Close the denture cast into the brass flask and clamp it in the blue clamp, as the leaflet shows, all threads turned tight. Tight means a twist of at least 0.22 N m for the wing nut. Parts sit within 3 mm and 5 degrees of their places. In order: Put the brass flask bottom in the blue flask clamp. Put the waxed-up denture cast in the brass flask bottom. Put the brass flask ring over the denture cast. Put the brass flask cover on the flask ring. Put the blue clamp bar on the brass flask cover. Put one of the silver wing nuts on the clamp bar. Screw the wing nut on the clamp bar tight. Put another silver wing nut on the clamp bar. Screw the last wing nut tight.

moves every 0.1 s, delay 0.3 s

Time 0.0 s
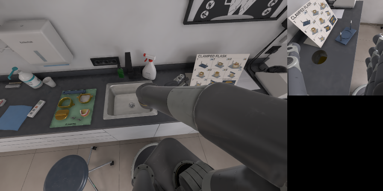C559 R559614330582544538535515407152t500408676i530590678m500590678r470590678e540514243

hold
B500500497
B500500491
B500500481
B500500472
R501500500 B500500463
B500500455
R501500500 B500500447
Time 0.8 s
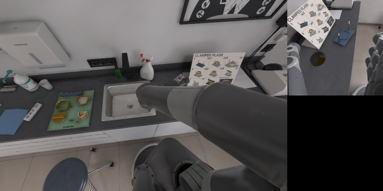C559 R559614330582544538535515407152t500408676i530590678m500590678r470590678e540514243

B500500440
B500500435
R501500499 B500500430
B500500426
B500500423
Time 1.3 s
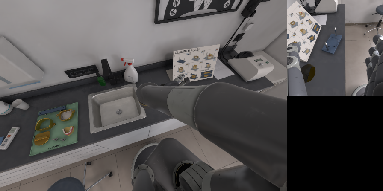C559 R559614330582544538535515407152t500408676i530590678m500590678r470590678e540514243

B500500421
B500500420
B500500420
B500500421
B500500424
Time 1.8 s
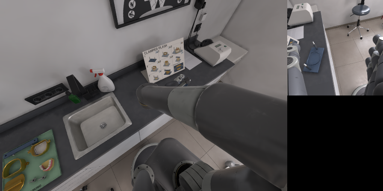C559 R559614330582544538535515407152t500408676i530590678m500590678r470590678e540514243

B500500428
B500500433
B500500438
B500500444
B500500451
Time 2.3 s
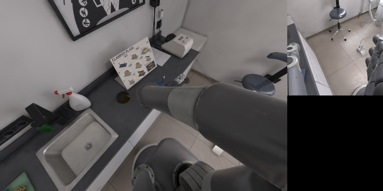C559 R559614330581544538535515407152t500408676i530590678m500590678r470590678e539514243

B500500460
B500500468
R499500500 B500500477
B500500486
R499500500 B499500495
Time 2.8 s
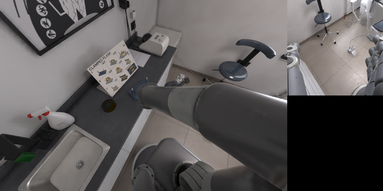C559 R559614330581544538535515407152t500408676i530590678m500590678r470590678e540514243

B491500500
B477500501
B462500500
R497498497 B451500500
B445500500
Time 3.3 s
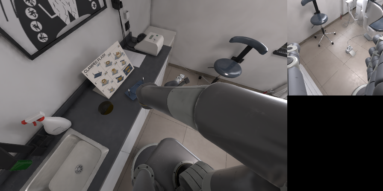C559 R559614330581544538535515407152t500408676i530590678m500590678r470590678e539514242

B443500499
B447500499
B456500499
B468500500
B482500500
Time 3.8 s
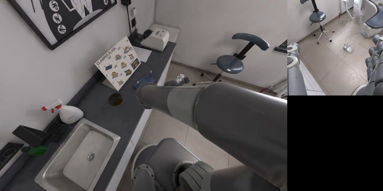C559 R559613330582544538535515407152t500408676i530590678m500590678r470590678e540514244

B495500502
B500500507
B501500514
B500500522
B500500530
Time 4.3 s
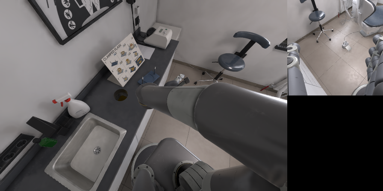C559 R559614330581544538535515407152t500408676i530590678m500590678r470590678e539514243

R499500500 B500500537
B500500543
B500500549
B500500555
B500500561
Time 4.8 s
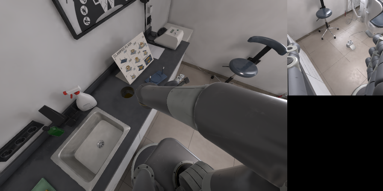C559 R559614330581544538535515407152t500408676i530590678m500590678r470590678e539514243

R500500500 B500500566
B500500569
B500500573
B500500576
B500500580
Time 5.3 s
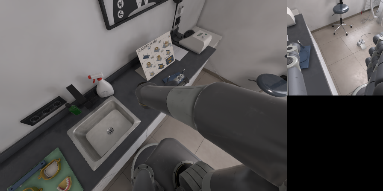C559 R558614330582544538535515407152t500408676i530590678m500590678r470590678e539514243

B500500581
B500500582
R500500500 B500500582
B500500582
B500500581
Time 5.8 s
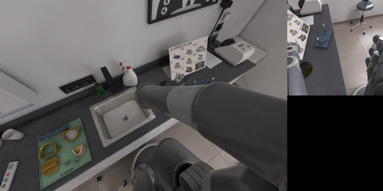C559 R558614330582544538535515407152t500408676i530590678m500590678r470590678e539514244

B500500580
B500500577
B500500574
B500500570
B500500566
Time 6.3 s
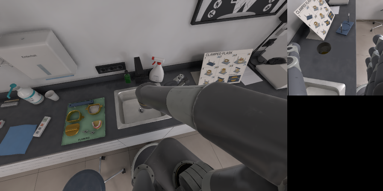C559 R558614330582544538535515407152t500408676i530590678m500590678r470590678e540515244

B500500561
B500500556
B500500550
B500500544
R501500500 B500500537
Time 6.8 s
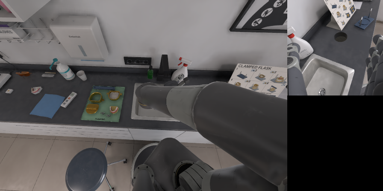C559 R558614330582544538535515407152t500408676i530590678m500590678r470590678e540515244

B500500530
B500500523
R501500499 B500500516
B500500508
R501500500
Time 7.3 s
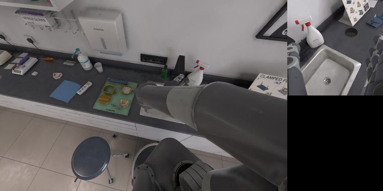C559 R559614330582544538535515407152t500408676i530590678m500590678r470590678e540515244

hold
hold
hold
R494502501502501502500
R486504503506503506500
R475507506512506511500
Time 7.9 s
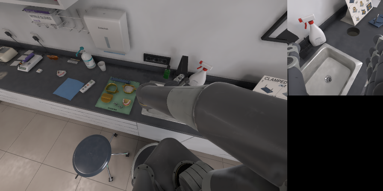C559 R559614330582544538535515407152t500408676i530590678m500590678r470590678e539514243

R466509508517509517500
R461510509521512522500
R459510509524515526500
R461509509525517528500
R463509509524519528500
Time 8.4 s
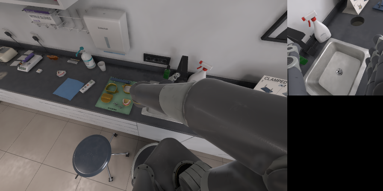C559 R546617333576552539518541410152t500408676i530590678m500590678r470590678e536515247

R465508508522521529500
R466508508521521530500
R467507508520522531500
R468506507519524531500
R469506508517525531500
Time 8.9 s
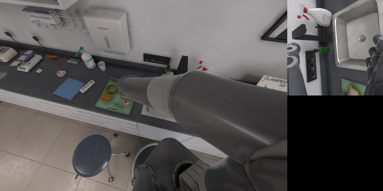C559 R527623337561567542465570438152t500408676i530590678m500590678r470590678e535516249

R469508508516526531500
R470508507514527531500
R471508507512527532500
R471509507510527532500
R471510507509528532500
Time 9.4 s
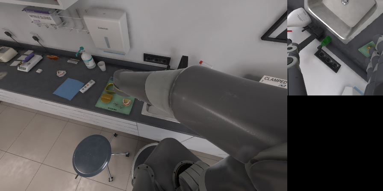C559 R508627342538581545412547492152t500408676i530590678m500590678r470590678e535516249

R470511507507529532500
R470512507504529532500
R470512508502529532500
R470512508501529532500
R468513508500529532500
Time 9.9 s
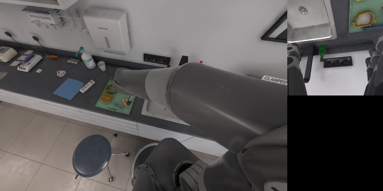C559 R489633346510588547416482552152t500408676i530590678m500590678r470590678e534517252

R467513508498528532500
R465513509495527531500e487506513
R463514509494527531500e484508514
R462514509494525529500
R465513509493521525500
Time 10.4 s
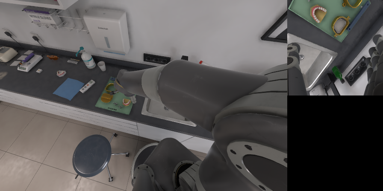C559 R470640351484587547479450584152t500408676i530590678m500590678r470590678e529519259

R469511507494516520500
R475509506495512515500
R482505504497507510500
R490503503499504506500
R496501501
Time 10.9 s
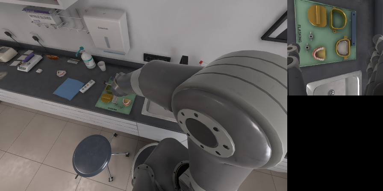C559 R450647355465581547535465587152t500408676i530590678m500590678r470590678e520524267

hold
R500500500500500500500
hold
R501500501t500504500i500496500m500496500r500496500
R503502504499503502500t500512500i500488500m500488500r500488500
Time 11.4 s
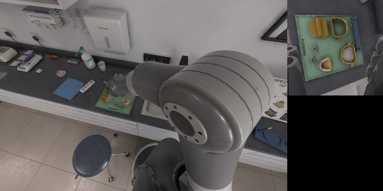C559 R446648356462579548543469585152t500408676i530590678m500590678r470590678e519525268

R505504509497506504500i500489500m500489500r500489500
R509507516494513507500t500510499i500490499m500490499r500490499
R513509522492520510500t500508499i500490499m500490499r500490499
R514510524491526513500t500507500i500496500m500496500r500496500
R514509525490529516500t500506500i500495500m500495500r500495500
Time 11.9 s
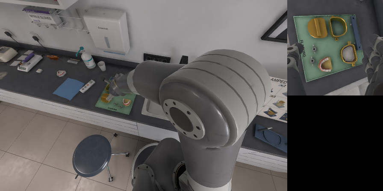C559 R447649358462579548547473584139t500417677i530579679m500579679r470579679e519526271

R513510524490531517500t500500501i500498500m500498500r500498500
R513510524490531517500t500504502i500493501m500493501r500493501
R512510522490531518500t500502499i500498500m500498500r500498500
R512511521490531519500t500504499
R511514519490530519500t500502499i500499500m500499500r500499500
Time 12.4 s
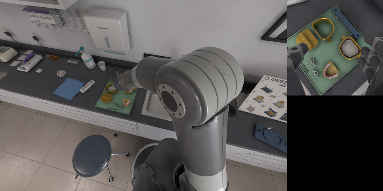C559 R455655373466579551588508546121t500425677i530570678m500570678r470570678e516532279

R510517518489530518500t500510501i500494501m500494501r500494501
R507520513484529514500t500502500i500499500m500499500r500499500
R504521510479527509500t500499499i500502499m500502499r500502499e470518506
R500519507478523502500t500496499e462523503
R499516505478519497500i500502500m500502500r500502500
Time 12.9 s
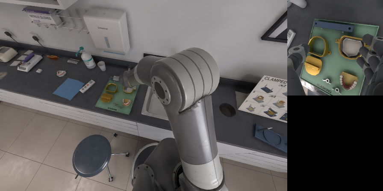C559 R461662383469579554591541492112t500431677i530566679m500566679r470566679e516537286

R501515504478517495500r500501500
R500515504478516494500
R500516503479515493500
R500516502483513493500
R500515501487511494500
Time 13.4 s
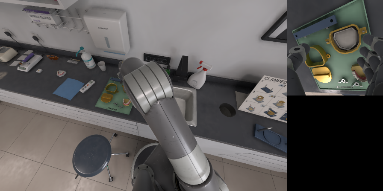C559 R462673387487596524572526436115t500430676i530568678m500568678r470568678e496555293

R500512500492507496500
R500510499496503498500
R500505499
hold
hold
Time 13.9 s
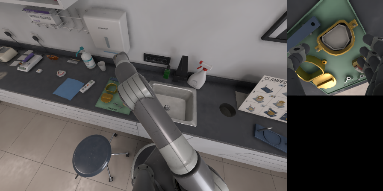C559 R462681387500600501559501419115t500430676i530568678m500568678r470568678e491573301

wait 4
R500500499
hold
hold
hold
R500505500t500503500r500499500
R500511501t500506500i500498500m500498500r500497500
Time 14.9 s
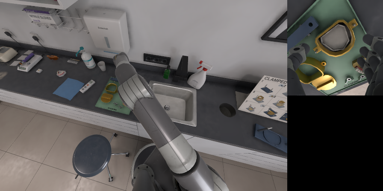C559 R462682387500600500558500419115t500430676i530568678m500568678r470568678e491573301

R500517501t500502500i500499500m500499500r500499500
R500518501t500504500i500498500m500498500r500498500
R501514500t500497500i500501500m500501500r500499500
R501508500t500501500i500499500m500499500r500498500
Rt500498500r500501500
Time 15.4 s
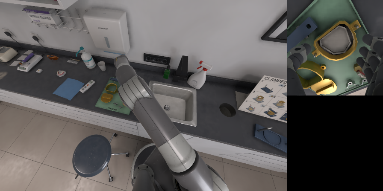C559 R462688387500600500558500419110t500433676i530567678m500567678r470566678e491576302

R500500500r500501500
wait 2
Rt500504500i500495500m500495500r500495500
hold
Rt500504500i500495500m500495500r500495500
Ri500495500m500495500r500495500
Rt500498500i500495500m500501500r500495500
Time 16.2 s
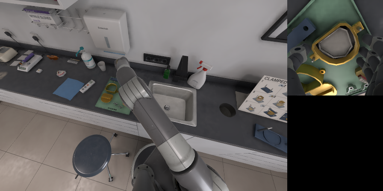C559 R462691387500600500558500419109t500433676i530565678m500565678r470565678e490578303

Ri500495500m500501500r500495500
Rt500498500i500495500r500495500
Ri500495500r500495500
Ri500499500r500495500
Ri500501500r500495500
Ri500501500r500495500
Rr500495500
Rr500495500
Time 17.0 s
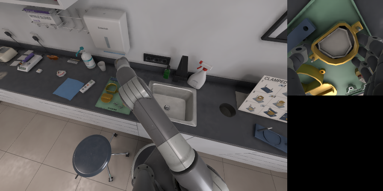C559 R462691387500600500558500419106t500433676i530555678m500563678r470553678e490578303

Rr500495500
Rr500495500
Rt500509500i500498500m500498500r500498500
Rt500519500i500493500m500493501r500494500
Rt500528499i500488500m500488501r500490499
Rt500528498i500486499m500487500r500487498
Rt500528498i500484499m500486500r500485498
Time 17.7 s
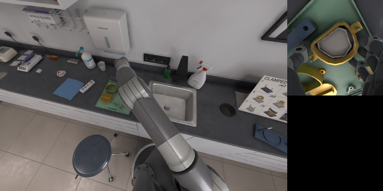C559 R462691387500600500558500419104t500435676i530555678m500562678r470545678e490578303

Rm500485500
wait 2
R500495499
R500488499
R500475500
R502465499500501500500
R511459492
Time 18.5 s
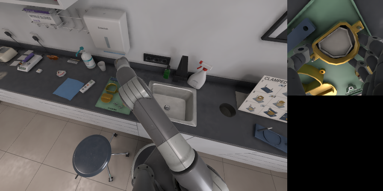C559 R462691387500600500558500419100t500438676i530555678m500561678r470545678e490578303

R521459484
R532464476500501500500
R541472471
R545479469499501500500
R545484467499502499500
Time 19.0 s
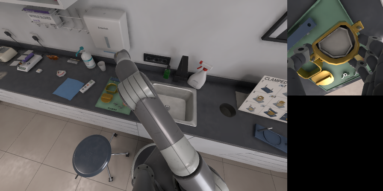C559 R468672382500600500558500418100t500438676i530555678m500561678r470544678e495559294

R546488466
R546490466499502499500
R547492466
R548493466499502499500
R547494466
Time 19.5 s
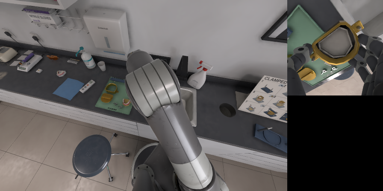C559 R490663367499600501556501417100t500438676i530555678m500561678r470545678e504541284

R547495467500502499500
R548495468
R549495469499502500500
R550496470499502500500
R550496472499502499500
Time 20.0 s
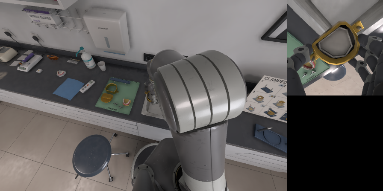C559 R516661348500600501553501415100t500438676i530555678m500561678r470544678e517528272

R550496473499502499500
R551496474499503499500
R553496476
R553497478499502499500
R553497480499503499500
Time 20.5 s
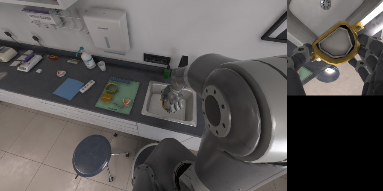C559 R543659332499600501550501413100t500438676i530555678m500561678r470545678e532520263

R554497481500503499500
R555497483500502499500
R555497484500502499500
R555497486499502499500
R556497487499503499500
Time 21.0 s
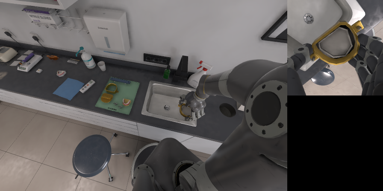C559 R573658320500600500546500411100t500438676i530555678m500561678r470544678e542518259

R557498489
R557498491500502499500
R557498492500502499500
R556498493500502499500
R556498493500503499500
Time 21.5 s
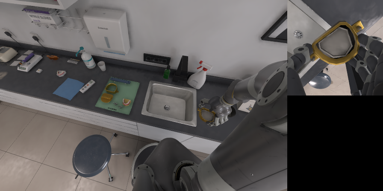C559 R607658312500600500542500409100t500438676i530555678m500561678r470545678e552521268

R557498492
R557498491500502499500
R556497490501502499500
R556497488501502499500
R556497487500502499500
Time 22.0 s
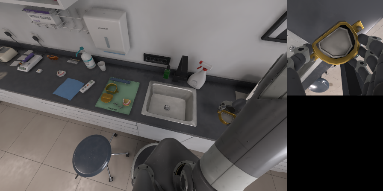C559 R638657307500600499538500408100t500438676i530555678m500561678r470544678e568529279

R555498488500502499500
R555497487500502499500
R555496485500502499500
R555497484501502499500
R555497484
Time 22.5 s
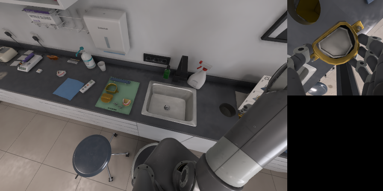C559 R666657302499600499535500406100t500438676i530555678m500561678r470544678e583538284

R554497484500501499500
R552497483500502499500
R549497483
R543496485
R537496487501501498500
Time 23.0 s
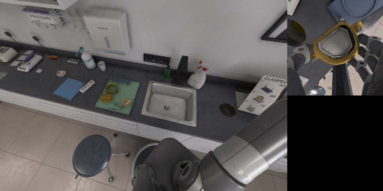C559 R697656293499600499532500405100t500438676i530555678m500561678r470544678e605553282

R528497490
R521497492
R515497495
R509497496
R504497498
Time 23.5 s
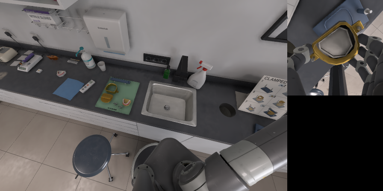C559 R720656285500600500530500405100t500438676i530555678m500561678r470544678e624570273

hold
hold
hold
hold
R500497501
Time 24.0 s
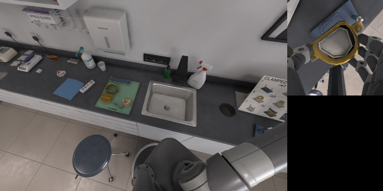C559 R724656284500600500530500405100t500438676i530555678m500561678r470544678e626573271

R500497502
hold
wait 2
R500504500
R500511501500501500500
R500523501
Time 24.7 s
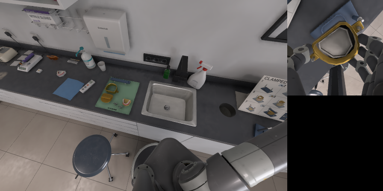C559 R724656284500600500530500405100t500438676i530555678m500561678r470544678e626573272

R500532501
R499539500
R499538500
R499533500
R500524500
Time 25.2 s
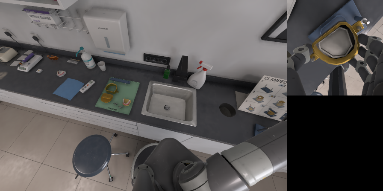C559 R724668285500600500530500404100t500438676i530555678m500561678r470544678e628579273

R500515500
R500508500
R499502500
hold
hold
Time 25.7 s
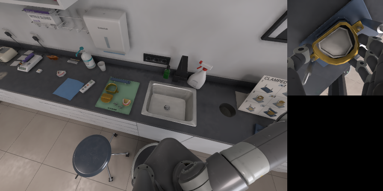C559 R724684285500600500530500404100t500438676i530555678m500561678r470544678e630585273

R500498500
hold
R500500500
R499502500500500499500
R499504500
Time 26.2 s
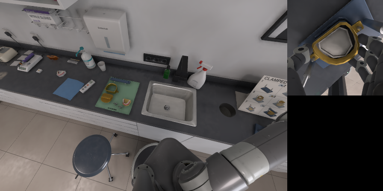C559 R724684285500600500530500404100t500438676i530555678m500561678r470544678e630585273

R499503500500499499500
R500503500
R500503500
R500504499
R499503499
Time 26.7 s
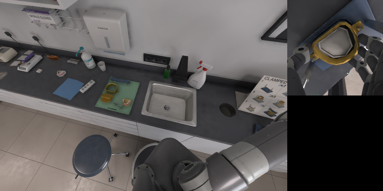C559 R724687285501600500530500405100t500438676i530555678m500561678r470544678e630586274

R499502500
hold
hold
hold
R500501500t500514500i500492500m500493500r500493499
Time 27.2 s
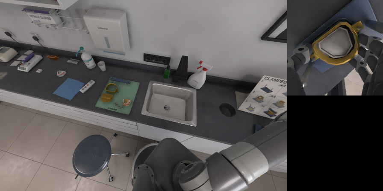C559 R724689285501600500530500405099t500438676i530555678m500561678r470544678e630587274

Rt500501500i500500501m500500501r500499500
R500500500t500499500i500501500m500501500r500501500
Rt500497500i500502500m500503500r500503500
Rt500497500i500503500m500503500r500504500
R500499500t500493500i500508500m500508500r500512500
Rt500488500i500514500m500512500r500526500
Rt500492500m500508500r500521500
Ri500506499m500502499
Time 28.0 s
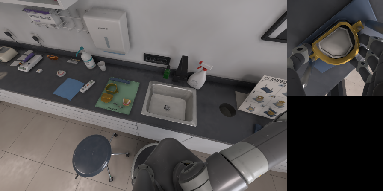C559 R724688285501600500530500405109t500433676i530560679m500566679r470551678e630587274

Rm500497499
Rt500501500
R499497500t500509500i500493500m500495500r500493500
R500491500t500513500i500488500m500488500r500489500
R500480500t500510500i500488500m500488500r500489500
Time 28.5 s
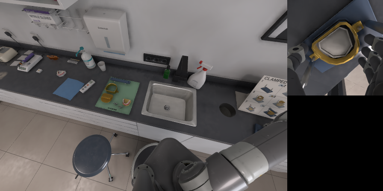C559 R724688285501600500530500405122t500427676i530571678m500571678r470571678e630587274

R500466500t500506500i500495500m500495500r500496500
R500458500t500504500i500497500m500496500r500496500
R500457500t500498500i500497500m500497500
R498462501i500498500m500498500r500498500
R493469502500499499500t500501500i500498500m500498500r500499500
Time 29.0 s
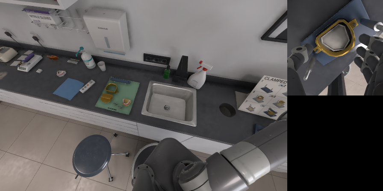C559 R724675285502600500530500405099t500438676i530559678m500560678r470560678e628579274

R485476503500497498500t500511500i500495500m500494500r500494500e480472510
R473482507501495496500t500503500i500499500m500499500r500499500
R466487509502494495500t500501500i500502500m500501500
R460490510502493493500m500503500
R457493510502492492500
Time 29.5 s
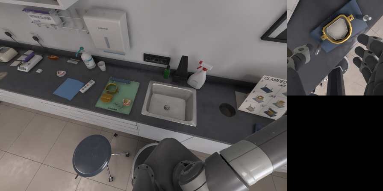C559 R717659286506600501534499406089t500442676i530555678m500555678r470556678e618564277

R454494511502491492500
R450495511502490491500
R447497511503489490500
R444498512503488489500
R442498513503487489500
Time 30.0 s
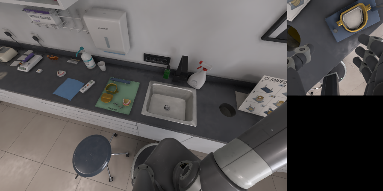C559 R694655292521597508549497413093t500441676i530557678m500557678r470557678e594539276

R442499514503486489500
R442500513503485489500
R443501513502485491500
R444501513501485493500
R452500512499486498500
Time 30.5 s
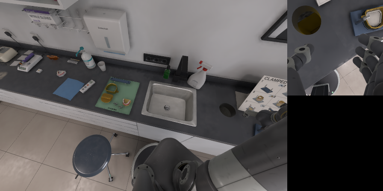C559 R666654300537591521567490426094t500441676i530558678m500557678r470557678e575524264

R461500510496488502500
R465500510495489505500e486497496
R462501511493488506500e488497494
R459499511492487507500e488498495
R454499513491485507500
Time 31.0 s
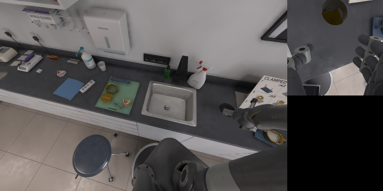C559 R639654306536589529583484446094t500441676i530558678m500557678r470557678e562517251

R449500515490483507500
R446500515490482507500
R445500515492482506500
R444500515493481505500
R443501516494480504500
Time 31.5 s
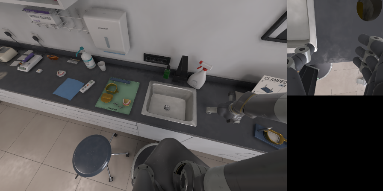C559 R613654313518596522596487474094t500441676i530558678m500557678r470557678e556515248

R443501516495481503500
R443501516496481502500
R443501515498480501500
R443502515500481501500
R443502515502481501500
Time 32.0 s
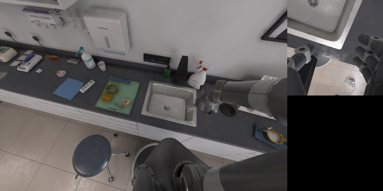C559 R579654322506599514599492515094t500441676i530558678m500557678r470557678e550515248

R443502514503481501500
R443502514504482500500
R443502514506482500500
R443502514506482501500
R443502514505483502500
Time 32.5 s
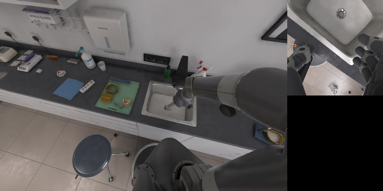C559 R547655330501598518587490549094t500441676i530558678m500557678r470557678e546515250

R443502515504483502500
R443503516504484501500
R443505516503484500500
R443506515500485500500
R443507515497486499500
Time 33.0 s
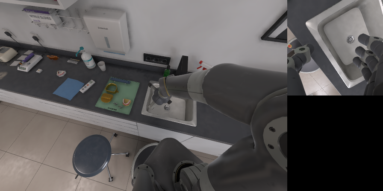C559 R515657338493597525566485573094t500441676i530558678m500557678r470557678e540517257

R443508516495486498500
R443511516492487496500e470522536
R444515516491488495500
R447519515491489495500
R455524513493490495500
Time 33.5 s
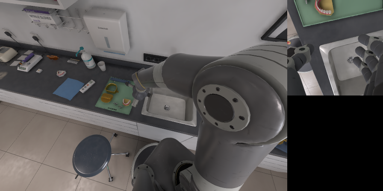C559 R484661347492599515544490589094t500441676i530558678m500557678r470557678e526526274

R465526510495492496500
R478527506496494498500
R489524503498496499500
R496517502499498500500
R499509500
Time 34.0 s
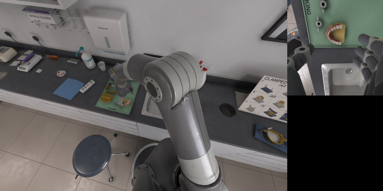C559 R462675352500600501527499596094t500441676i530558678m500557678r470557678e511544292

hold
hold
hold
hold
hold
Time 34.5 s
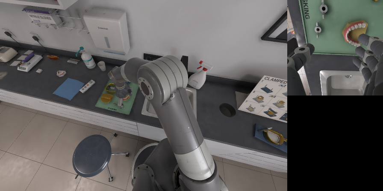C559 R461680353500600500525500597094t500441676i530558678m500557678r470557678e509547294

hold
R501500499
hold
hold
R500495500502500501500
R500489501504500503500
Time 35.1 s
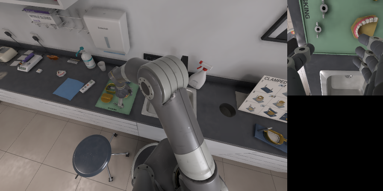C559 R461680352500600500525500597094t500441676i530558678m500557678r470557678e509547294

R499483506508500506500
R498482513511500507500
R495487525509500505500
R493495534
R492502535497500498500
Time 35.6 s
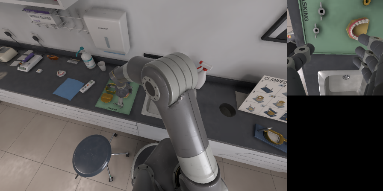C559 R460674356492599511526491596094t500441676i530558678m500557678r470557678e512541290

R493506530493500496500
R494512519492500494500
R497517510492500494500
R498515503494500496500
R500510501
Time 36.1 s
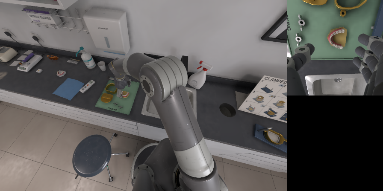C559 R457674371495600507525494597094t500441676i530558678m500557678r470557678e510550297

hold
hold
R500500500
hold
R500501499t500504500i500495500m500496500r500496500
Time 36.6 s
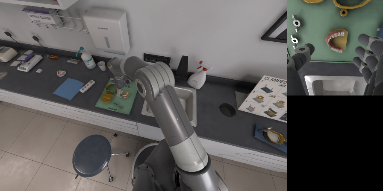C559 R456680372500600500525500597094t500441676i530558678m500557678r470557678e506560303

R500505499t500512500i500488500m500488500r500488500
R500511500i500488500m500488500
R500515500t500511500i500488500m500488500r500488500
R500516500t500511500i500488500m500488500r500488500
R500513500t500511500i500488500m500488500r500488500
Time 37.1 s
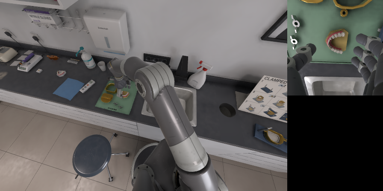C559 R456681372500600500525500597080t500447676i530550678m500550678r470550678e505561304

R500509500t500512500i500488500m500488500r500488500
R500504500t500513500i500490500m500490500r500494500
Rt500506500i500495500m500495500r500494500
Rt500506499i500496500m500496500r500496500
Rt500504498i500499499m500500499r500497499
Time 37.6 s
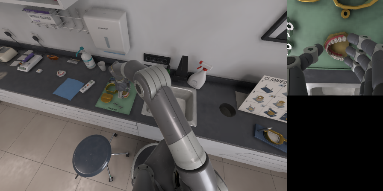C559 R456688372500600500525500597047t500463676i530533678m500533678r470533678e504565305

Rt500507498i500497499m500498499r500497499
Rt500510497i500495499m500497499r500495498
hold
Ri500493499m500497500r500493499
Rt500509498
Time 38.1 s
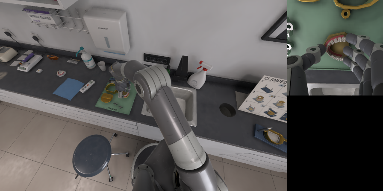C559 R456689372500600500525500597036t500468676i530531678m500527677r470531678e504565305

hold
R500499500r500493498
R500495500
R500488500
R501477500
R503466499500501500500
R510458496
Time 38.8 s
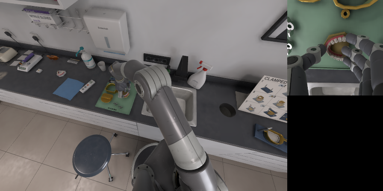C559 R456686372500600500525500597033t500468676i530530678m500525677r470531678e505564305

R520455493
R533459489499501500500
R542466485
R548474484500501500500
R551479483500502499500
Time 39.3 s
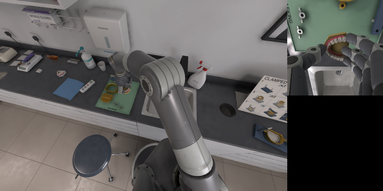C559 R462667370500600501526499597033t500468676i530530678m500525677r470531678e510552299

R553484482499502499500
R554488482
R555491482499502500500
R554492482
R554494482499502499500
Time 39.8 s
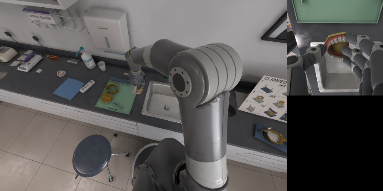C559 R489655361500600501529499596033t500468676i530530678m500525677r470531678e525534287

R554495482499502499500
R554496482
R554497482500502499500
R555498482
R554498482499502500500
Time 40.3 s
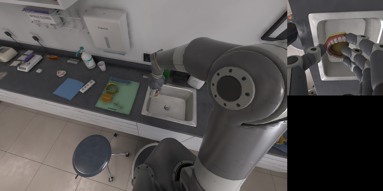C559 R519651351500600500532500595033t500468676i530530678m500525677r470531678e539524275

R554497482499503500500
R555497482
R554498481500502499500
R554499482500502499500
R554498482499502500500
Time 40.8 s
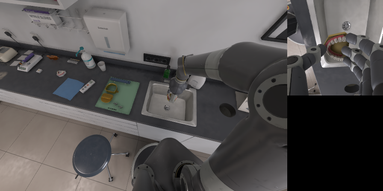C559 R549650341500600500536500593033t500468676i530530678m500525677r470531678e548519265

R554498482499503500500
R554499482
R554499482500502499500
R554498482500503499500
R554498482
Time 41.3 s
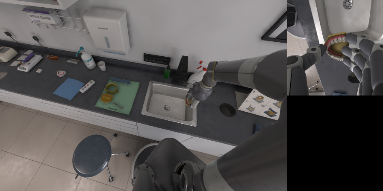C559 R579649331499600500540500592033t500468676i530530678m500525677r470531678e554518259

R554499482500502499500
R554499482500503499500
R555499482
R554500482500502500500t500508498i500492498
R554500482500502500500
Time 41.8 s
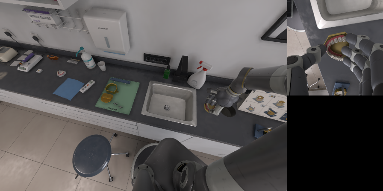C559 R612649320500600501544500590033t500468676i530530678m500525677r470531678e564519259

R554499482499502499500
R554499482500502499500e521510510
R554500482500502499500
R554500482500502499500
R554500482500502499500
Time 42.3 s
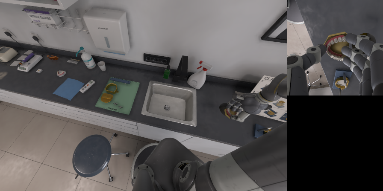C559 R640648311500600500547500588033t500468676i530530678m500525677r470531678e573522262

R554500482500502500500
R554500482500502500500
R554501482500502499500
R554502482500502499500
R553503482
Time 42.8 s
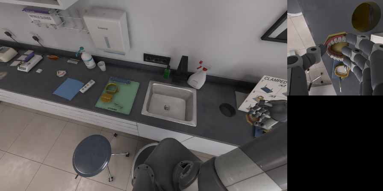C559 R673649300499600500551501586033t500468676i530530678m500525677r470531678e593533267

R554504482501502499500
R554505482
R552506482500501499500
R548508484500501499500
R543510486
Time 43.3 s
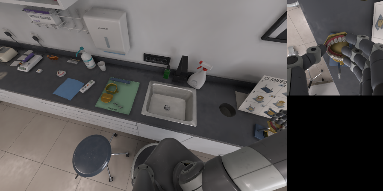C559 R700650291499600500553500585033t500468676i530530678m500525677r470531678e609545267

R534513489500501499500
R525517492
R514524496
R504530499
R500534500
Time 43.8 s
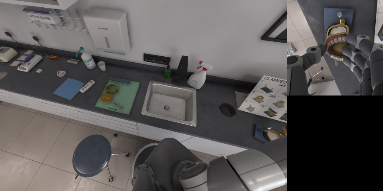C559 R723656283499600500555501584033t500468676i530530678m500525677r470531678e627567263

R500535500
R500530500
R500523500
R500514500
R499509500
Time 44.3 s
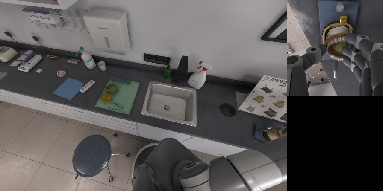C559 R725676283499600500555501584033t500468676i530530678m500525677r470531678e632578263

hold
hold
R500499501
hold
hold
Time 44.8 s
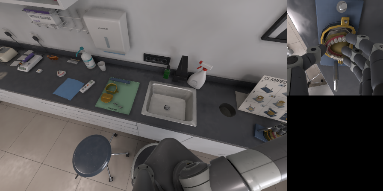C559 R725680283500600500555500584033t500468676i530530678m500525677r470531678e633580263

R500502500501500499500
R500504501
R500505501
R500505501
R500505501
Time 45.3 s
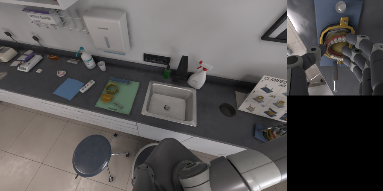C559 R725681283501600501555499584033t500468676i530530678m500525677r470531678e633580263

R500504500
R500504500
R500504500
R500503500
hold
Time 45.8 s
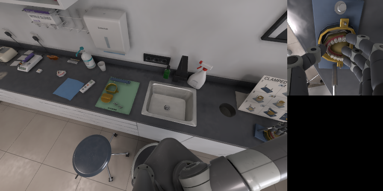C559 R725684283501600501555499584033t500468676i530530678m500525677r470531678e634582263

hold
Rt500504499i500495498r500496499
Rt500501500i500499500r500499500
R500500500t500499500i500501500m500502500r500501500
R500499500t500497500i500503500m500503500r500503500
Rt500495500i500504500m500505500r500504500
Rt500493500i500505500m500509500r500505500
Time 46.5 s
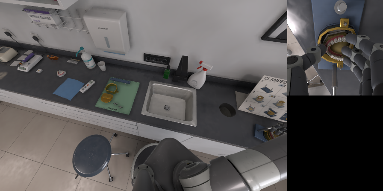C559 R725685283501600501555499584033t500468676i530531678m500525677r470532679e634582263

R499500499t500492501m500508501r500503500
Rt500492501m500506501
Rt500492501
Rt500491501m500502500
hold
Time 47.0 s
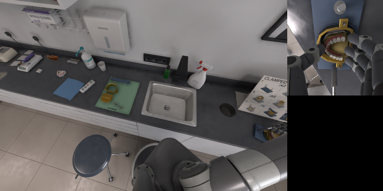C559 R725684283501600501554499584046t500465675i530536678m500534678r470537679e634582263

Rt500499500
hold
Rt500504499i500498499m500498500r500498499
R500497501t500506499r500497499
R500477500t500499500i500504500m500504500r500504500
R500455500t500483501i500519501m500519501r500519501
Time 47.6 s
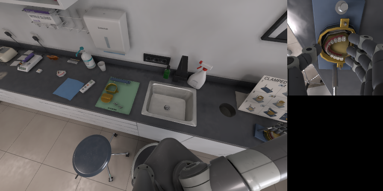C559 R725684283501600501555499584055t500458676i530536678m500536678r470537679e634582263

R500450500t500472501i500529501m500529501r500529501
R499461500t500475500i500525500m500525500r500525500
R491472503500498499500t500484499r500515499
R481478507501496498500m500506499
R470482511501494496500e471456507
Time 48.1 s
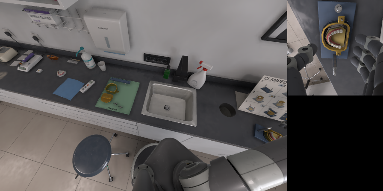C559 R725667283501600501555498584091t500443677i530557679m500557679r470557679e632574263

R463488513501493495500e465454507
R459492514501492494500
R455493515502490493500
R451493516502489492500
R446495517502487491500
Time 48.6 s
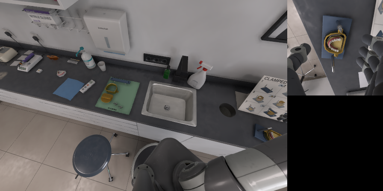C559 R709657289510599504544492589111t500432676i530566678m500566678r470566678e614549264

R443497519503486490500
R443498518503485490500
R443498518503484490500
R443499518502484490500
R443500518502483490500
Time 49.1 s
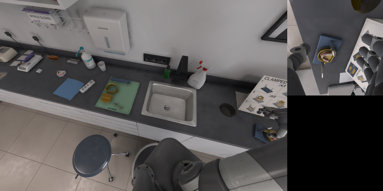C559 R683655298525596513521482596111t500432676i530566678m500566678r470567678e595531260

R444501519502483490500
R445501518502482491500
R445500519500481494500
R445500519498482497500
R446500520495481500500
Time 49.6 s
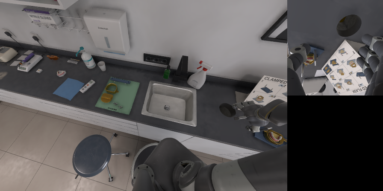C559 R649654310538588529481477595111t500432676i530566678m500566678r470567678e571519251

R446500520493480503500
R446500520492480504500
R446500520492480503500
R446500521493479502500
R446501521493479502500
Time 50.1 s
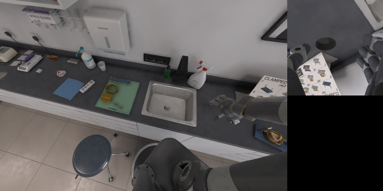C559 R618654320527591533447485584111t500432676i530566678m500566678r470567678e560516248

R446501520495479501500
R446501520497478500500
R446500520498478499500
R446501520499478499500
R446502520501478499500
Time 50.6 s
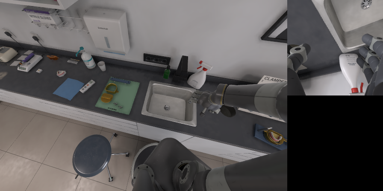C559 R588654331513594531418493557111t500432676i530566678m500566678r470567678e556515248

R446501520503479498500
R445501519505479497500
R446502518506479497500
R452502516507481498500
R460501514507484499500
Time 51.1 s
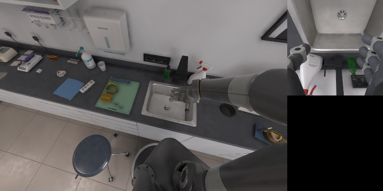C559 R558655342505593537402497519111t500432676i530566678m500566678r470567678e552516252

R465502512507486499500
R471502510506489499500
R478501507505492499500
R482500506505493499500
R483501505505493499500
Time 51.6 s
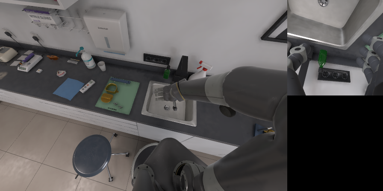C559 R536655350496588547401501489111t500432676i530566678m500566678r470567678e547517257

R483501506504494499500
R481500507504493499500
R469500512502489498500
R455501517500484496500
R448502520498482495500
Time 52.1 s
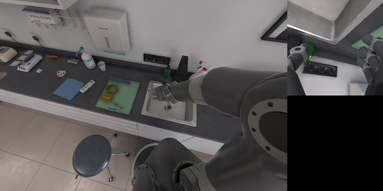C559 R527656353491584553403504478111t500432676i530566678m500566678r470567678e541517258

R446502519497481495500e507511529
R447501519496482496500e507514533
R446502520494482496500e505518537
R445503521493482495500e501522540
R444504521493482494500e496526541
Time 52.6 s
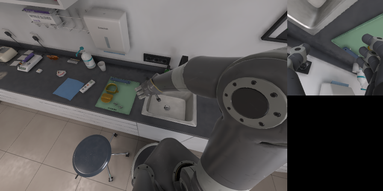C559 R497657363482587545417511446111t500432676i530566678m500566678r470567678e539523273

R445505521493483494500
R445507520493484495500
R446508520493485495500
R448509520494486495500
R451511518495487496500
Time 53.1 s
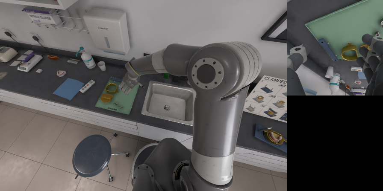C559 R467660374480595526441509420111t500432676i530566678m500566678r470567678e535539296

R457513516495489496500
R461514516496491497500
R465516514497492497500
R469519512497493497500
R475522510498493498500
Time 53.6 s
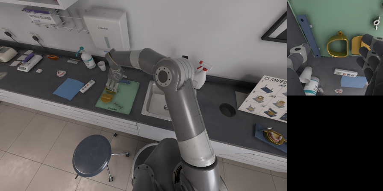C559 R443666383485598511460504408111t500432676i530566678m500566678r470567678e521559309

R482524507499494499500
R490522505499496499500
R496515502
R499509501
hold
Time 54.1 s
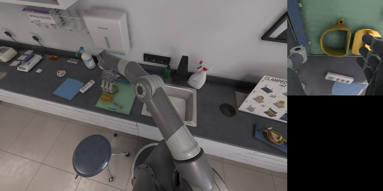C559 R430678388488599503473500404111t500432676i530566678m500566678r470567678e504585314

hold
hold
hold
R500506500t500507500i500496500m500496500r500496500
R500512499
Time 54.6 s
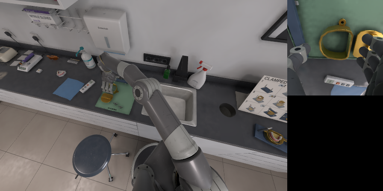C559 R429681388489599503473500404111t500432676i530566678m500566678r470567678e501590314

R500516499t500505500i500496500m500496500r500496500
R500515500i500496500m500496500r500496500
R500513500i500496500m500496500r500496500
R500509500t500501500i500496500m500496500r500496500
R500504500t500503500i500496500m500495500r500495500
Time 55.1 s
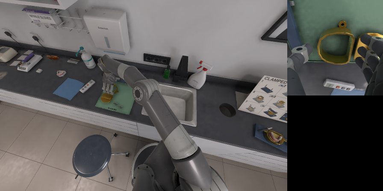C559 R429686388489599503473500404102t500437676i530562678m500563678r470563678e501593315

Ri500496500m500495500r500495500
Rt500504500i500496500m500495500r500495500
Ri500495500m500495500r500495500
Rt500503500i500495500m500495500r500495500
Rt500503500i500495500m500495500r500495500
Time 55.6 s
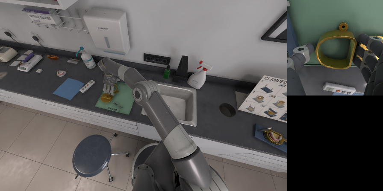C559 R429690388488599503473500404092t500440676i530556678m500555678r470555678e500595315

Rt500504500i500495500m500495500r500501500
Rt500505500i500495500m500501500r500501500
Rt500500501i500495500
Rt500505500i500498500m500497500r500497500
Rt500514499i500493499m500491499r500492499
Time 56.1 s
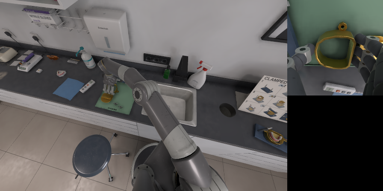C559 R429690388489599503473500404085t500443676i530550678m500551678r470552678e500595315

Rt500524497i500489499m500487499r500487499
Rt500525497i500487499m500487499r500488499
Rt500526497i500486499m500486499r500486499
Ri500486498
hold
R500494500
R501487500
R502474499500501500500
R505461498500503500500
R515453493499506500500
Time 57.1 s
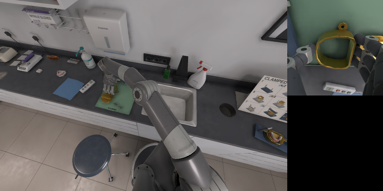C559 R429688388489599503473500404081t500445676i530548678m500550678r470550678e501594314

R527452487498509500500
R538458482498511500500
R545467479498512500500
R549475477498514499500
R552479476497515499500
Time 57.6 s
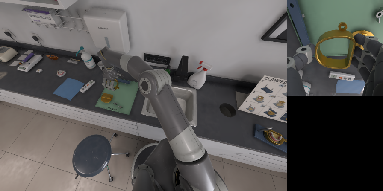C559 R440666383489599503461499408081t500445676i530548678m500550678r470550678e512569312

R554483474497515499500
R555486474497516499500
R555489474497517499500
R555491474497517499500
R555493474497518499500
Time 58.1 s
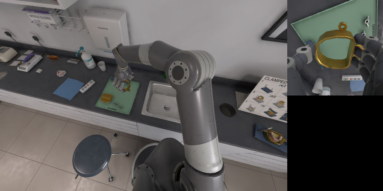C559 R468655370491600503436496423081t500445676i530548678m500550678r470550678e532544300

R555495475497519499500
R555496475497519499500
R555496475497519499500
R555496475498520498500
R555497476498521498500
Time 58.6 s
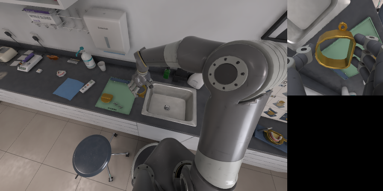C559 R498652356493600502414494450081t500445676i530548678m500550678r470550678e546529284

R554497476498521499500
R555497477497521499500
R555497477497521498500
R554497478498521498500
R554497479499521498500
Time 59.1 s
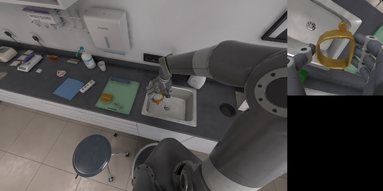C559 R529651343495600500401495488081t500445676i530548678m500550678r470550678e552521268

R555498479498522498500
R556498479498522498500
R556498479499522497500
R555497480499522497500
R555497480499522498500
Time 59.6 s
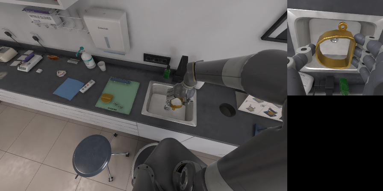C559 R556651332497600499403497526081t500445676i530548678m500550678r470550678e554518258

R556498481499522498500
R556498482499522497500
R557498482499522497500
R557498483499521497500
R557499483500521497500
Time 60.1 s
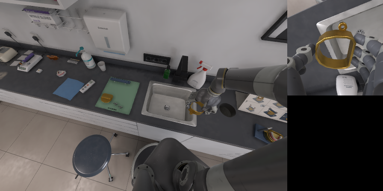C559 R587650321500600498423501564081t500445676i530548678m500550678r470550678e558517253

R557499483500521497500e513504508
R557498483500521497500
R556498485500520497500
R557499485500520498500
R558499485500520498500
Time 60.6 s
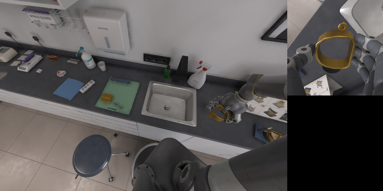C559 R622650310503600497459504591081t500445676i530548678m500550678r470550678e567519256

R558499485501519497500
R558499485501518497500
R558499486500518497500
R558500486500518497500
R558500486501517497500
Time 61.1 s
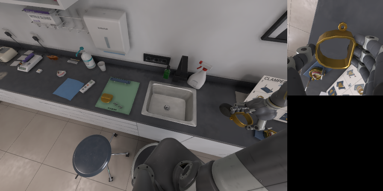C559 R654650302505600496496505600081t500445676i530548678m500550678r470550678e581525262

R558500486501516497500
R559501485501515497500
R558503486501514497500
R558504486501514497500
R557505486501513497500
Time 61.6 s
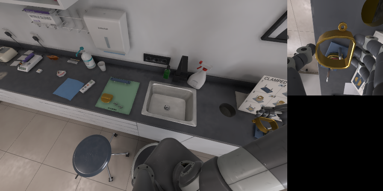C559 R683651295506600494526504597081t500445676i530548678m500550678r470550678e595534267

R552508487501510497500
R546510489501509497500
R535513492501507498500
R524517495501505498500
R513524498
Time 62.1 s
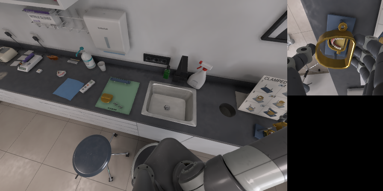C559 R714655287508599494548502588081t500445676i530548678m500550678r470550678e615553268

R504530500
R499530501
R499526501
R499518500
R499511500
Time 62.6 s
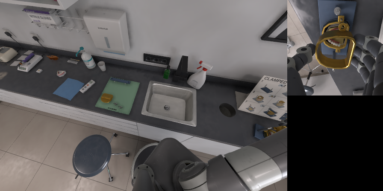C559 R723670285509599494554500584081t500445676i530548678m500550678r470550678e626569268

R499504500
hold
hold
hold
hold
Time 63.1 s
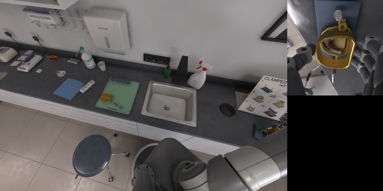C559 R723676285510599494554500584081t500445676i530548678m500550678r470550678e627571268

R499498501
hold
R499498501
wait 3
R500500500
R500503500499501499500
R500504500
R500504500
R500504499
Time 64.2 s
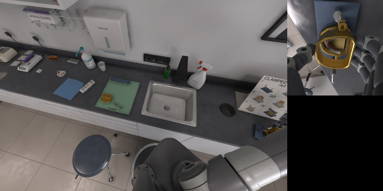C559 R723676285510599494553500585081t500445676i530548678m500550678r470550678e627571269

R500504499
R500503500
R499503500
R499504500
R500504500e500504504
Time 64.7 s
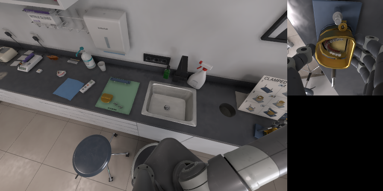C559 R723680285510599493554500584081t500445676i530548678m500550678r470550678e627573269

R500502500
hold
R499500500500501500500
hold
hold
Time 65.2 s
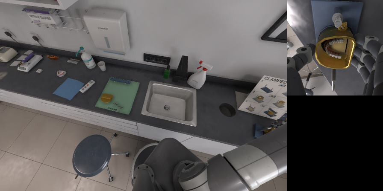C559 R723681285510599493554500584081t500445676i530548678m500550678r470550678e628574270

R500502500t500521497i500493499r500493500
Rt500516499i500497501m500491500r500497501
Rt500499505i500521503m500504503r500521503
Rt500479505i500550495m500523503r500549494
Rt500464500i500559487m500531501r500558486
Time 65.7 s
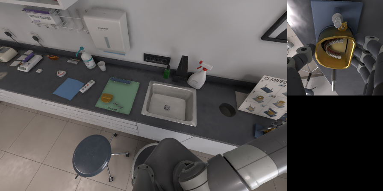C559 R723681285511599493555500584081t500445676i530549678m500550678r470550678e628574270

Rt500467496i500550479m500532497r500545482
Ri500529483m500520496r500527484
Rt500491497i500515489r500516488
Rt500497499i500507494
R500499500t500500499m500498500
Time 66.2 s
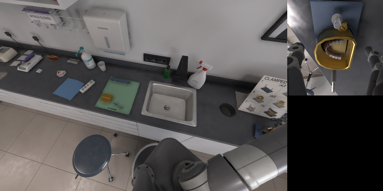C559 R723682285510599493555500584148t500413678i530614665m500585680r470613666e628574270

R500494500t500510500m500489500
R500487500t500511500m500488500
R500475500t500511499m500489499
R499464500t500508499m500489499
R499462500t500507500m500488500
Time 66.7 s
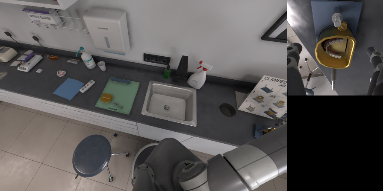C559 R723679285511599493555500584140t500417677i530622659m500580679r470624657e627572270

R497468500t500506500m500487500
R486475502500499499500t500507500m500487501
R471479505501499497500t500507499m500488500
R459483507503499495500t500508499m500488500
R453488507503499495500t500508500m500488499
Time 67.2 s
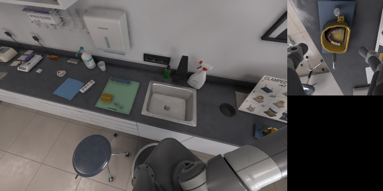C559 R720662286511599494554499584110t500428676i530622659m500561678r470624657e621561269

R451493506503499495500t500509500m500488493
R447494507504499494500t500510500m500488488
R442495508505498493500t500510500m500488484
R438496508506498493500t500510500m500496493
R438498508507498494500t500510499m500497494
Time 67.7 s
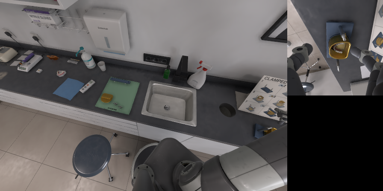C559 R695656290523597501552487585078t500440676i530622659m500541671r470624657e598536266

R439499508507497494500t500512492
R439500508507497495500t500512487
R439500509506498498500t500512484
R440500509504498502500t500508495i500502498m500496499r500499501
R441500510501497507500t500496504i500503497m500501500r500501500
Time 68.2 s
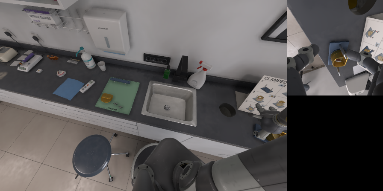C559 R665654294535593514545471584056t500455672i530622659m500534660r470624657e578523258

R441500510499497511500t500498501m500501500
R441500511497497513500t500501495i500503497m500501500
R442499512495497513500t500504498i500501499m500494498r500497502
R442500513493498513500t500500499i500503497m500501500r500501499
R442500513492498512500t500499499i500505496m500502501r500503497
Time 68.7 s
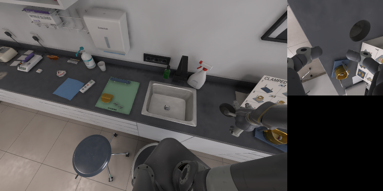C559 R629654300524595519544472585048t500462662i530621660m500534660r470624658e560515246

R441500514492497511500t500500496r500503497
R441500514492498509500r500504496
R441500515493498507500i500501499r500505496
R441500516494498505500r500505496
R441501516496498503500r500503497
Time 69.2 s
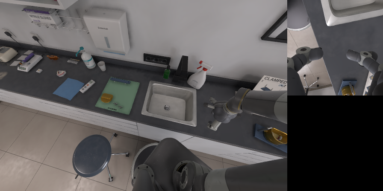C559 R596654307505600506544492589047t500463658i530625657m500534660r470621661e554515245

R440501515498497502500
R440501515500497501500r500501499
R441501516502498501500r500503497
R441501517504498502500
R441501517506498502500
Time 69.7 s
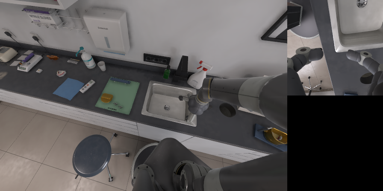C559 R563654315501600500540499592047t500464657i530625657m500534660r470622659e550515247

R441501516508498502500
R441501517510498504500
R442502517511497506500
R443502518512497506500
R443502519513498507500
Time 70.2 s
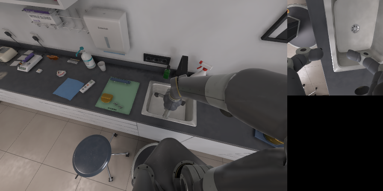C559 R530655325499599512537489592047t500464657i530625657m500534660r470622659e545515249

R442502519513498509500
R443502519512497510500
R443502521509497509500
R442503522504497506500
R442504522499497503500e472513527
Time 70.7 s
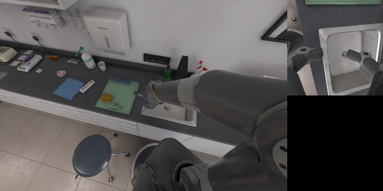C559 R499656335485593533535474590047t500464657i530625657m500534660r470622659e539517255

R442504523495498500500e470516531
R442504523492498498500e471521535
R443505523491498496500
R444507522491498495500
R446508521491498495500
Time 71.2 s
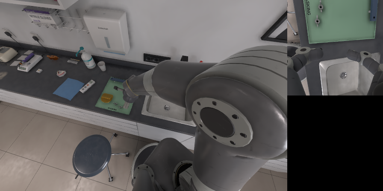C559 R469658345480593530532477592047t500464657i530625657m500534660r470622659e527522267

R449510520492498495500
R453512518493499495500
R457513516494499495500
R460514515495499496500
R464518514496500497500
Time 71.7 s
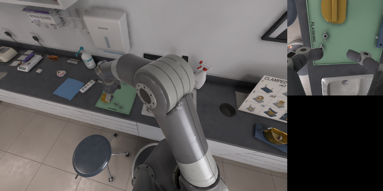C559 R437664357491599511527492596047t500464657i530625657m500534660r470622659e504546289

R468522513496500497500
R476524510497499497500
R484525507498499498500
R492520504
R497513501500500500500
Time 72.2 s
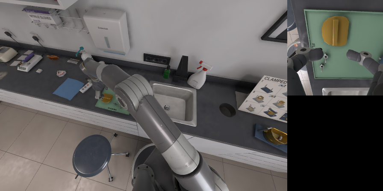C559 R419675364499600501526500597047t500464657i530625657m500534660r470622659e487574298

R500506500
hold
hold
hold
hold
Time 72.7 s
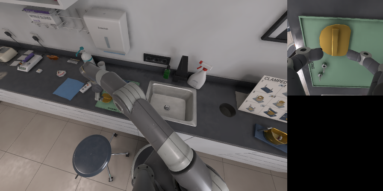C559 R417682365500600500526500597047t500464657i530625657m500534660r470622659e485582300

hold
R500500499
hold
R500499499
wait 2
R501506500t500504501m500495500r500503498
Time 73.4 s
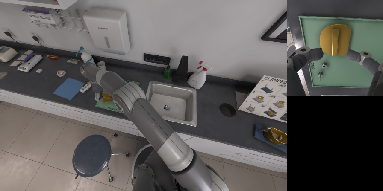C559 R417682365500600500526500597047t500464657i530625657m500534660r470622659e485581300

R501513500
R501519500m500495500
R501521500500499500500t500506500m500495500
R501521500m500495500
R500518500t500505500m500495500
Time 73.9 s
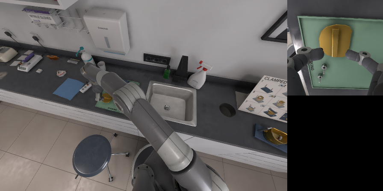C559 R417685365500600500526500597040t500467658i530625657m500530660r470624658e484584300

R500514499m500495500
R500509500t500503500m500495500
Rt500503500m500495500
Rt500503500m500495500
R501503500t500504500m500495500
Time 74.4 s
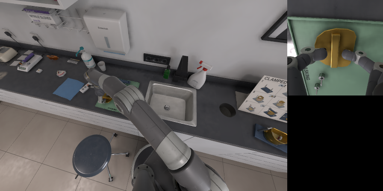C559 R417695365500600500525500597027t500472658i530625657m500523660r470625657e483589301

Rt500504500m500495500
Rt500504500m500501500
Rt500504500m500501500
Rt500504500
Rt500504501
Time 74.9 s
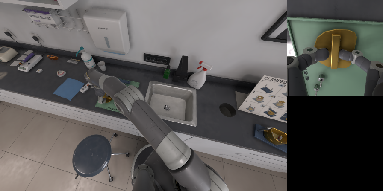C559 R417695365500600500525500597017t500476658i530625657m500517660r470625657e483589301

Rt500504501
Rt500499500
Rt500503498i500497503m500492497r500497503
Rt500508495i500493506m500483491r500493506
Rt500512493i500493506m500479488r500493506
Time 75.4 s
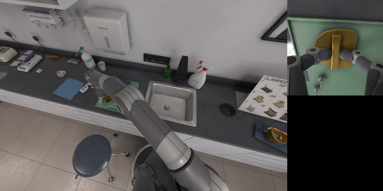C559 R417695365500600500525500597014t500482658i530625657m500518660r470625657e483589301

Ri500492506r500492506
Rt500512494i500492506m500480489r500492506
R500500499i500492506r500492506
R500496499i500492505r500492505
R501489499i500492505r500492505
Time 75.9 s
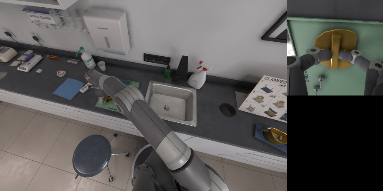C559 R417695365500600500525500597010t500482656i530615665m500515658r470615665e483589301

R501476500i500492505r500492505
R504462499i500492504r500492505
R514452496500501500500
R527450493500501500500
R539456490500501500500i500495502
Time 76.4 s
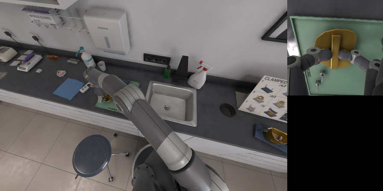C559 R418687364500600500525500597010t500482657i530602673m500515659r470602673e485582300

R548465487
R553473486500501499500
R556478485499502499500
R557483485499502500500
R558486485
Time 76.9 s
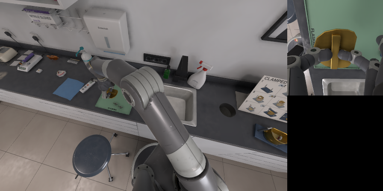C559 R437667360500600501526499596010t500482657i530596676m500515659r470599675e496558295

R558488484499501499500
R558490484499502499500
R558493485
R559494485499502499500
R559495485
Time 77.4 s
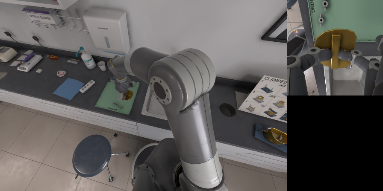C559 R468660351499600500529500596010t500482657i530595676m500515659r470599675e516537286

R558495485500502499500
R558496484
R558496484499502500500
R558497485499502500500
R558497485500502499500
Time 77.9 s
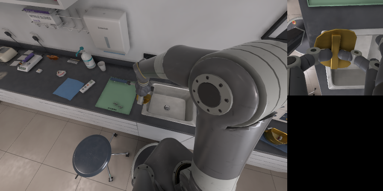C559 R503657342500600501532499595010t500482657i530595676m500515659r470599675e534524273

R558497484500502499500
R558496484499502499500
R559497485499502499500
R558497485500503500500
R558497485
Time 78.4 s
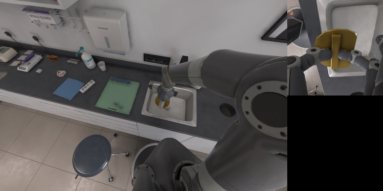C559 R536656334499600500536500593010t500482657i530595676m500515659r470599675e545519263

R558497484499502499500
R558498485499502499500
R558498485500502499500
R558497484500502499500
R558497484500503499500
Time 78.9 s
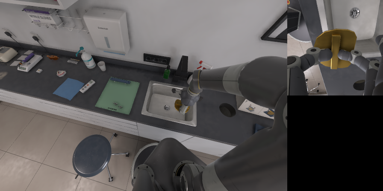C559 R568656325499600500540500592010t500482657i530595676m500515659r470599675e552517257

R558498485
R558499485499502499500
R558498485500502499500
R558498485500502500500
R558498485500502500500
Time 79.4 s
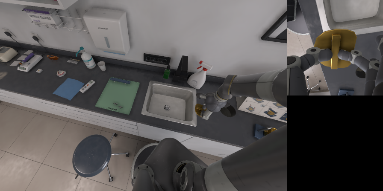C559 R597655317499600500543500590010t500482657i530595676m500515659r470599675e558518256

R558498485500502499500
R558498484500502499500
R558498484500502499500
R558499484500502499500
R558499485500502499500t500512494m500480487
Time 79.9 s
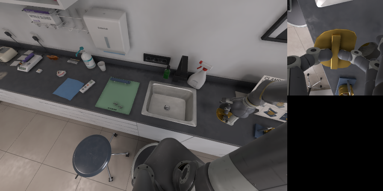C559 R629655309499600500546500589010t500482657i530595676m500515659r470599675e570521261

R557499485500502499500
R557499485500502499500
R557499485
R558500485500502499500
R558501484e535526505
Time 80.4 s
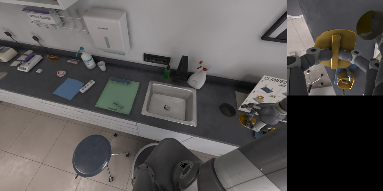C559 R661655300499600500550501587010t500482657i530595676m500515659r470599675e587529265

R558501484500501499500
R557502485501501499500
R557504485501502499500
R555506485
R551507487500501499500
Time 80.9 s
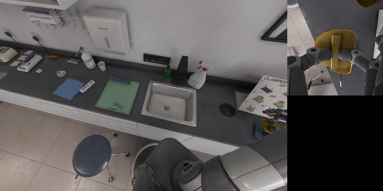C559 R697657291499600500552501585010t500482657i530595676m500515659r470599675e611547267

R544509489
R536512491
R523517494
R511521498
R503523500
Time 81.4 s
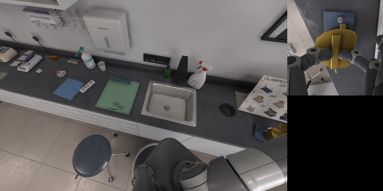C559 R721662285498600500553501584010t500482657i530595676m500515659r470599675e627567264

R500522500
R499516500
R500509500
R499503501
hold
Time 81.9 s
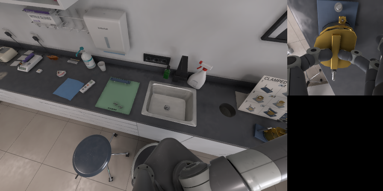C559 R726675283499600500554501584010t500482657i530595676m500515659r470599675e633579263

hold
hold
hold
R500498500
R500499500
R500501500501501499500
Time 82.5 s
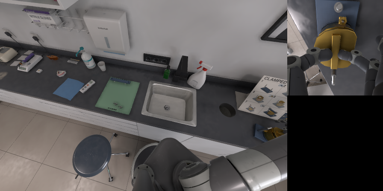C559 R726677284500600500553500584010t500482657i530595676m500515659r470599675e633580263

R500502500502501499500
R499502500
R499503500
R499503501
R500503500
R500502500
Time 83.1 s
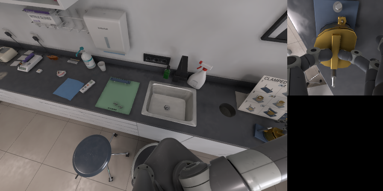C559 R726679284500600502554498584010t500482657i530595676m500515659r470599675e633580263

R500502499
hold
hold
R500501500t500506497m500488493
Rt500501500m500498500
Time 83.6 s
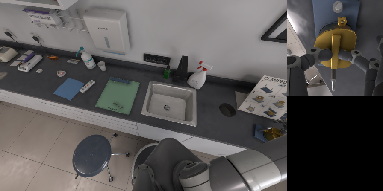C559 R726680284500600502554498584010t500483657i530595676m500515659r470599675e634581263

R500500500t500499500m500501500
R500499500t500497500m500502500
R500495500t500496500m500503500
R500489500t500492501i500507497m500507500r500506497
R499479500t500494500i500518490r500514491
R499473500i500520488r500514491
R500473500t500498500i500518488r500513491
R500477500i500513490r500513490
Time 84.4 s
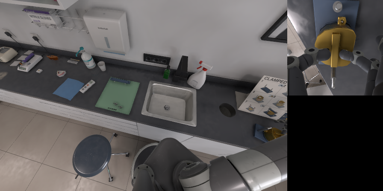C559 R726678284501600502554498584019t500478657i530596675m500520660r470601674e633579263

R500484500i500508493r500510492
R500490500i500505496
R499496500500500500500r500503497
Ri500501499
hold
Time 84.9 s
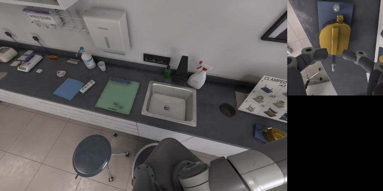C559 R726665284501600502554498584028t500473657i530622659m500524660r470623659e631574262

Rr500504497
hold
Rr500502498
R500500501
hold
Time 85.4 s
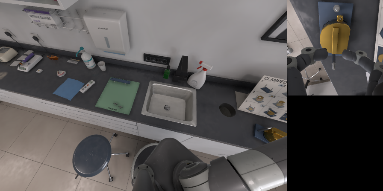C559 R726664284501600502554498584028t500473657i530624657m500524660r470622659e631573262

R500501501
hold
R500500500
hold
Rt500498503i500499501m500503503r500499501
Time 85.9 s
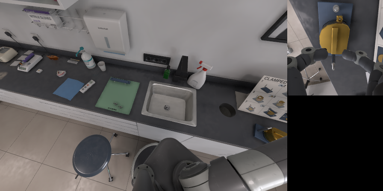C559 R726664284501600502554498584028t500473657i530624657m500524660r470624657e631574262

Rt500488512i500491508m500516513r500491508
Rt500461521i500479515m500540520r500479515
Rt500448517i500473517m500550515r500472517
Rt500450506i500477513m500543505r500479512
Rt500470498i500485507m500523499r500485507
Rt500484496m500513497
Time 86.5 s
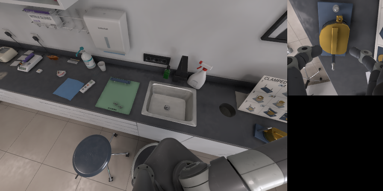C559 R726664284501600502554498584079t500450675i530610668m500553678r470610668e631574262

Rt500493498m500507498r500496502
Rm500505499
R500496500500500499500t500507499i500491500m500492499r500491500
R499491500501500497500t500511500i500487501m500488500r500487500
R494485501502500495500t500511499i500488500m500489499
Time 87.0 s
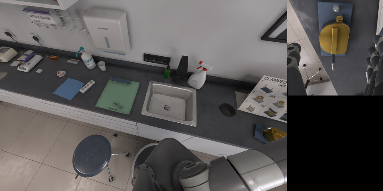C559 R726664284501600502554498584152t500408676i530591678m500589678r470591678e631574262

R487480503503501492500t500509499i500489499m500489499r500490499
R482478505503501489500t500507500i500489500m500489500r500489500
R478481505503501488500t500506500i500489500m500488500r500489500
R474488505504502487500t500507500i500488500m500487500r500488500
R473492506505502487500t500508500i500488500m500488500r500489500
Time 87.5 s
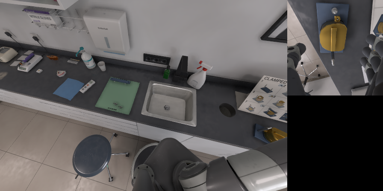C559 R722658285511599505554490583127t500422676i530573678m500572678r470574678e625562262

R472493506505501487500t500508500i500488500m500488500r500488500
R467495508507501486500t500509499i500488500m500487500r500488500
R462497509508502484500t500510499i500488500m500488500r500488500
R457498509508502485500t500510500i500488500m500489500r500488500
R451500511508502490500t500511500i500495500m500495500r500495500
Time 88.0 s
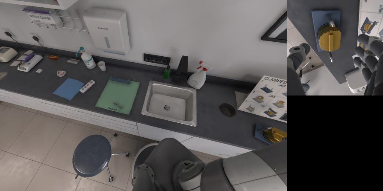C559 R706651289538591515551465579095t500433676i530553678m500552678r470554678e600534258

R447501512508502495500t500511500i500495500m500496500r500495500
R445501514507502500500t500511500r500496500
R445501514505502504500t500511500
R445503516505501506500t500505500i500496500m500496500r500496500
R445504515505501507500t500503500i500499500m500499500r500499500
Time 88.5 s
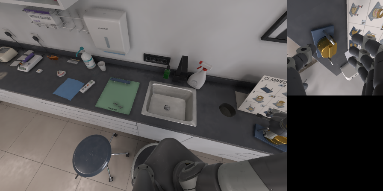C559 R679650296554580526547446570070t500448676i530542678m500542678r470543678e582522249

R446504513505502507500t500504500i500498500m500498500r500498500
R450504514504502507500t500511498i500496499m500496499r500495499
R466504510502501506500t500502500i500501500m500502500r500501500
R483502506500500505500r500502500
R492500503499500505500
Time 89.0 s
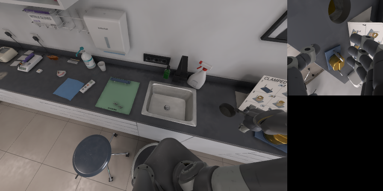C559 R652652303547583531555445563061t500455676i530540678m500539678r470540678e571518246

R492500503498500505500m500501500
R491500503498500505500
R491500503499500504500
R492500502499500504500
R491501502498500505500
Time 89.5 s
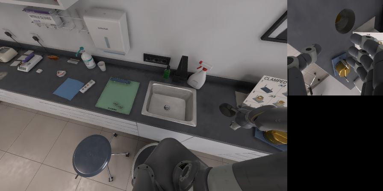C559 R642653306538587530560452563061t500457676i530541678m500541678r470541678e564517249

R490501504498500505500
R491500504499500504500
R486500504498501505500
R468501509496501510500
R453502514495502513500
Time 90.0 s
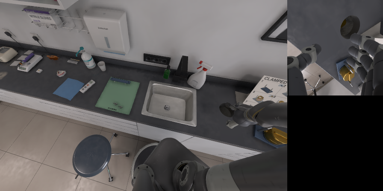C559 R637653308531591528564458564061t500457676i530541678m500541678r470541678e562516250

R452502514496502510500
R457502511497501507500
R465502508499501504500
R473501507500501502500
R482500506
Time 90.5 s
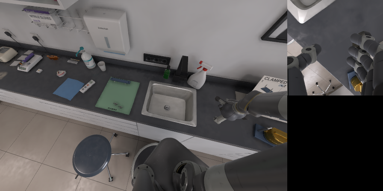C559 R617654313517596521572473565061t500457676i530541678m500541678r470541678e558516250

R490500503
hold
R499500500
hold
hold
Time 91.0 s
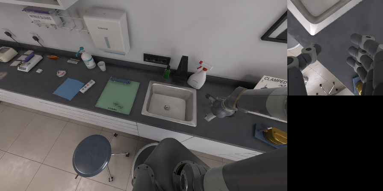C559 R606654316515597521573475564061t500457676i530541678m500541678r470541678e554515248

B500500502
B500500508
B500500518
B500500530
B500500541
R499500500 B500500550
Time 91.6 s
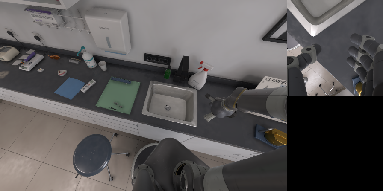C559 R606654316514597521573476564061t500457676i530541678m500541678r470541678e554515248

B500500558
B500500565
B500500570
R499500501 B500500574
B500500576
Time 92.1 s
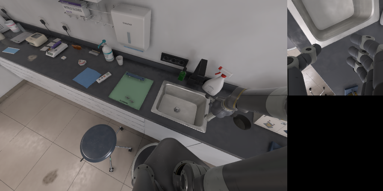C559 R606654316514597521573476564061t500457676i530541678m500541678r470541678e554515248

R500500500 B500500577
B500500576
B500500573
B500500568
B500500562
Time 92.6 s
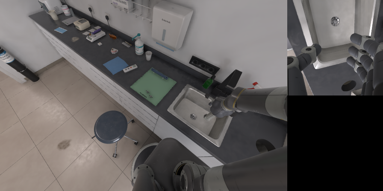C559 R606654316514597521573476564061t500457676i530541678m500541678r470541678e554515249

B500500554
B500500545
B500500536
R501500499 B500500525
B500500513
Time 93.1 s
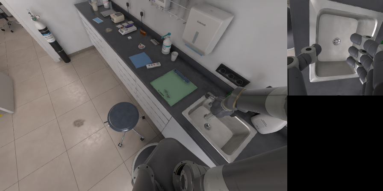C559 R606654316514597520573476564061t500457676i530541678m500541678r470541678e555515248

R501500499
hold
hold
hold
R500500506
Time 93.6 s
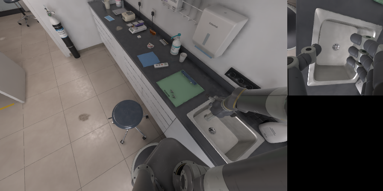C559 R606654316514597521573476564061t500457676i530541678m500541678r470541678e554515248

R501501514
R501503526503501499500
R501503538506501497500
R501503544512501495500
R502503545517502494500
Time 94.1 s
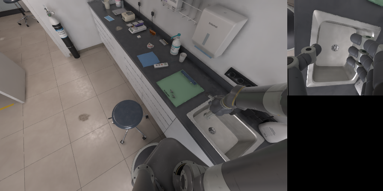C559 R606655320515597521573475564061t500457676i530541678m500541678r470541678e555516251

R502502537516502495500
R501501529512501496500
R500500526510500497500
R500500532510501498500
R502500545509501500500
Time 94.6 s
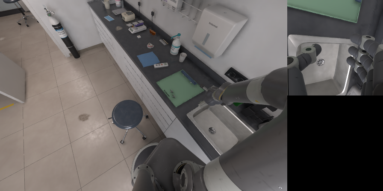C559 R607656343523588541572456553061t500457676i530541678m500541678r470541678e558519261

R503501555507502502500
R503502558506502503500
R502503558505502503500
R503504557505502503500
R502506552503502503500
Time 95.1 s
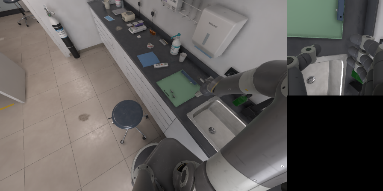C559 R609657369525581554574449544061t500457676i530541678m500541678r470541678e567526273

R502506542498502504500
R502504535495501504500e483521532
R502503533493501503500e485522530
R503507530490502503500e487527532
R502511528487502504500
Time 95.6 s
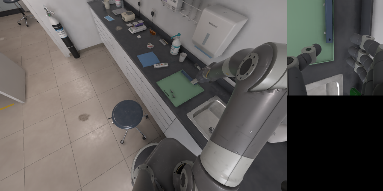C559 R610660395520583552579454541061t500457676i530541678m500541678r470541678e563537293

R501513527485502505500
R502514524485502504500
R502517519487502503500
R501519515488501503500
R501520513488501503500
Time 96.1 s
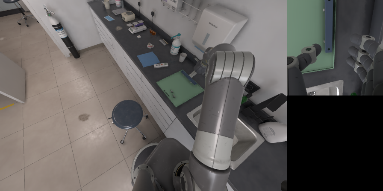C559 R611667410515595529584472547061t500457676i530541678m500541678r470541678e559558311

R501522510489502503500
R500524506491501503500
R500519503495501502500
R500511501
R500504500500500500500
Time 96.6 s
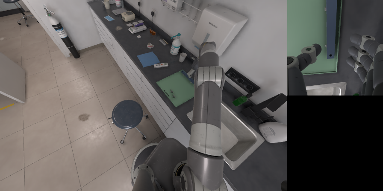C559 R611679416510599507586488550061t500457676i530541678m500541678r470541678e566586323

hold
hold
hold
hold
hold
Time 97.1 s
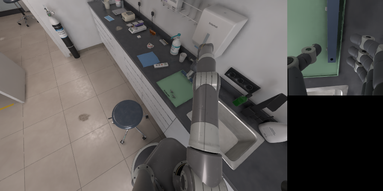C559 R611682416509599505586489549061t500457676i530541678m500541678r470541678e567591324

hold
R500499499
hold
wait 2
R499501501t500505500i500495500m500495500r500495500
R498502501
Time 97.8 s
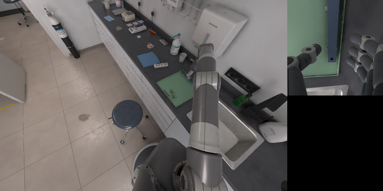C559 R611682416509599505586489549061t500457676i530541678m500541678r470541678e567590324

R498502501500499500500t500505500i500495500m500495500r500495500
R498503500t500505500i500495500m500495500r500495500
R498507500t500505500i500495500m500495500r500495500
R499513500t500505500i500495500m500495500r500495500
R499517500t500505500i500495500m500495500r500495500
R500518500t500505500i500495500m500495500r500495500
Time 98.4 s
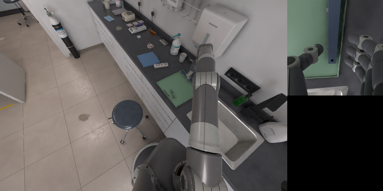C559 R610683416509599505586489550050t500462676i530535678m500535678r470535678e567591324

R500514500t500505500i500495500m500495500r500495500
R500510500t500505500i500495500m500495500r500495500
R500505500t500505500i500495500m500495500r500495500
Rt500505500i500495500m500495500r500495500
Rt500505500i500495500m500495500r500495500
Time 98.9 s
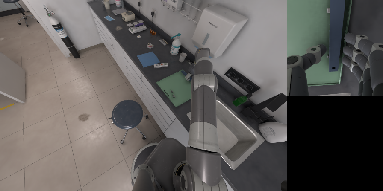C559 R610691416509599505586489550036t500469676i530527678m500528678r470528678e567595325

Rt500505500i500495500m500495500r500495500
Rt500501500i500499500m500495500r500495500
Rt500505498i500498499m500498499r500498499
Rt500513495i500493497m500495497r500494497
Rt500522491i500489496m500491496r500490496
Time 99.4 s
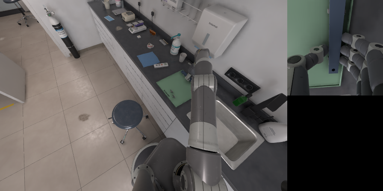C559 R610692417509599506586490550023t500474676i530521679m500521678r470521678e567596325

Rt500523491i500488496m500489496r500489496
hold
R500499500
R500495500r500488496
R500489500
R500478500
R499467498500499500500
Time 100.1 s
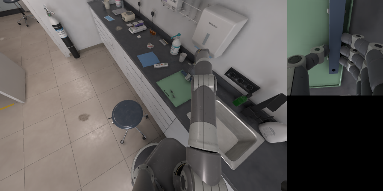C559 R610692416509599505586490550020t500477675i530520678m500520677r470520678e567596325

R497457491500497500500
R496453483500496500500
R493460473500495500500
R491472465500495500500
R489481458500495500500
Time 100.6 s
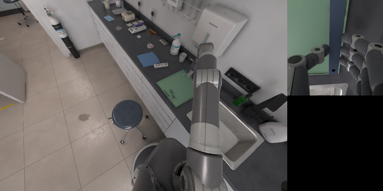C559 R609675412509599506584489553020t500477675i530520678m500520677r470520678e564579321

R488486453500494500500
R487489449499494501500
R487491447499494501500
R486493447499493500500
R485495447499493500500e490468468
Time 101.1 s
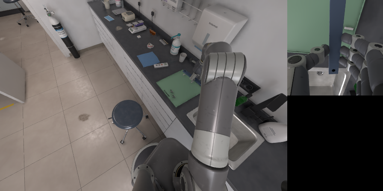C559 R603665389509599507578489562020t500477675i530520678m500520677r470520678e556550307

R486495448499494501500
R488495451499495501500
R490495456499496500500
R491496462499497500500
R492496469499497501500
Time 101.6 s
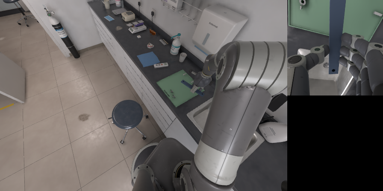C559 R595662361508599508570489571020t500477675i530520678m500520677r470520678e552532288

R494496476
R496496483500499500500
R497497489
R498498494
hold
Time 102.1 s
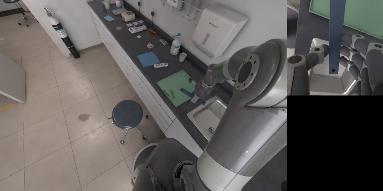C559 R591661345508599508566489574020t500477675i530520678m500520677r470520678e551524276

hold
R500498500500500501500
hold
hold
R501499499 B499500498
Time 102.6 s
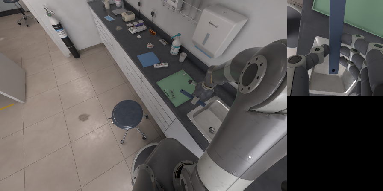C559 R591660343507599508566489574020t500477675i530520678m500520677r470520678e551524275

B498500492
B495500482
B493500471
B490500461
B488501453
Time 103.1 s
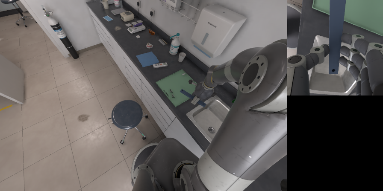C559 R591661343507599508566490574020t500477675i530520678m500520677r470520678e551524275

R501498499 B486501445
B484501440
B482501434
B481501429
B481501425
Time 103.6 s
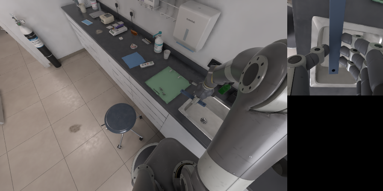C559 R591661343507599508566490574020t500477675i530520678m500520677r470520678e550524276

B480502422
B480502420
B480502422
B480502424
B480502426
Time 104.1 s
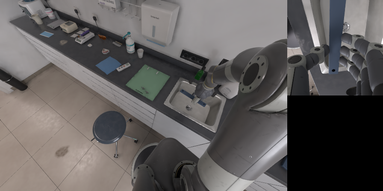C559 R591661343507599508566490574020t500477675i530520678m500520677r470520678e551524275

B481501430
B483501435
Ri500487495r500489496 B485501440
B486501446
B488501454
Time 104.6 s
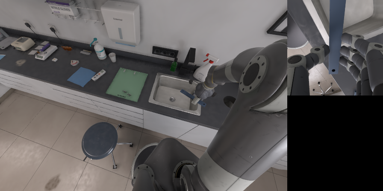C559 R591660343507599508566490574020t500477675i530520678m500520677r470520678e551524275

B490501462
R499499500 B493501472
B496501482
B498501491
R499498501 B505501497
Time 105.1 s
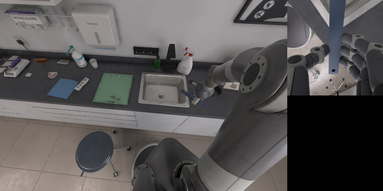C559 R591660343507599508566490574020t500477675i530520678m500520677r470520678e551524275

B518501500
B533500498
B545500495
B553500495
B556500497
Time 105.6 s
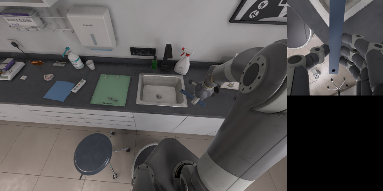C559 R591660343507599508566489574020t500477675i530520678m500520677r470520677e552524275

B553500497
B546500497
B535500497
B521500498
hold
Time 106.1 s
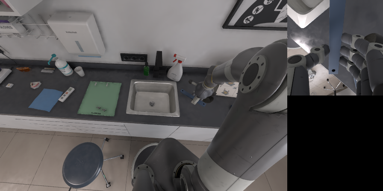C559 R591661343507599508566490574020t500477675i530520678m500520677r470520677e549524272

hold
hold
hold
hold
hold
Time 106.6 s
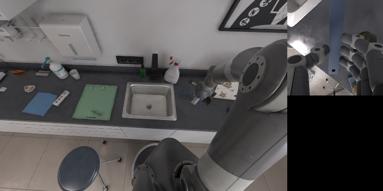C559 R591660343507599508566490574020t500477675i530520678m500520677r470520677e551524275

hold
hold
hold
R505498498
R511498497
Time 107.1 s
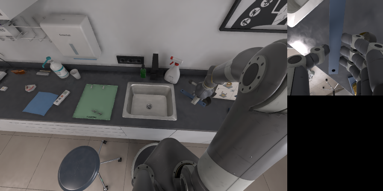C559 R591660343507599508566490574020t500477675i530520678m500520677r470520677e551524275

R521498495500499500500
R530498492500498500500
R541497489500497501500
R549496487501496501500
R553495487501495500500
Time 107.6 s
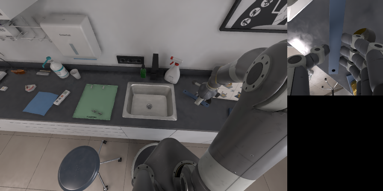C559 R598660342507599508565490575020t500477675i530520678m500520677r470520677e553524275

R553495487500495500500
R553494487500495500500
R554494486500495499500
R554495486500494499500
R554496486501494500500
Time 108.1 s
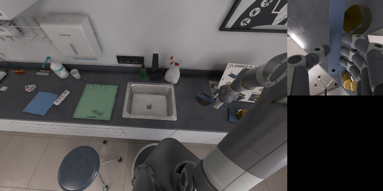C559 R625659335506600508559490580020t500477675i530520678m500520677r470520677e566526275

R554498486501494500500
R554500486500494500500
R553502486500494500500
R553502487501495499500
R552500487501496499500
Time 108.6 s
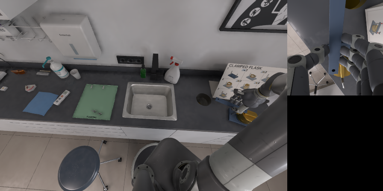C559 R658658327505600509548490587020t500477675i530520678m500520677r470520677e585534277

R549499487500496500500e529521501
R542499489500496500500
R535499492
R528498493501499499500
R521498494501499499500
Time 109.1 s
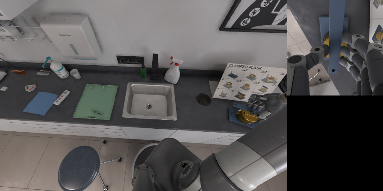C559 R683659320504600509541490591020t500477675i530520678m500520677r470520677e600543277

R514498496
R508498497500499500500
R504498499
R501498500
hold
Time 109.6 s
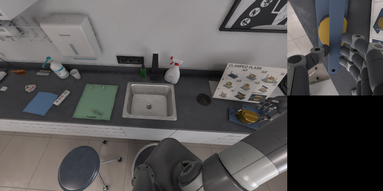C559 R696659317504599510538490592020t500477675i530520678m500520677r470520677e609551276

hold
R501501500
R502505500
R502510500
R500513499
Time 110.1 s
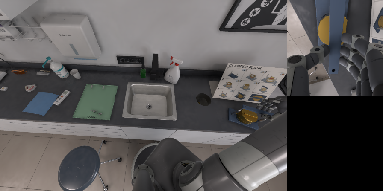C559 R697659317504599510538490592020t500477675i530520678m500520677r470520677e610552276

R499510499
R500505500
R500501500
hold
hold
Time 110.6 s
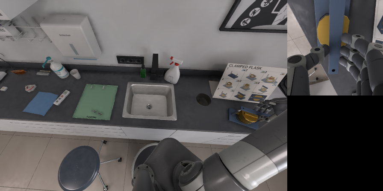C559 R697665317504599510538490592020t500477675i530520678m500520677r470520677e611554276

hold
R500499500
R500501500
R500503500500500501500
R500504499
R500504499500499501500
R500504499
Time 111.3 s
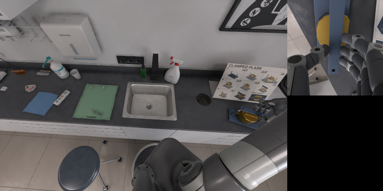C559 R697666317504599510538490592020t500477675i530520678m500520677r470520677e612555277

R500503500500500501500
R500503500
R500503500
R500503500
R499503500
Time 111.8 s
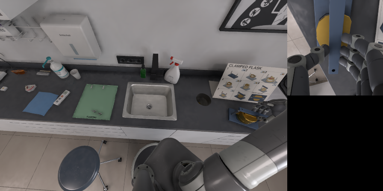C559 R698669317503600509537490592020t500477675i530520678m500520677r470520677e613557277

R499504500
R499504499
R500503499
R500503499
R500503500
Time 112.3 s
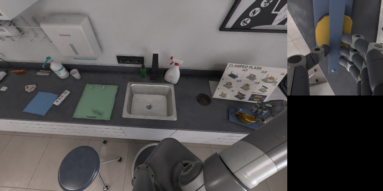C559 R698672317503600509537490592020t500477675i530520678m500520677r470520677e614558277

R500502500
hold
hold
R499501500t500511497i500493498m500495499r500495499
Rt500501500i500500501m500499500r500499500
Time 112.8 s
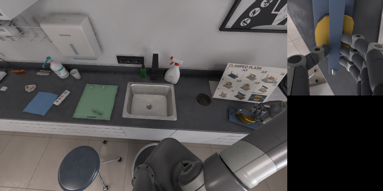C559 R698674317503600509537490592021t500476675i530520678m500520677r470520678e615559277

R500500500t500499500i500502500m500501500r500501500
R500500500t500498500i500503500m500503500r500503500
Rt500497499i500504499m500504499r500504499
Rt500493500i500508500m500508500r500508500
Rt500493500
Rt500496500
R500499500t500496500i500504500m500504500r500504500
R500493500t500489500i500511500m500512500r500512500
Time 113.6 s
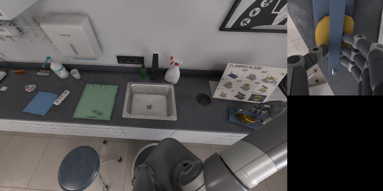C559 R698674317502600509537490592033t500471676i530527678m500527677r470527678e615559277

R500485500t500481500i500519500m500519500r500519500
R499477500500500499500t500475500i500524500m500524500r500525500
R496473500500499499500t500473500i500527500m500526500r500527500
R484474501501498498500t500478500i500520500m500520500r500520500
R470479501501497496500
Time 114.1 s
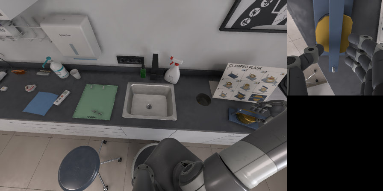C559 R698669317503600509537490592064t500456676i530543678m500543678r470543678e613556277

R456484501502495494500
R447488502503494493500
R442491501504494492500t500499500
R440493501504493491500
R438496501504492491500
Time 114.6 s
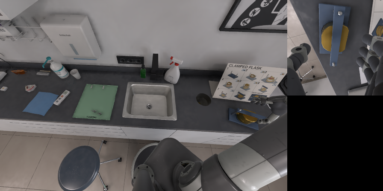C559 R683658318510599513530485594112t500431676i530567679m500567678r470567678e596537271

R437498501504491491500
R438499500505491492500
R438499501505490493500
R439499501502489496500
R439500502497489501500
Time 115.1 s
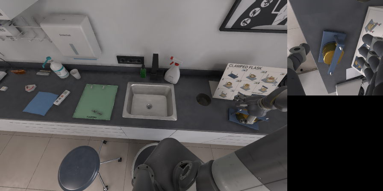C559 R649655319525594524512472595113t500431676i530567679m500567678r470567678e572521258

R440500503494489504500
R441500503492489506500
R441500503491488507500
R440500503490488507500
R440500503490488507500
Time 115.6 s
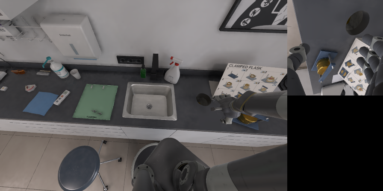C559 R615654320522594528492473596113t500431676i530567679m500567678r470567678e558516249

R440500504491487506500
R440500504492487505500
R440500504492487504500
R439501503494486503500
R439501503496486503500
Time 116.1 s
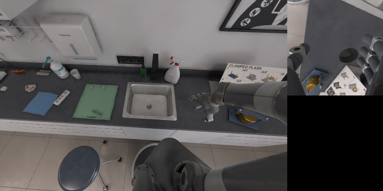C559 R582654321507599515471487595113t500430676i530567679m500567678r470567678e552515247

R439501503497487502500
R439501503499487502500
R439501503502487502500
R439501502503487502500
R439501501505486502500
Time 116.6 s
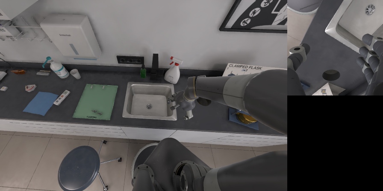C559 R552655322501600508450494586113t500431676i530567679m500567678r470567678e548515248

R439502502507487503500
R439502502508487505500
R439502502509487506500
R440502502509487506500
R440502502509487506500e486504510
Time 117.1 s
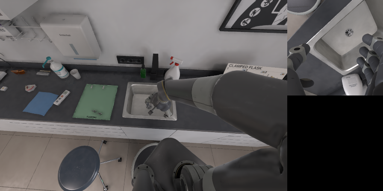C559 R515656323495599517429485568113t500431676i530567679m500567678r470567678e543515249

R439503503508488506500e483505513
R439503503506488506500
R439503503503489504500
R439504504501489501500
R438505504497489497500
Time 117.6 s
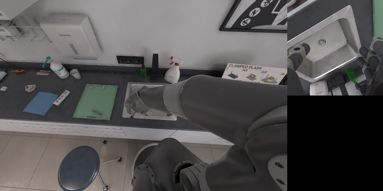C559 R484657324482594528418470548113t500431676i530567679m500567678r470567678e537517254

R438507504493490494500
R439509505492491492500
R439510504492491492500
R441513503493491492500
R444517503493492492500
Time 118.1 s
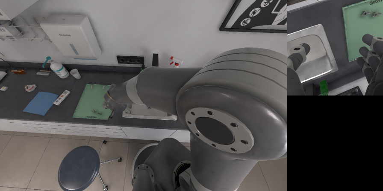C559 R447660326481596519408476530113t500430676i530567679m500567678r470567678e518528273

R449522503494493493500
R455526502496494494500
R467528501497495495500
R480528501498497497500
R492522502499498499500
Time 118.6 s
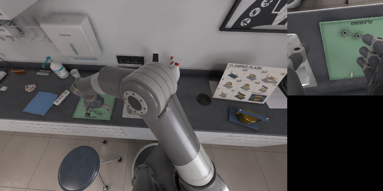C559 R417670327495600503402495517113t500430676i530567679m500567678r470567678e494552287

R498514501
R500506501
hold
hold
hold
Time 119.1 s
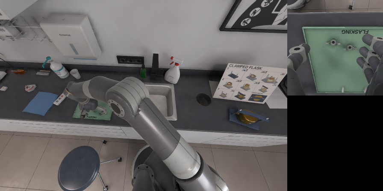C559 R409682327500600500401500512113t500430676i530567679m500567678r470567678e486563290

hold
R501501500t500506500i500495500m500494500r500494500
R503502501t500512500i500489500m500488500r500488500
R504502502m500488500r500488500
R503502502500501500500t500508500i500489500m500488500r500488500
R502508500t500505500i500489500m500488500r500488500
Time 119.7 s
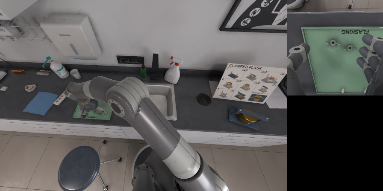C559 R409682328500600500401500512107t500433676i530564679m500564678r470564678e486563290

R501514499t500505500i500489500m500488500r500488500
R501518500t500507500i500488500m500488500r500488500
R500518500t500508500i500488500m500488500r500488500
R500515500t500511500i500488500m500488500r500488500
R500510500t500511500i500487500m500488500r500488500
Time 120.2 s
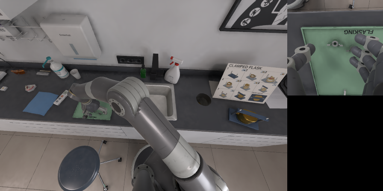C559 R410687328500600500401500513077t500444676i530547679m500545678r470545678e486566292

Rt500512500i500488500m500495500r500495500
Rt500512500i500494500m500495500r500495500
Rt500513500i500496500m500496500r500496500
Rt500502499i500497499m500498500r500498500
Rt500509498i500494499m500494499r500494499
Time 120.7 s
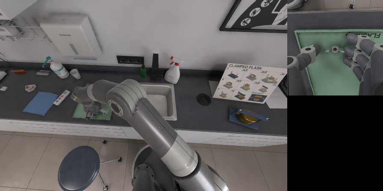C559 R411693328500600500401500513050t500457676i530530679m500530678r470530678e485569293

Rt500513496i500489498m500490498r500491498
Rt500515496i500489498r500490498
Rm500488497
Rt500508498m500488497
Rt500504499i500500501m500489497r500500501
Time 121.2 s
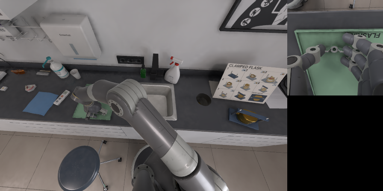C559 R410692328500600500401500513035t500469675i530520677m500528679r470521677e485568293

Rt500501500i500502501m500491498r500503501
R500495500t500499500i500503501m500492498
R501488500i500503501r500503501
R502476499t500500501
R504466499500501500500t500501500i500502500r500502500
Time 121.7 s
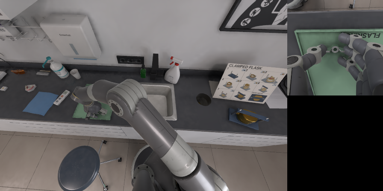C559 R410692328500600500401500513035t500470675i530516677m500528679r470518677e485568293

R514458499500502500500m500495499
R527455499500503500500i500501500r500501500
R540459498499503500500
R548467497499503499500t500504499m500495499r500499500e534460486
R553475497499504499500i500499500
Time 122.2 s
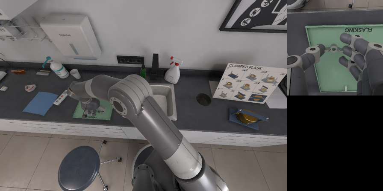C559 R413678328500600500401500515036t500466676i530519677m500526678r470521677e490558290

R555480496499504499500
R558485497500505499500
R559488497500505499500
R559490496499505499500
R558492496499505499500t500503500
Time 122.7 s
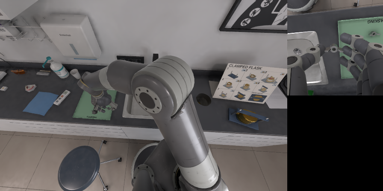C559 R442660327499600500402499522036t500466676i530518678m500526679r470521678e513534280

R559494497499505499500i500501500r500501500
R559496497499505499500
R559497497500505500500t500502499
R559497497500506500500m500496499
R559497496499506499500
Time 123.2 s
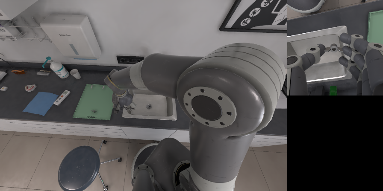C559 R475656325499600500405499531036t500466676i530519678m500526679r470521678e530523270

R558498497499506499500t500503499
R558499497499506499500t500505499i500499500m500495499r500499500
R559498496500506499500
R559498497500506499500m500494498
R558498497499506499500
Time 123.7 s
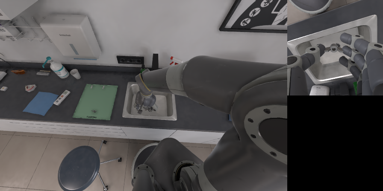C559 R507654323499600500409499542036t500466676i530519678m500526679r470522678e542517258

R559499497499506499500t500503499
R559499497500506499500t500503500m500495499
R559498496500507499500
R558498496500507499500i500501500
R558499497500506499500t500503499r500501500
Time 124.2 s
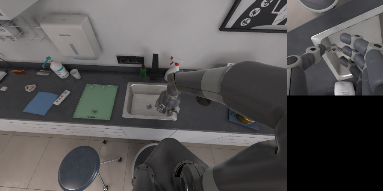C559 R536654321499600500414499551036t500467676i530518678m500526679r470521677e547516251

R559499498500506499500t500502499
R559499497500506499500m500496499
R559499497499506499500
R559499497499506499500t500503500m500495499
R558500497500506499500t500504499i500499500r500499500
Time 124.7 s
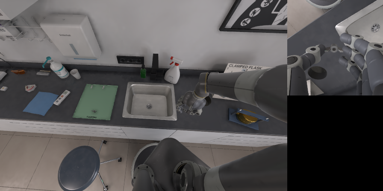C559 R572653319499600500421499562036t500466676i530519678m500526679r470521678e554516251

R558500497500507499500
R558500497500506499500e517508516
R559500497500506499500
R559499497500506499500
R559499496500506499500t500502500i500501500r500501500
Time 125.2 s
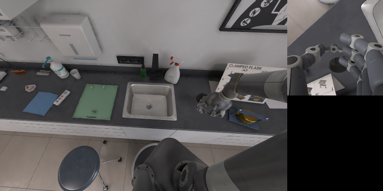C559 R605653318499600499430500571036t500467676i530518678m500526679r470521678e564519258

R558500496500505499500
R558501497500505499500
R558501497500505499500
R558501497500505500500
R559501497501505500500
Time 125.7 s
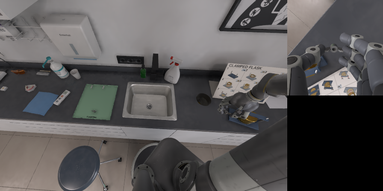C559 R637652316499600499437500578036t500466676i530519678m500526679r470521678e578526267

R559502497501505499500
R558502496500505499500
R558503496500504499500e533529511
R558505497500504499500
R556507498501504499500
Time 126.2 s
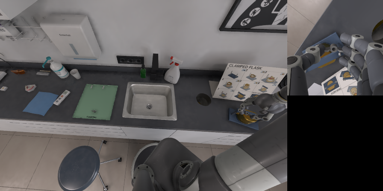C559 R670653314499600499445500584036t500466676i530519678m500526679r470522678e597539273

R554508497501503499500
R547509497500502499500
R539511498500502499500
R528514499501502499500
R518515499
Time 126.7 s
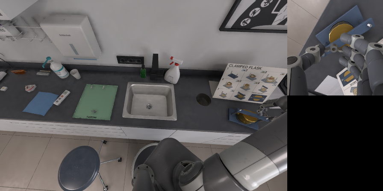C559 R698656312498600499451500587036t500466676i530519678m500526679r470522678e613555276

R509512500
R503508501500500499500
R500504501
hold
hold
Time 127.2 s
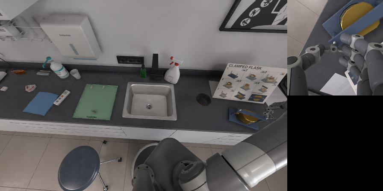C559 R712664312499600500453500588036t500466676i530519678m500526679r470522678e624572276

hold
R498501500501501500500
R497502500502501501500
R498502499
R500503499
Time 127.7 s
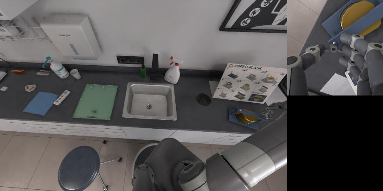C559 R712664312499600499453500588036t500466676i530519678m500526679r470522678e624572276

R500504500
R500504500
R500503500
R500503500
R500503500
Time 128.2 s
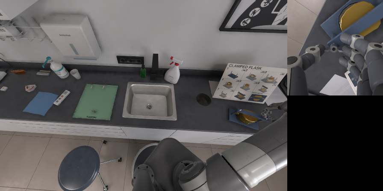C559 R711666312498600501454498589036t500466676i530519678m500526679r470522678e624572275

R500503500
hold
hold
Rt500502499m500497499
Rt500501500m500499500
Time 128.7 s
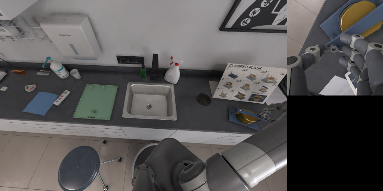C559 R712668312498600501454498589036t500466676i530519678m500526679r470522678e624572275

Rt500499500i500501500m500501500r500501500
Rt500498500i500503500m500502500r500503500
Rt500496500i500504500m500503500r500504500
Rt500495500i500505500m500504500r500505500
Rt500495500i500513500m500509499r500511500
Rt500498500i500512500m500507499
Rt500501499
Rt500502500
R500499501
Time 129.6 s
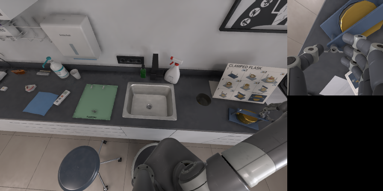C559 R711668312498600501454498589047t500461676i530526678m500531679r470528678e624572275

R505497505499500499500i500501500
R509496509
R506497512499500499500
R500499511
R492500502500499499500
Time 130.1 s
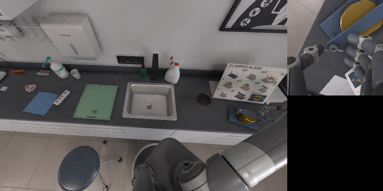C559 R713667313499600500454499589050t500462676i530535678m500536678r470535678e625576276

R486500493500498500500
R479499491500497500500
R475500496500497500500r500501500
R475500508500497500500
R480500518500497500500
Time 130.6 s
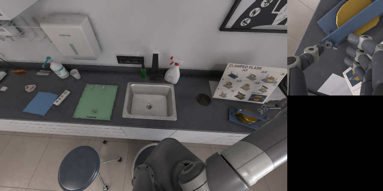C559 R711667315500600500452500588050t500463676i530535678m500536678r470535678e623572277

R492500524500496501500
R504500524500496501500t500502499
R516501518500496500500
R522500510500496500500t500502499
R524500497500496500500
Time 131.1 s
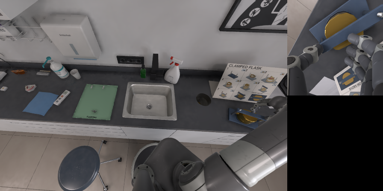C559 R701667321500600500446500584052t500461676i530535678m500536678r470536678e619567280

R521501486501497500500
R512501477501497500500
R501501473500496499500t500498501
R489500476500496499500e489469493
R479499483500496500500t500497501
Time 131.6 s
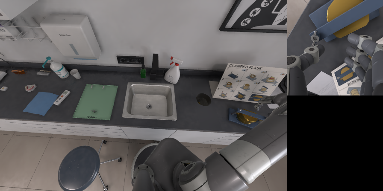C559 R711667321499600500441500581048t500465675i530535678m500536678r470536678e625577278

R474499494500497500500
R474500506500497500500
R481500517499497501500
R491500524499496501500
R504500524500496500500
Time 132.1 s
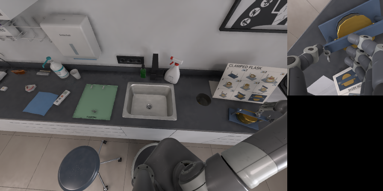C559 R703667313501600501435500576052t500461676i530535678m500536678r470536678e617561276

R514500520500496500500t500503500
R522500510500496500500
R526501499500496500500t500502500
R521501486501497500500
R513501476501496500500t500499500
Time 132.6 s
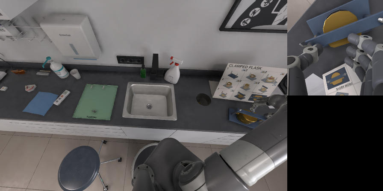C559 R702667323500600500430500572051t500462676i530535678m500536678r470536678e619567280

R501500473500496500500
R490500475500497500500t500497500
R480500483500497500500t500497500
R474499492500496500500t500497500
R475499506500496500500
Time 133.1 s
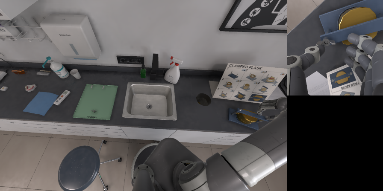C559 R710667316500600500425500566048t500465676i530535678m500536678r470536678e624572276

R480500516500497500500
R491501523499497500500t500502500
R502500525500496500500t500503500
R514500521500496501500t500504500
R522500512500496500500
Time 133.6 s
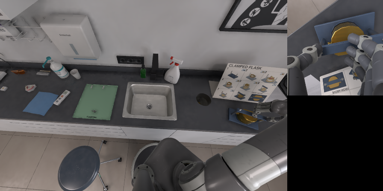C559 R699667314500600500421500561054t500459676i530535678m500536678r470536678e617559274

R525501499500496500500
R522501487500496500500
R514501477501496500500t500499500
R503500473501497500500t500498500
R491499475500497499500t500497500
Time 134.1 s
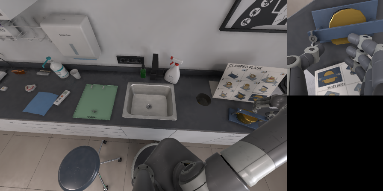C559 R706667322500600500417500556048t500464676i530535678m500536678r470536678e622571278

R481499481500497500500e487472494
R475499493500497500500t500498500
R474500504500496500500
R481500516499496500500
R491500523499497500500t500502500
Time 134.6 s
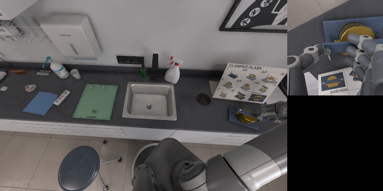C559 R704667310500600500413500549052t500461676i530535678m500536678r470536678e619561272

R502501525500497501500t500503499
R512500522500496501500
R522500511500496500500t500503500
R526501500500496500500
R522501487500496500500
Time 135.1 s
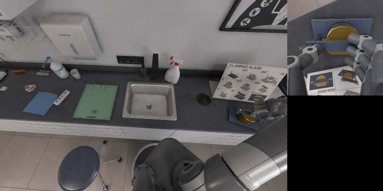C559 R699668319500600500410500543051t500462675i530535678m500536678r470536678e619563276

R515501479501496500500t500498501
R506500478501497499500t500496501
R499500481500498499500t500496501
R497499489
Rt500497500
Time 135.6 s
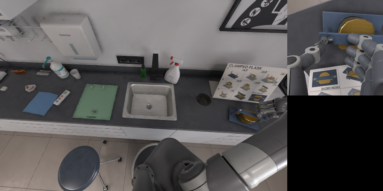C559 R709668315500600500407500536047t500465675i530535678m500536678r470536678e624569273

R500500499
hold
hold
Rt500501500
R501500500t500509500i500492500m500492500r500492500
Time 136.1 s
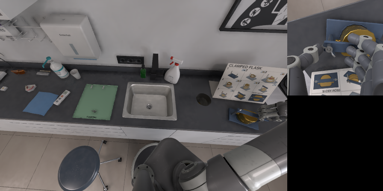C559 R708668311500600500406500535052t500461676i530535678m500536678r470536678e623567272

R503500500t500512500i500489500m500488500r500489500
R505500500t500500499i500489501m500488500r500489501
R505500500t500502499i500501500m500501500r500501500
R505500500t500509498i500498499m500498499r500498499
R506500499t500518496i500495498m500494498r500495498
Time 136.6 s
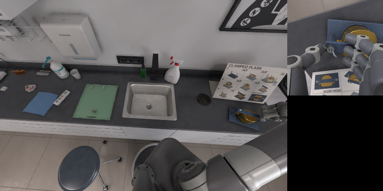C559 R709668311500600500406500535038t500467676i530527678m500528678r470528678e624567272

R505501499500507500500t500502500i500497500m500497500r500497500
R502500500500520500500t500502501i500497501m500497501r500497501
R500500500500529500500t500500502i500497501m500498501r500498501
R499500501500531500500r500497500
R500500500500532500500t500504499i500498499m500497499
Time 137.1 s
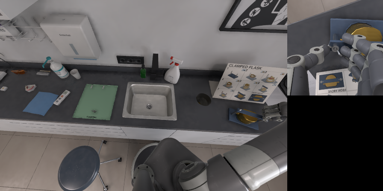C559 R712668311500600500410500543024t500475674i530523677m500523677r470523677e625571272

R500500500500532500500t500512495i500495498m500493497r500495498
R499500500500532500500t500516493i500493497m500491496r500493497
R499500501500532500500t500512495i500495498m500492497r500495498
R499500501501532500500t500508498i500497500m500494499r500497500
R499499501501531500500m500494499
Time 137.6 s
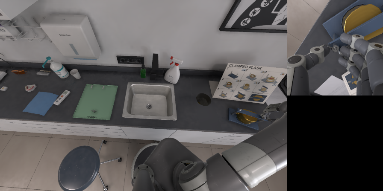C559 R712668311500600500456500590016t500480674i530517676m500519677r470517676e624572275

R499499501500531500500t500506499
R500500501500532500500t500505499m500494499e495503510
R500500501500532500500t500503499i500501500m500495499r500501500
R500500502500532500500t500501500i500503501m500496500r500502501
R500500501500526500500t500499500m500497499r500503501
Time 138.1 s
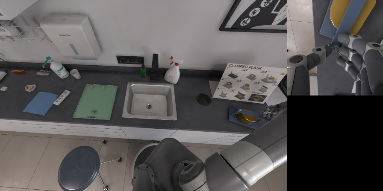C559 R712668311500600500515500599016t500481674i530514676m500520678r470515676e622572279

R500500501500513500500i500503501r500503501
Rm500498499
Rt500500501i500502501m500499500
Rt500501500i500501500
R499501500500500500500
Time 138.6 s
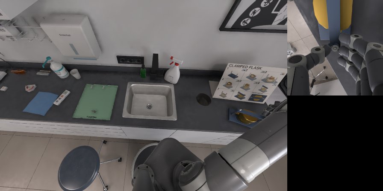C559 R712668311500600500547500588018t500478675i530517677m500519678r470517677e621573281

R499501500500497500500t500500499i500499500m500500499
R500497501t500498500i500501500m500501500r500501500
R500491501500504499500t500496500i500503500m500503500r500503500
R498482500500506499500t500495500i500504500m500504500r500505500
R494475500500504499500t500492500i500510500m500509499r500510500
R486477500501502498500t500483501i500518501m500517500r500517501
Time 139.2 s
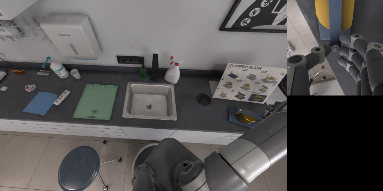C559 R712667311499600500544500590021t500477675i530518677m500521678r470518677e621573280

R474483502502502497500t500477501i500521501m500521500r500522501
R463486503502502496500t500473501i500524501m500524501r500524501
R457489502503503495500t500481500i500520500m500518500r500520500
R455492502503503494500m500511500
R452494502504503494500
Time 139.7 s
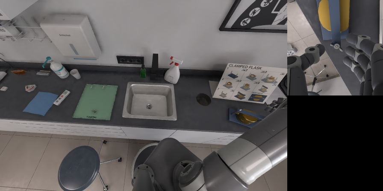C559 R703657312504600503550496587060t500457676i530539678m500541678r470539678e609555281

R447495503505504494500
R444496502506504493500
R441497503508504493500
R439498503509505494500
R439499502509505495500
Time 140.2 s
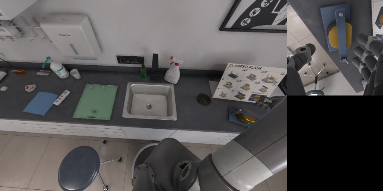C559 R677653314517598511554481582089t500443676i530555678m500555678r470555678e584532274

R439500502509505496500
R439500503508505499500
R440500504506504502500
R441500504503504507500
R441501504500505510500
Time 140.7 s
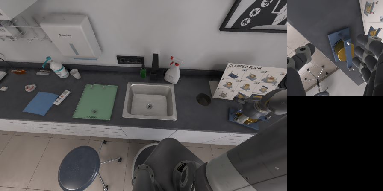C559 R644652316530592526558461572089t500443676i530555678m500555678r470555678e562518257

R442500505497506512500
R441500505495506512500
R441500505494506512500
R441499505493506511500
R441499506493507510500
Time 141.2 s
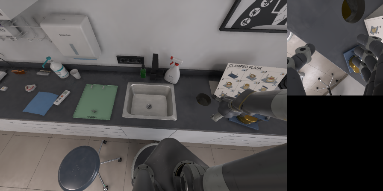C559 R614652318521594526568467565089t500443676i530555678m500555678r470555678e554515249

R441500506493507508500
R441501505494507506500
R440500505495507505500
R440500505497507505500
R441501505499507504500
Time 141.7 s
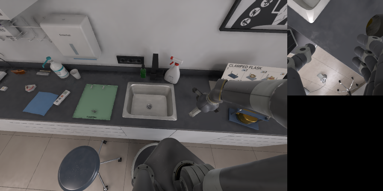C559 R578652321505599512581489557089t500443676i530555678m500555678r470555678e549514245

R440501504500507503500
R440501504502507504500
R440501504503508504500
R441501504505508505500
R440501504506507506500
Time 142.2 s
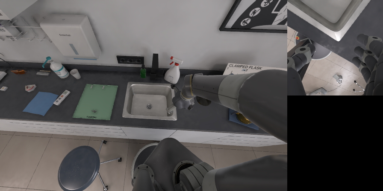C559 R544652323501600509589495545089t500443676i530555678m500555678r470555678e544515246

R440501503507507507500
R441502504508506509500
R441502504509506511500
R441502504508506512500
R441501503507506512500
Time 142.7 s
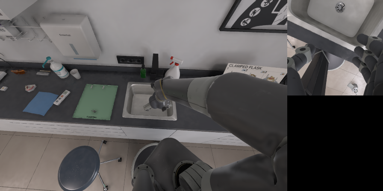C559 R514653325495598518594499533089t500443676i530555678m500555678r470555678e540515246

R441502504506506512500
R441502505504505511500
R440502506499505508500
R440503506495505505500
R439504506491505501500
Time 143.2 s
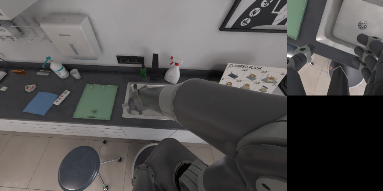C559 R478654327477592533596516522089t500443676i530555678m500555678r470555678e530517251

R439505506489505498500
R440506506490504497500e454524518
R440508506490504496500e452529517
R440511505491505494500e452535518
R442514505492505493500e453541519
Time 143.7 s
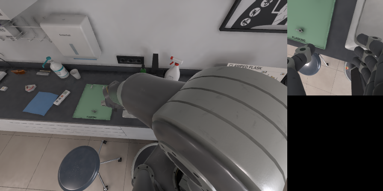C559 R448656330477594524597521510089t500443676i530555678m500555678r470555678e513524260

R446516505493504494500e456544517
R450518505493503495500e459548516
R456523505494503495500e462552516
R461529504496503495500e467554515
R473531503497502497500e476547512
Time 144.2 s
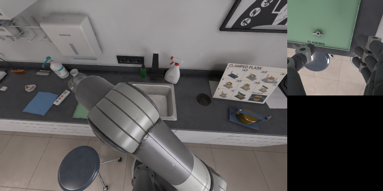C559 R414664332492599507600508498089t500443676i530555678m500555678r470555678e482550271

R485528501498502498500e485535507
R494519501e493519505
R498511500
R500505500
hold
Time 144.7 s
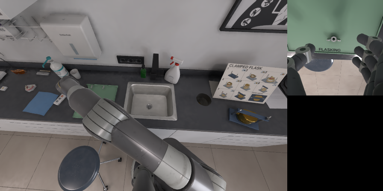C559 R399680333501600500600499493089t500443676i530555678m500555678r470555678e470574277

hold
hold
hold
R500507500t500508500i500493500m500493500r500492500
R500515500t500512500i500488500m500488500r500488500
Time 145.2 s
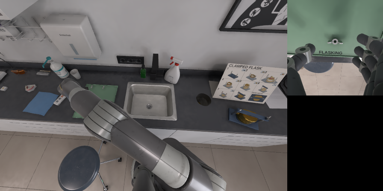C559 R398682333500600500600500493089t500443676i530555678m500555678r470555678e470574277

R500520500t500512500i500488500m500488500r500488500
R500519500t500512500i500488500m500488500r500488500
R501516499t500512500i500488500m500488500r500488500
R500511500t500512500i500488500m500488500r500488500
R500505500t500512500i500488500m500488500r500488500
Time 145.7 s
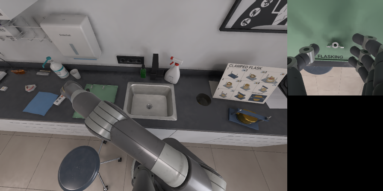C559 R398689333500600500600500493067t500453676i530544678m500544678r470544678e469577278

Rt500503499i500498499m500498499r500498499
Rt500510498i500495499m500494499r500495499
Rt500518495i500491498m500490498r500491498
Rt500522493i500488497m500487497r500488497
Rt500517494
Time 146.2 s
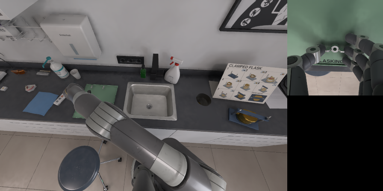C559 R398693333500600500600500493039t500468675i530530678m500530678r470530678e468580278

Rt500512496i500495499r500495499
Rt500506499i500500501m500485497r500500501
Rt500503500i500502502m500487497r500502502
Rt500501501i500504502m500488498r500504502
R500499500t500500501i500504501m500490498r500504501
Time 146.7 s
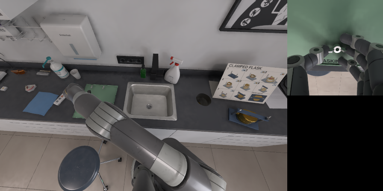C559 R398693333500600500600500493034t500475674i530518675m500533679r470518675e468580278

R500495500t500499500i500504501m500491498r500504501
R501489500m500493499r500503501
R502478500t500501500i500502501r500503501
R505467500t500501500i500502500m500495499
R514458499
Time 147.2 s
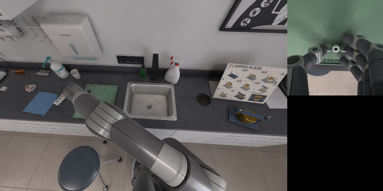C559 R398691333500600500600500493036t500470676i530523677m500530679r470523677e468579278

R523454499
R534457499
R543463499t500503499
R549469499m500495499
R552475499500499499500
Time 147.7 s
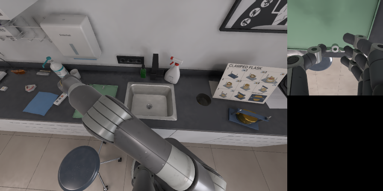C559 R408669333499600501600501493037t500469676i530525678m500529679r470525678e477559274

R554481498t500503499i500499500
R555485498t500504499r500499499
R556488499m500494498
R558491499
R558493498499499499500
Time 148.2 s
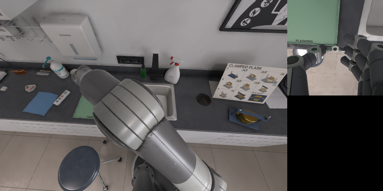C559 R436656332499600501600501494036t500469676i530525678m500529679r470525678e495538269

R557495498
R557497499t500505499
R557497499500500499500
R557497499
R558498499500499499500
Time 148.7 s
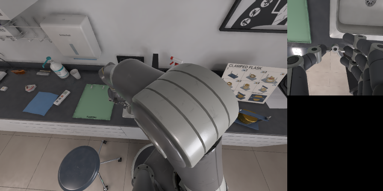C559 R465653332499600500600501495036t500469676i530524678m500529678r470524677e509528265

R557498499t500504499
R557498499
R557498498
R557498498
R557498499500499499500
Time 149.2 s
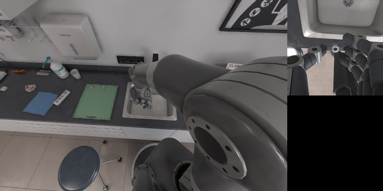C559 R500652331500600501600500495036t500470676i530524678m500529678r470524677e527520259

R557499499
R557499499
R557499499
R557499499
R557499498
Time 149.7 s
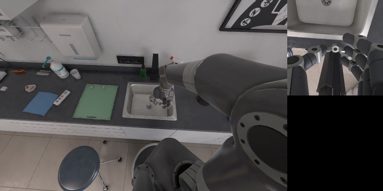C559 R531651330500600501600500497036t500470676i530524678m500529678r470524677e538517255

R557499498500499499500
R557499499
R557499499
R557500499
R557500499
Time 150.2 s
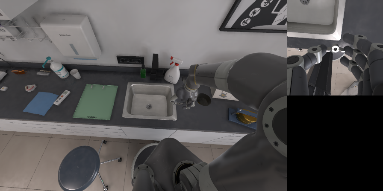C559 R563650330500600501600500498036t500470676i530524678m500529678r470524677e544517256

R557500499e509506516
R557500499501499500500e510507518
R556500499
R557500499
R557500498500500499500
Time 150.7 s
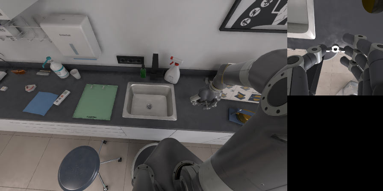C559 R595650329499600501600501498036t500470676i530524678m500529678r470524677e551520265

R557500499
R557501499
R557502498
R557503498
R557504499500499499500
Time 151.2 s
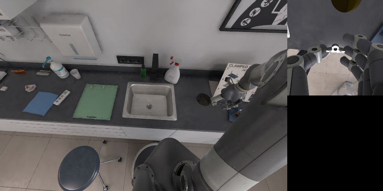C559 R626650328500600501600501499036t500470676i530524678m500529678r470524677e563526276

R556506499
R553508499
R549509498501500499500
R542512499
R533515499
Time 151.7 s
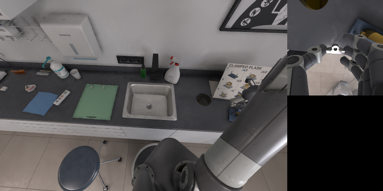C559 R655653328500600501600500499036t500470676i530524678m500529678r470524677e577535284

R519517500
R508518500
R502514500
R499509500
R499504500
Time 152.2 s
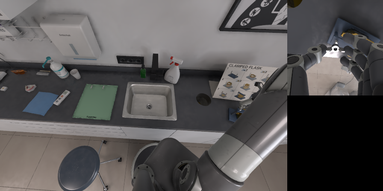C559 R672661327500600501600500500036t500470676i530524678m500529678r470524677e591547289

hold
hold
hold
hold
R501501500501500500500
R501502499
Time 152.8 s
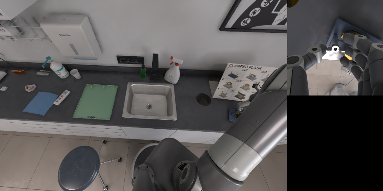C559 R673664327500600502600500500036t500470676i530524678m500529678r470524677e593549290

R501503499501500499500
R500503500
R499503500
R500503500
R500504500
R500504500
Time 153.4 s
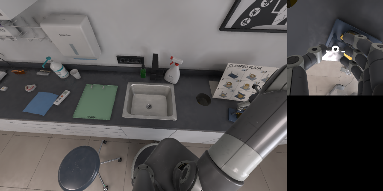C559 R673666327501600503600499500036t500470676i530524678m500529678r470524677e593549290

R500503499
R500502500
R500501500
hold
hold
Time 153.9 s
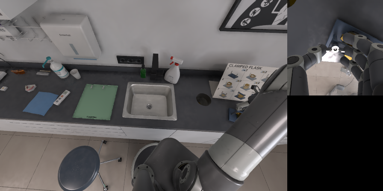C559 R673668327501600503600499500036t500470676i530524678m500529678r470524677e594549290

Rt500502499m500497499
Rt500501500m500499500
Rt500498500i500502500m500501500r500502500
Rt500497500i500503500m500503500r500503500
Rt500496500i500505500m500504500r500505500
Rt500493500i500509500m500507500r500508500
R500500500t500495500m500504500r500508501
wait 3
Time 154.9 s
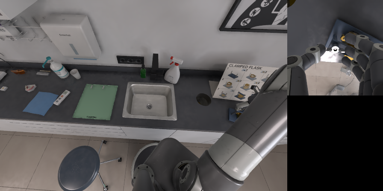C559 R673668327501600503600499500048t500464676i530532678m500535678r470531677e594549290

R502498496499500501500r500501500
R505496490498500501500
R509496488497500501500
R511497491
R509499501
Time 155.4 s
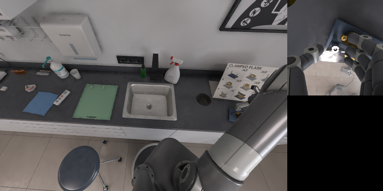C559 R673667326500600502600500500050t500462676i530535678m500536678r470535678e594550290

R502500512500499500500
R500500520500497499500
R504500525500496500500
R512500522500497500500
R522501514501497500500
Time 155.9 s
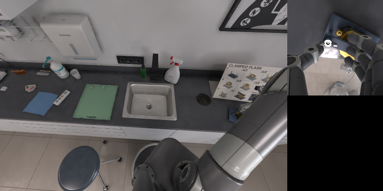C559 R677666326500600500600500501050t500462676i530535678m500536678r470535678e597553291

R524501502501496500500t500502499i500501500
R522500489500496499500
R515500481500497499500t500503499
R505499476501497500500t500503499
R494500476500496500500t500503500
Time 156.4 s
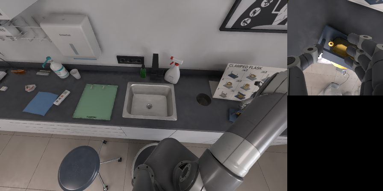C559 R685667333499600500600501508052t500460676i530535678m500536678r470535678e604561292

R482500481500496500500
R475500494500496500500
R475500506500496500500t500498501e483488505
R481501517500496500500t500496501e486497509
R489501525499496500500e494505510
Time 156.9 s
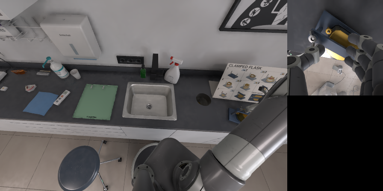C559 R685667323500600500599500514047t500466675i530536678m500536678r470535678e602555288

R500500527499497500500t500496501e502513510
R512500524500497500500t500497500
R520501515500496500500
R525500502501497500500
R523500490501497500500t500502499
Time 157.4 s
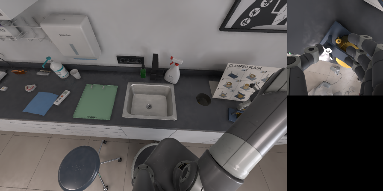C559 R678667333500600500598500522051t500461676i530536678m500536678r470535678e599557293

R516500481500496500500t500504499
R506500476500496499500
R494500474500496499500t500503500
R483500481500496500500
R476500492500496500500
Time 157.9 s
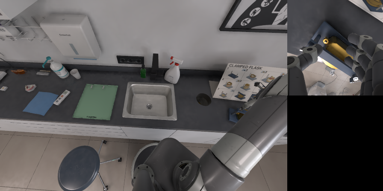C559 R687667332500600500596501528052t500460676i530536678m500536678r470535678e605562291

R475500506500496500500
R479500517500497500500t500497501
R488500524500497500500
R498501527499496501500t500497501
R510501524499496501500t500498500
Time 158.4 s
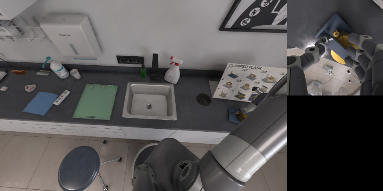C559 R679667326500600500594499535047t500465675i530536678m500536678r470535678e600552288

R521500516500497500500
R525500503501497500500
R523500490501497500500t500503500
R516500482501496499500
R507500476500496499500t500504499
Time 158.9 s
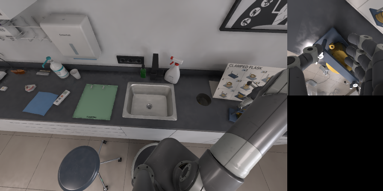C559 R682667337500600499591500542054t500459676i530536678m500536678r470535678e604561292

R494500475500496500500
R483500480500496500500
R476500492500496500500
R474500506500496500500
R479500516500497500500t500497501
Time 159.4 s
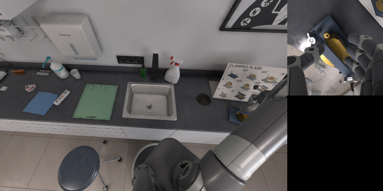C559 R685667327500600500588500548048t500465675i530536678m500536678r470535678e604555287

R486500524499497500500
R497500526499496500500t500497501
R510501525500496501500
R520501516501497501500
R525501504500497500500
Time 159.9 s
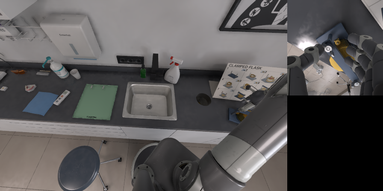C559 R676667332500600500585500553050t500462676i530536678m500536678r470535678e599552289

R523500492500496499500t500503499
R517500482501496499500
R507499476501496500500t500503499
R495500474500496500500t500502500e494483492
R483500481500496500500
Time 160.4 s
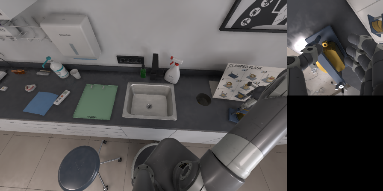C559 R684668337500600499580501559053t500460676i530536678m500536678r470535678e606562290

R475500493500497500500
R476500502500497500500t500497501
R481500508500497500500
R488500509t500496501
hold
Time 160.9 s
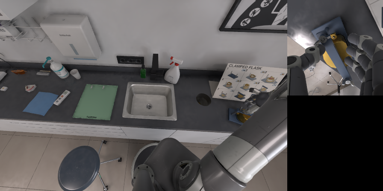C559 R681668328500600500576500565047t500466675i530536678m500536678r470535678e603554286

Rt500498500
R500500501
hold
hold
R498500498i500497501m500495500r500496500
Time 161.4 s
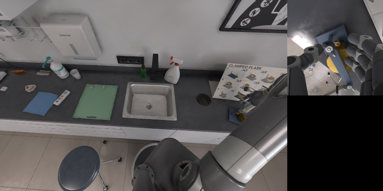C559 R675668330500600500574500567051t500462676i530536678m500536678r470535678e600551287

R497500496t500501500i500489501m500487500r500488500
R497500495i500488500m500487500r500488500
R498500495i500488500m500493500r500489500
R497501495t500509498i500498499m500498499r500499499
R497501495499502500500t500504500i500497500m500496500r500497500
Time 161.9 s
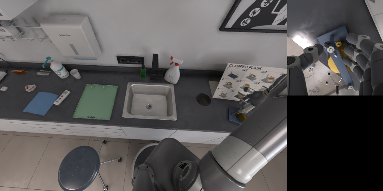C559 R674668329500600501574500567041t500461676i530527679m500526679r470526678e599550287

R499500497499513500500t500511500i500497500
R500500499500526500500t500511500i500497500m500497500
R500500500500531500500t500503499i500498499m500497499r500498499
R500500499500532500500t500508497i500494498m500493498r500494498
R500500500500532500500t500510496i500493498m500491497r500492498
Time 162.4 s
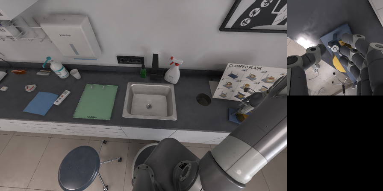C559 R673668327500600500586500550026t500471676i530521678m500521679r470521678e597550287

R500500500500531500500t500512496i500493498m500491497r500493498
R499499500500531500500t500508497m500492497
R500499500500532500500i500496500m500491498r500496500
R500499500500532500500t500501500i500499501m500493499r500499501
R500499500500531500500r500500501
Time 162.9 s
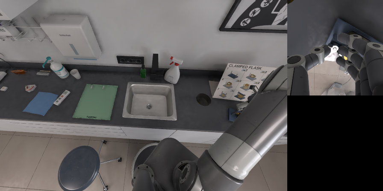C559 R673668327500600500600500498016t500478673i530513676m500517677r470513676e595551291

R500500500500532500500t500501501m500494499
R499500500500532500500t500501500i500501500r500501500
R499500500500532500500t500500501i500502500m500495498r500502500e491508512
R499501501500530500500t500499500i500502501m500495498r500503501
R500500501500519500500t500498500i500502501m500496498
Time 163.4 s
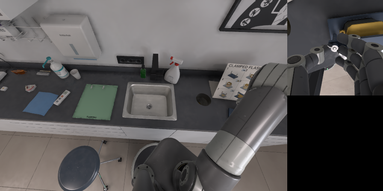C559 R673668327500600500581500441017t500477674i530512677m500517679r470512676e591554296

Rt500497501i500502501r500502501
hold
Rm500496499
Rt500499500m500497499
R499494501m500499500
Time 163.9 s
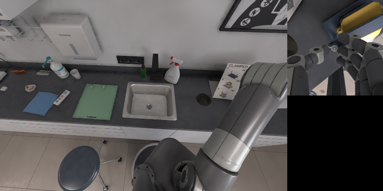C559 R673668327500600500557500418019t500475675i530515678m500518679r470515677e588556300

R499486501500502500500m500501500
R499472499501502497500t500499500i500502500m500501499r500502500
R498460497504501493500t500498500i500504500m500502499r500504500
R496456493507500488500t500489500i500516500m500513499r500515500
R495457488509500485500t500481501i500523501m500518500r500519501
R492466480510500484500t500475501i500521501m500524500r500527501
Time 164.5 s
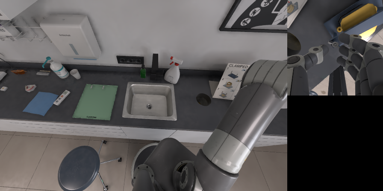C559 R673657327505600503556500417023t500473675i530517678m500520679r470517677e583549297

R489476472510500484500t500472501i500524501m500527500r500528501
R487483467509500484500t500477500i500524500m500524500r500525500e469465455
R487486465509500484500t500487499r500516499e473470450
R488489467507500487500t500495499i500510499m500507499e483475448
R491490471505500491500
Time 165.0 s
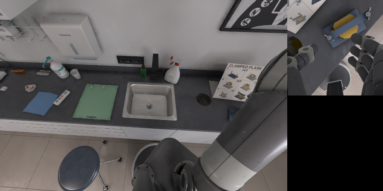C559 R669641317532593520556499417081t500445677i530546679m500550679r470549679e567529280

R494493481503500494500
R496496489501500497500
R498498495500500499500
hold
hold
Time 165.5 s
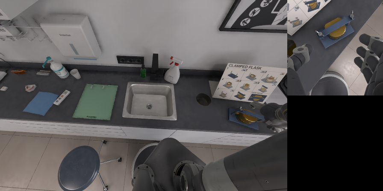C559 R664635303549582530556497417100t500437676i530560678m500560678r470560678e559517255

hold
hold
hold
R500500500
hold
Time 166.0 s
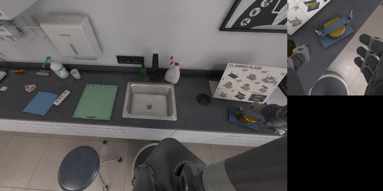C559 R664634302549582530555497417100t500437676i530560678m500560678r470561678e558517253

hold
hold
hold
hold
hold
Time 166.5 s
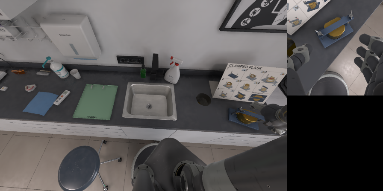C559 R664634302549582530555497417100t500437676i530560678m500560678r470561678e558517253

hold
hold
hold
hold
hold
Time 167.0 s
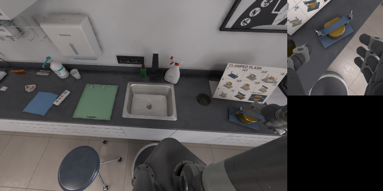C559 R664634302549582530555497417100t500437676i530560678m500560678r470561678e558517253

done
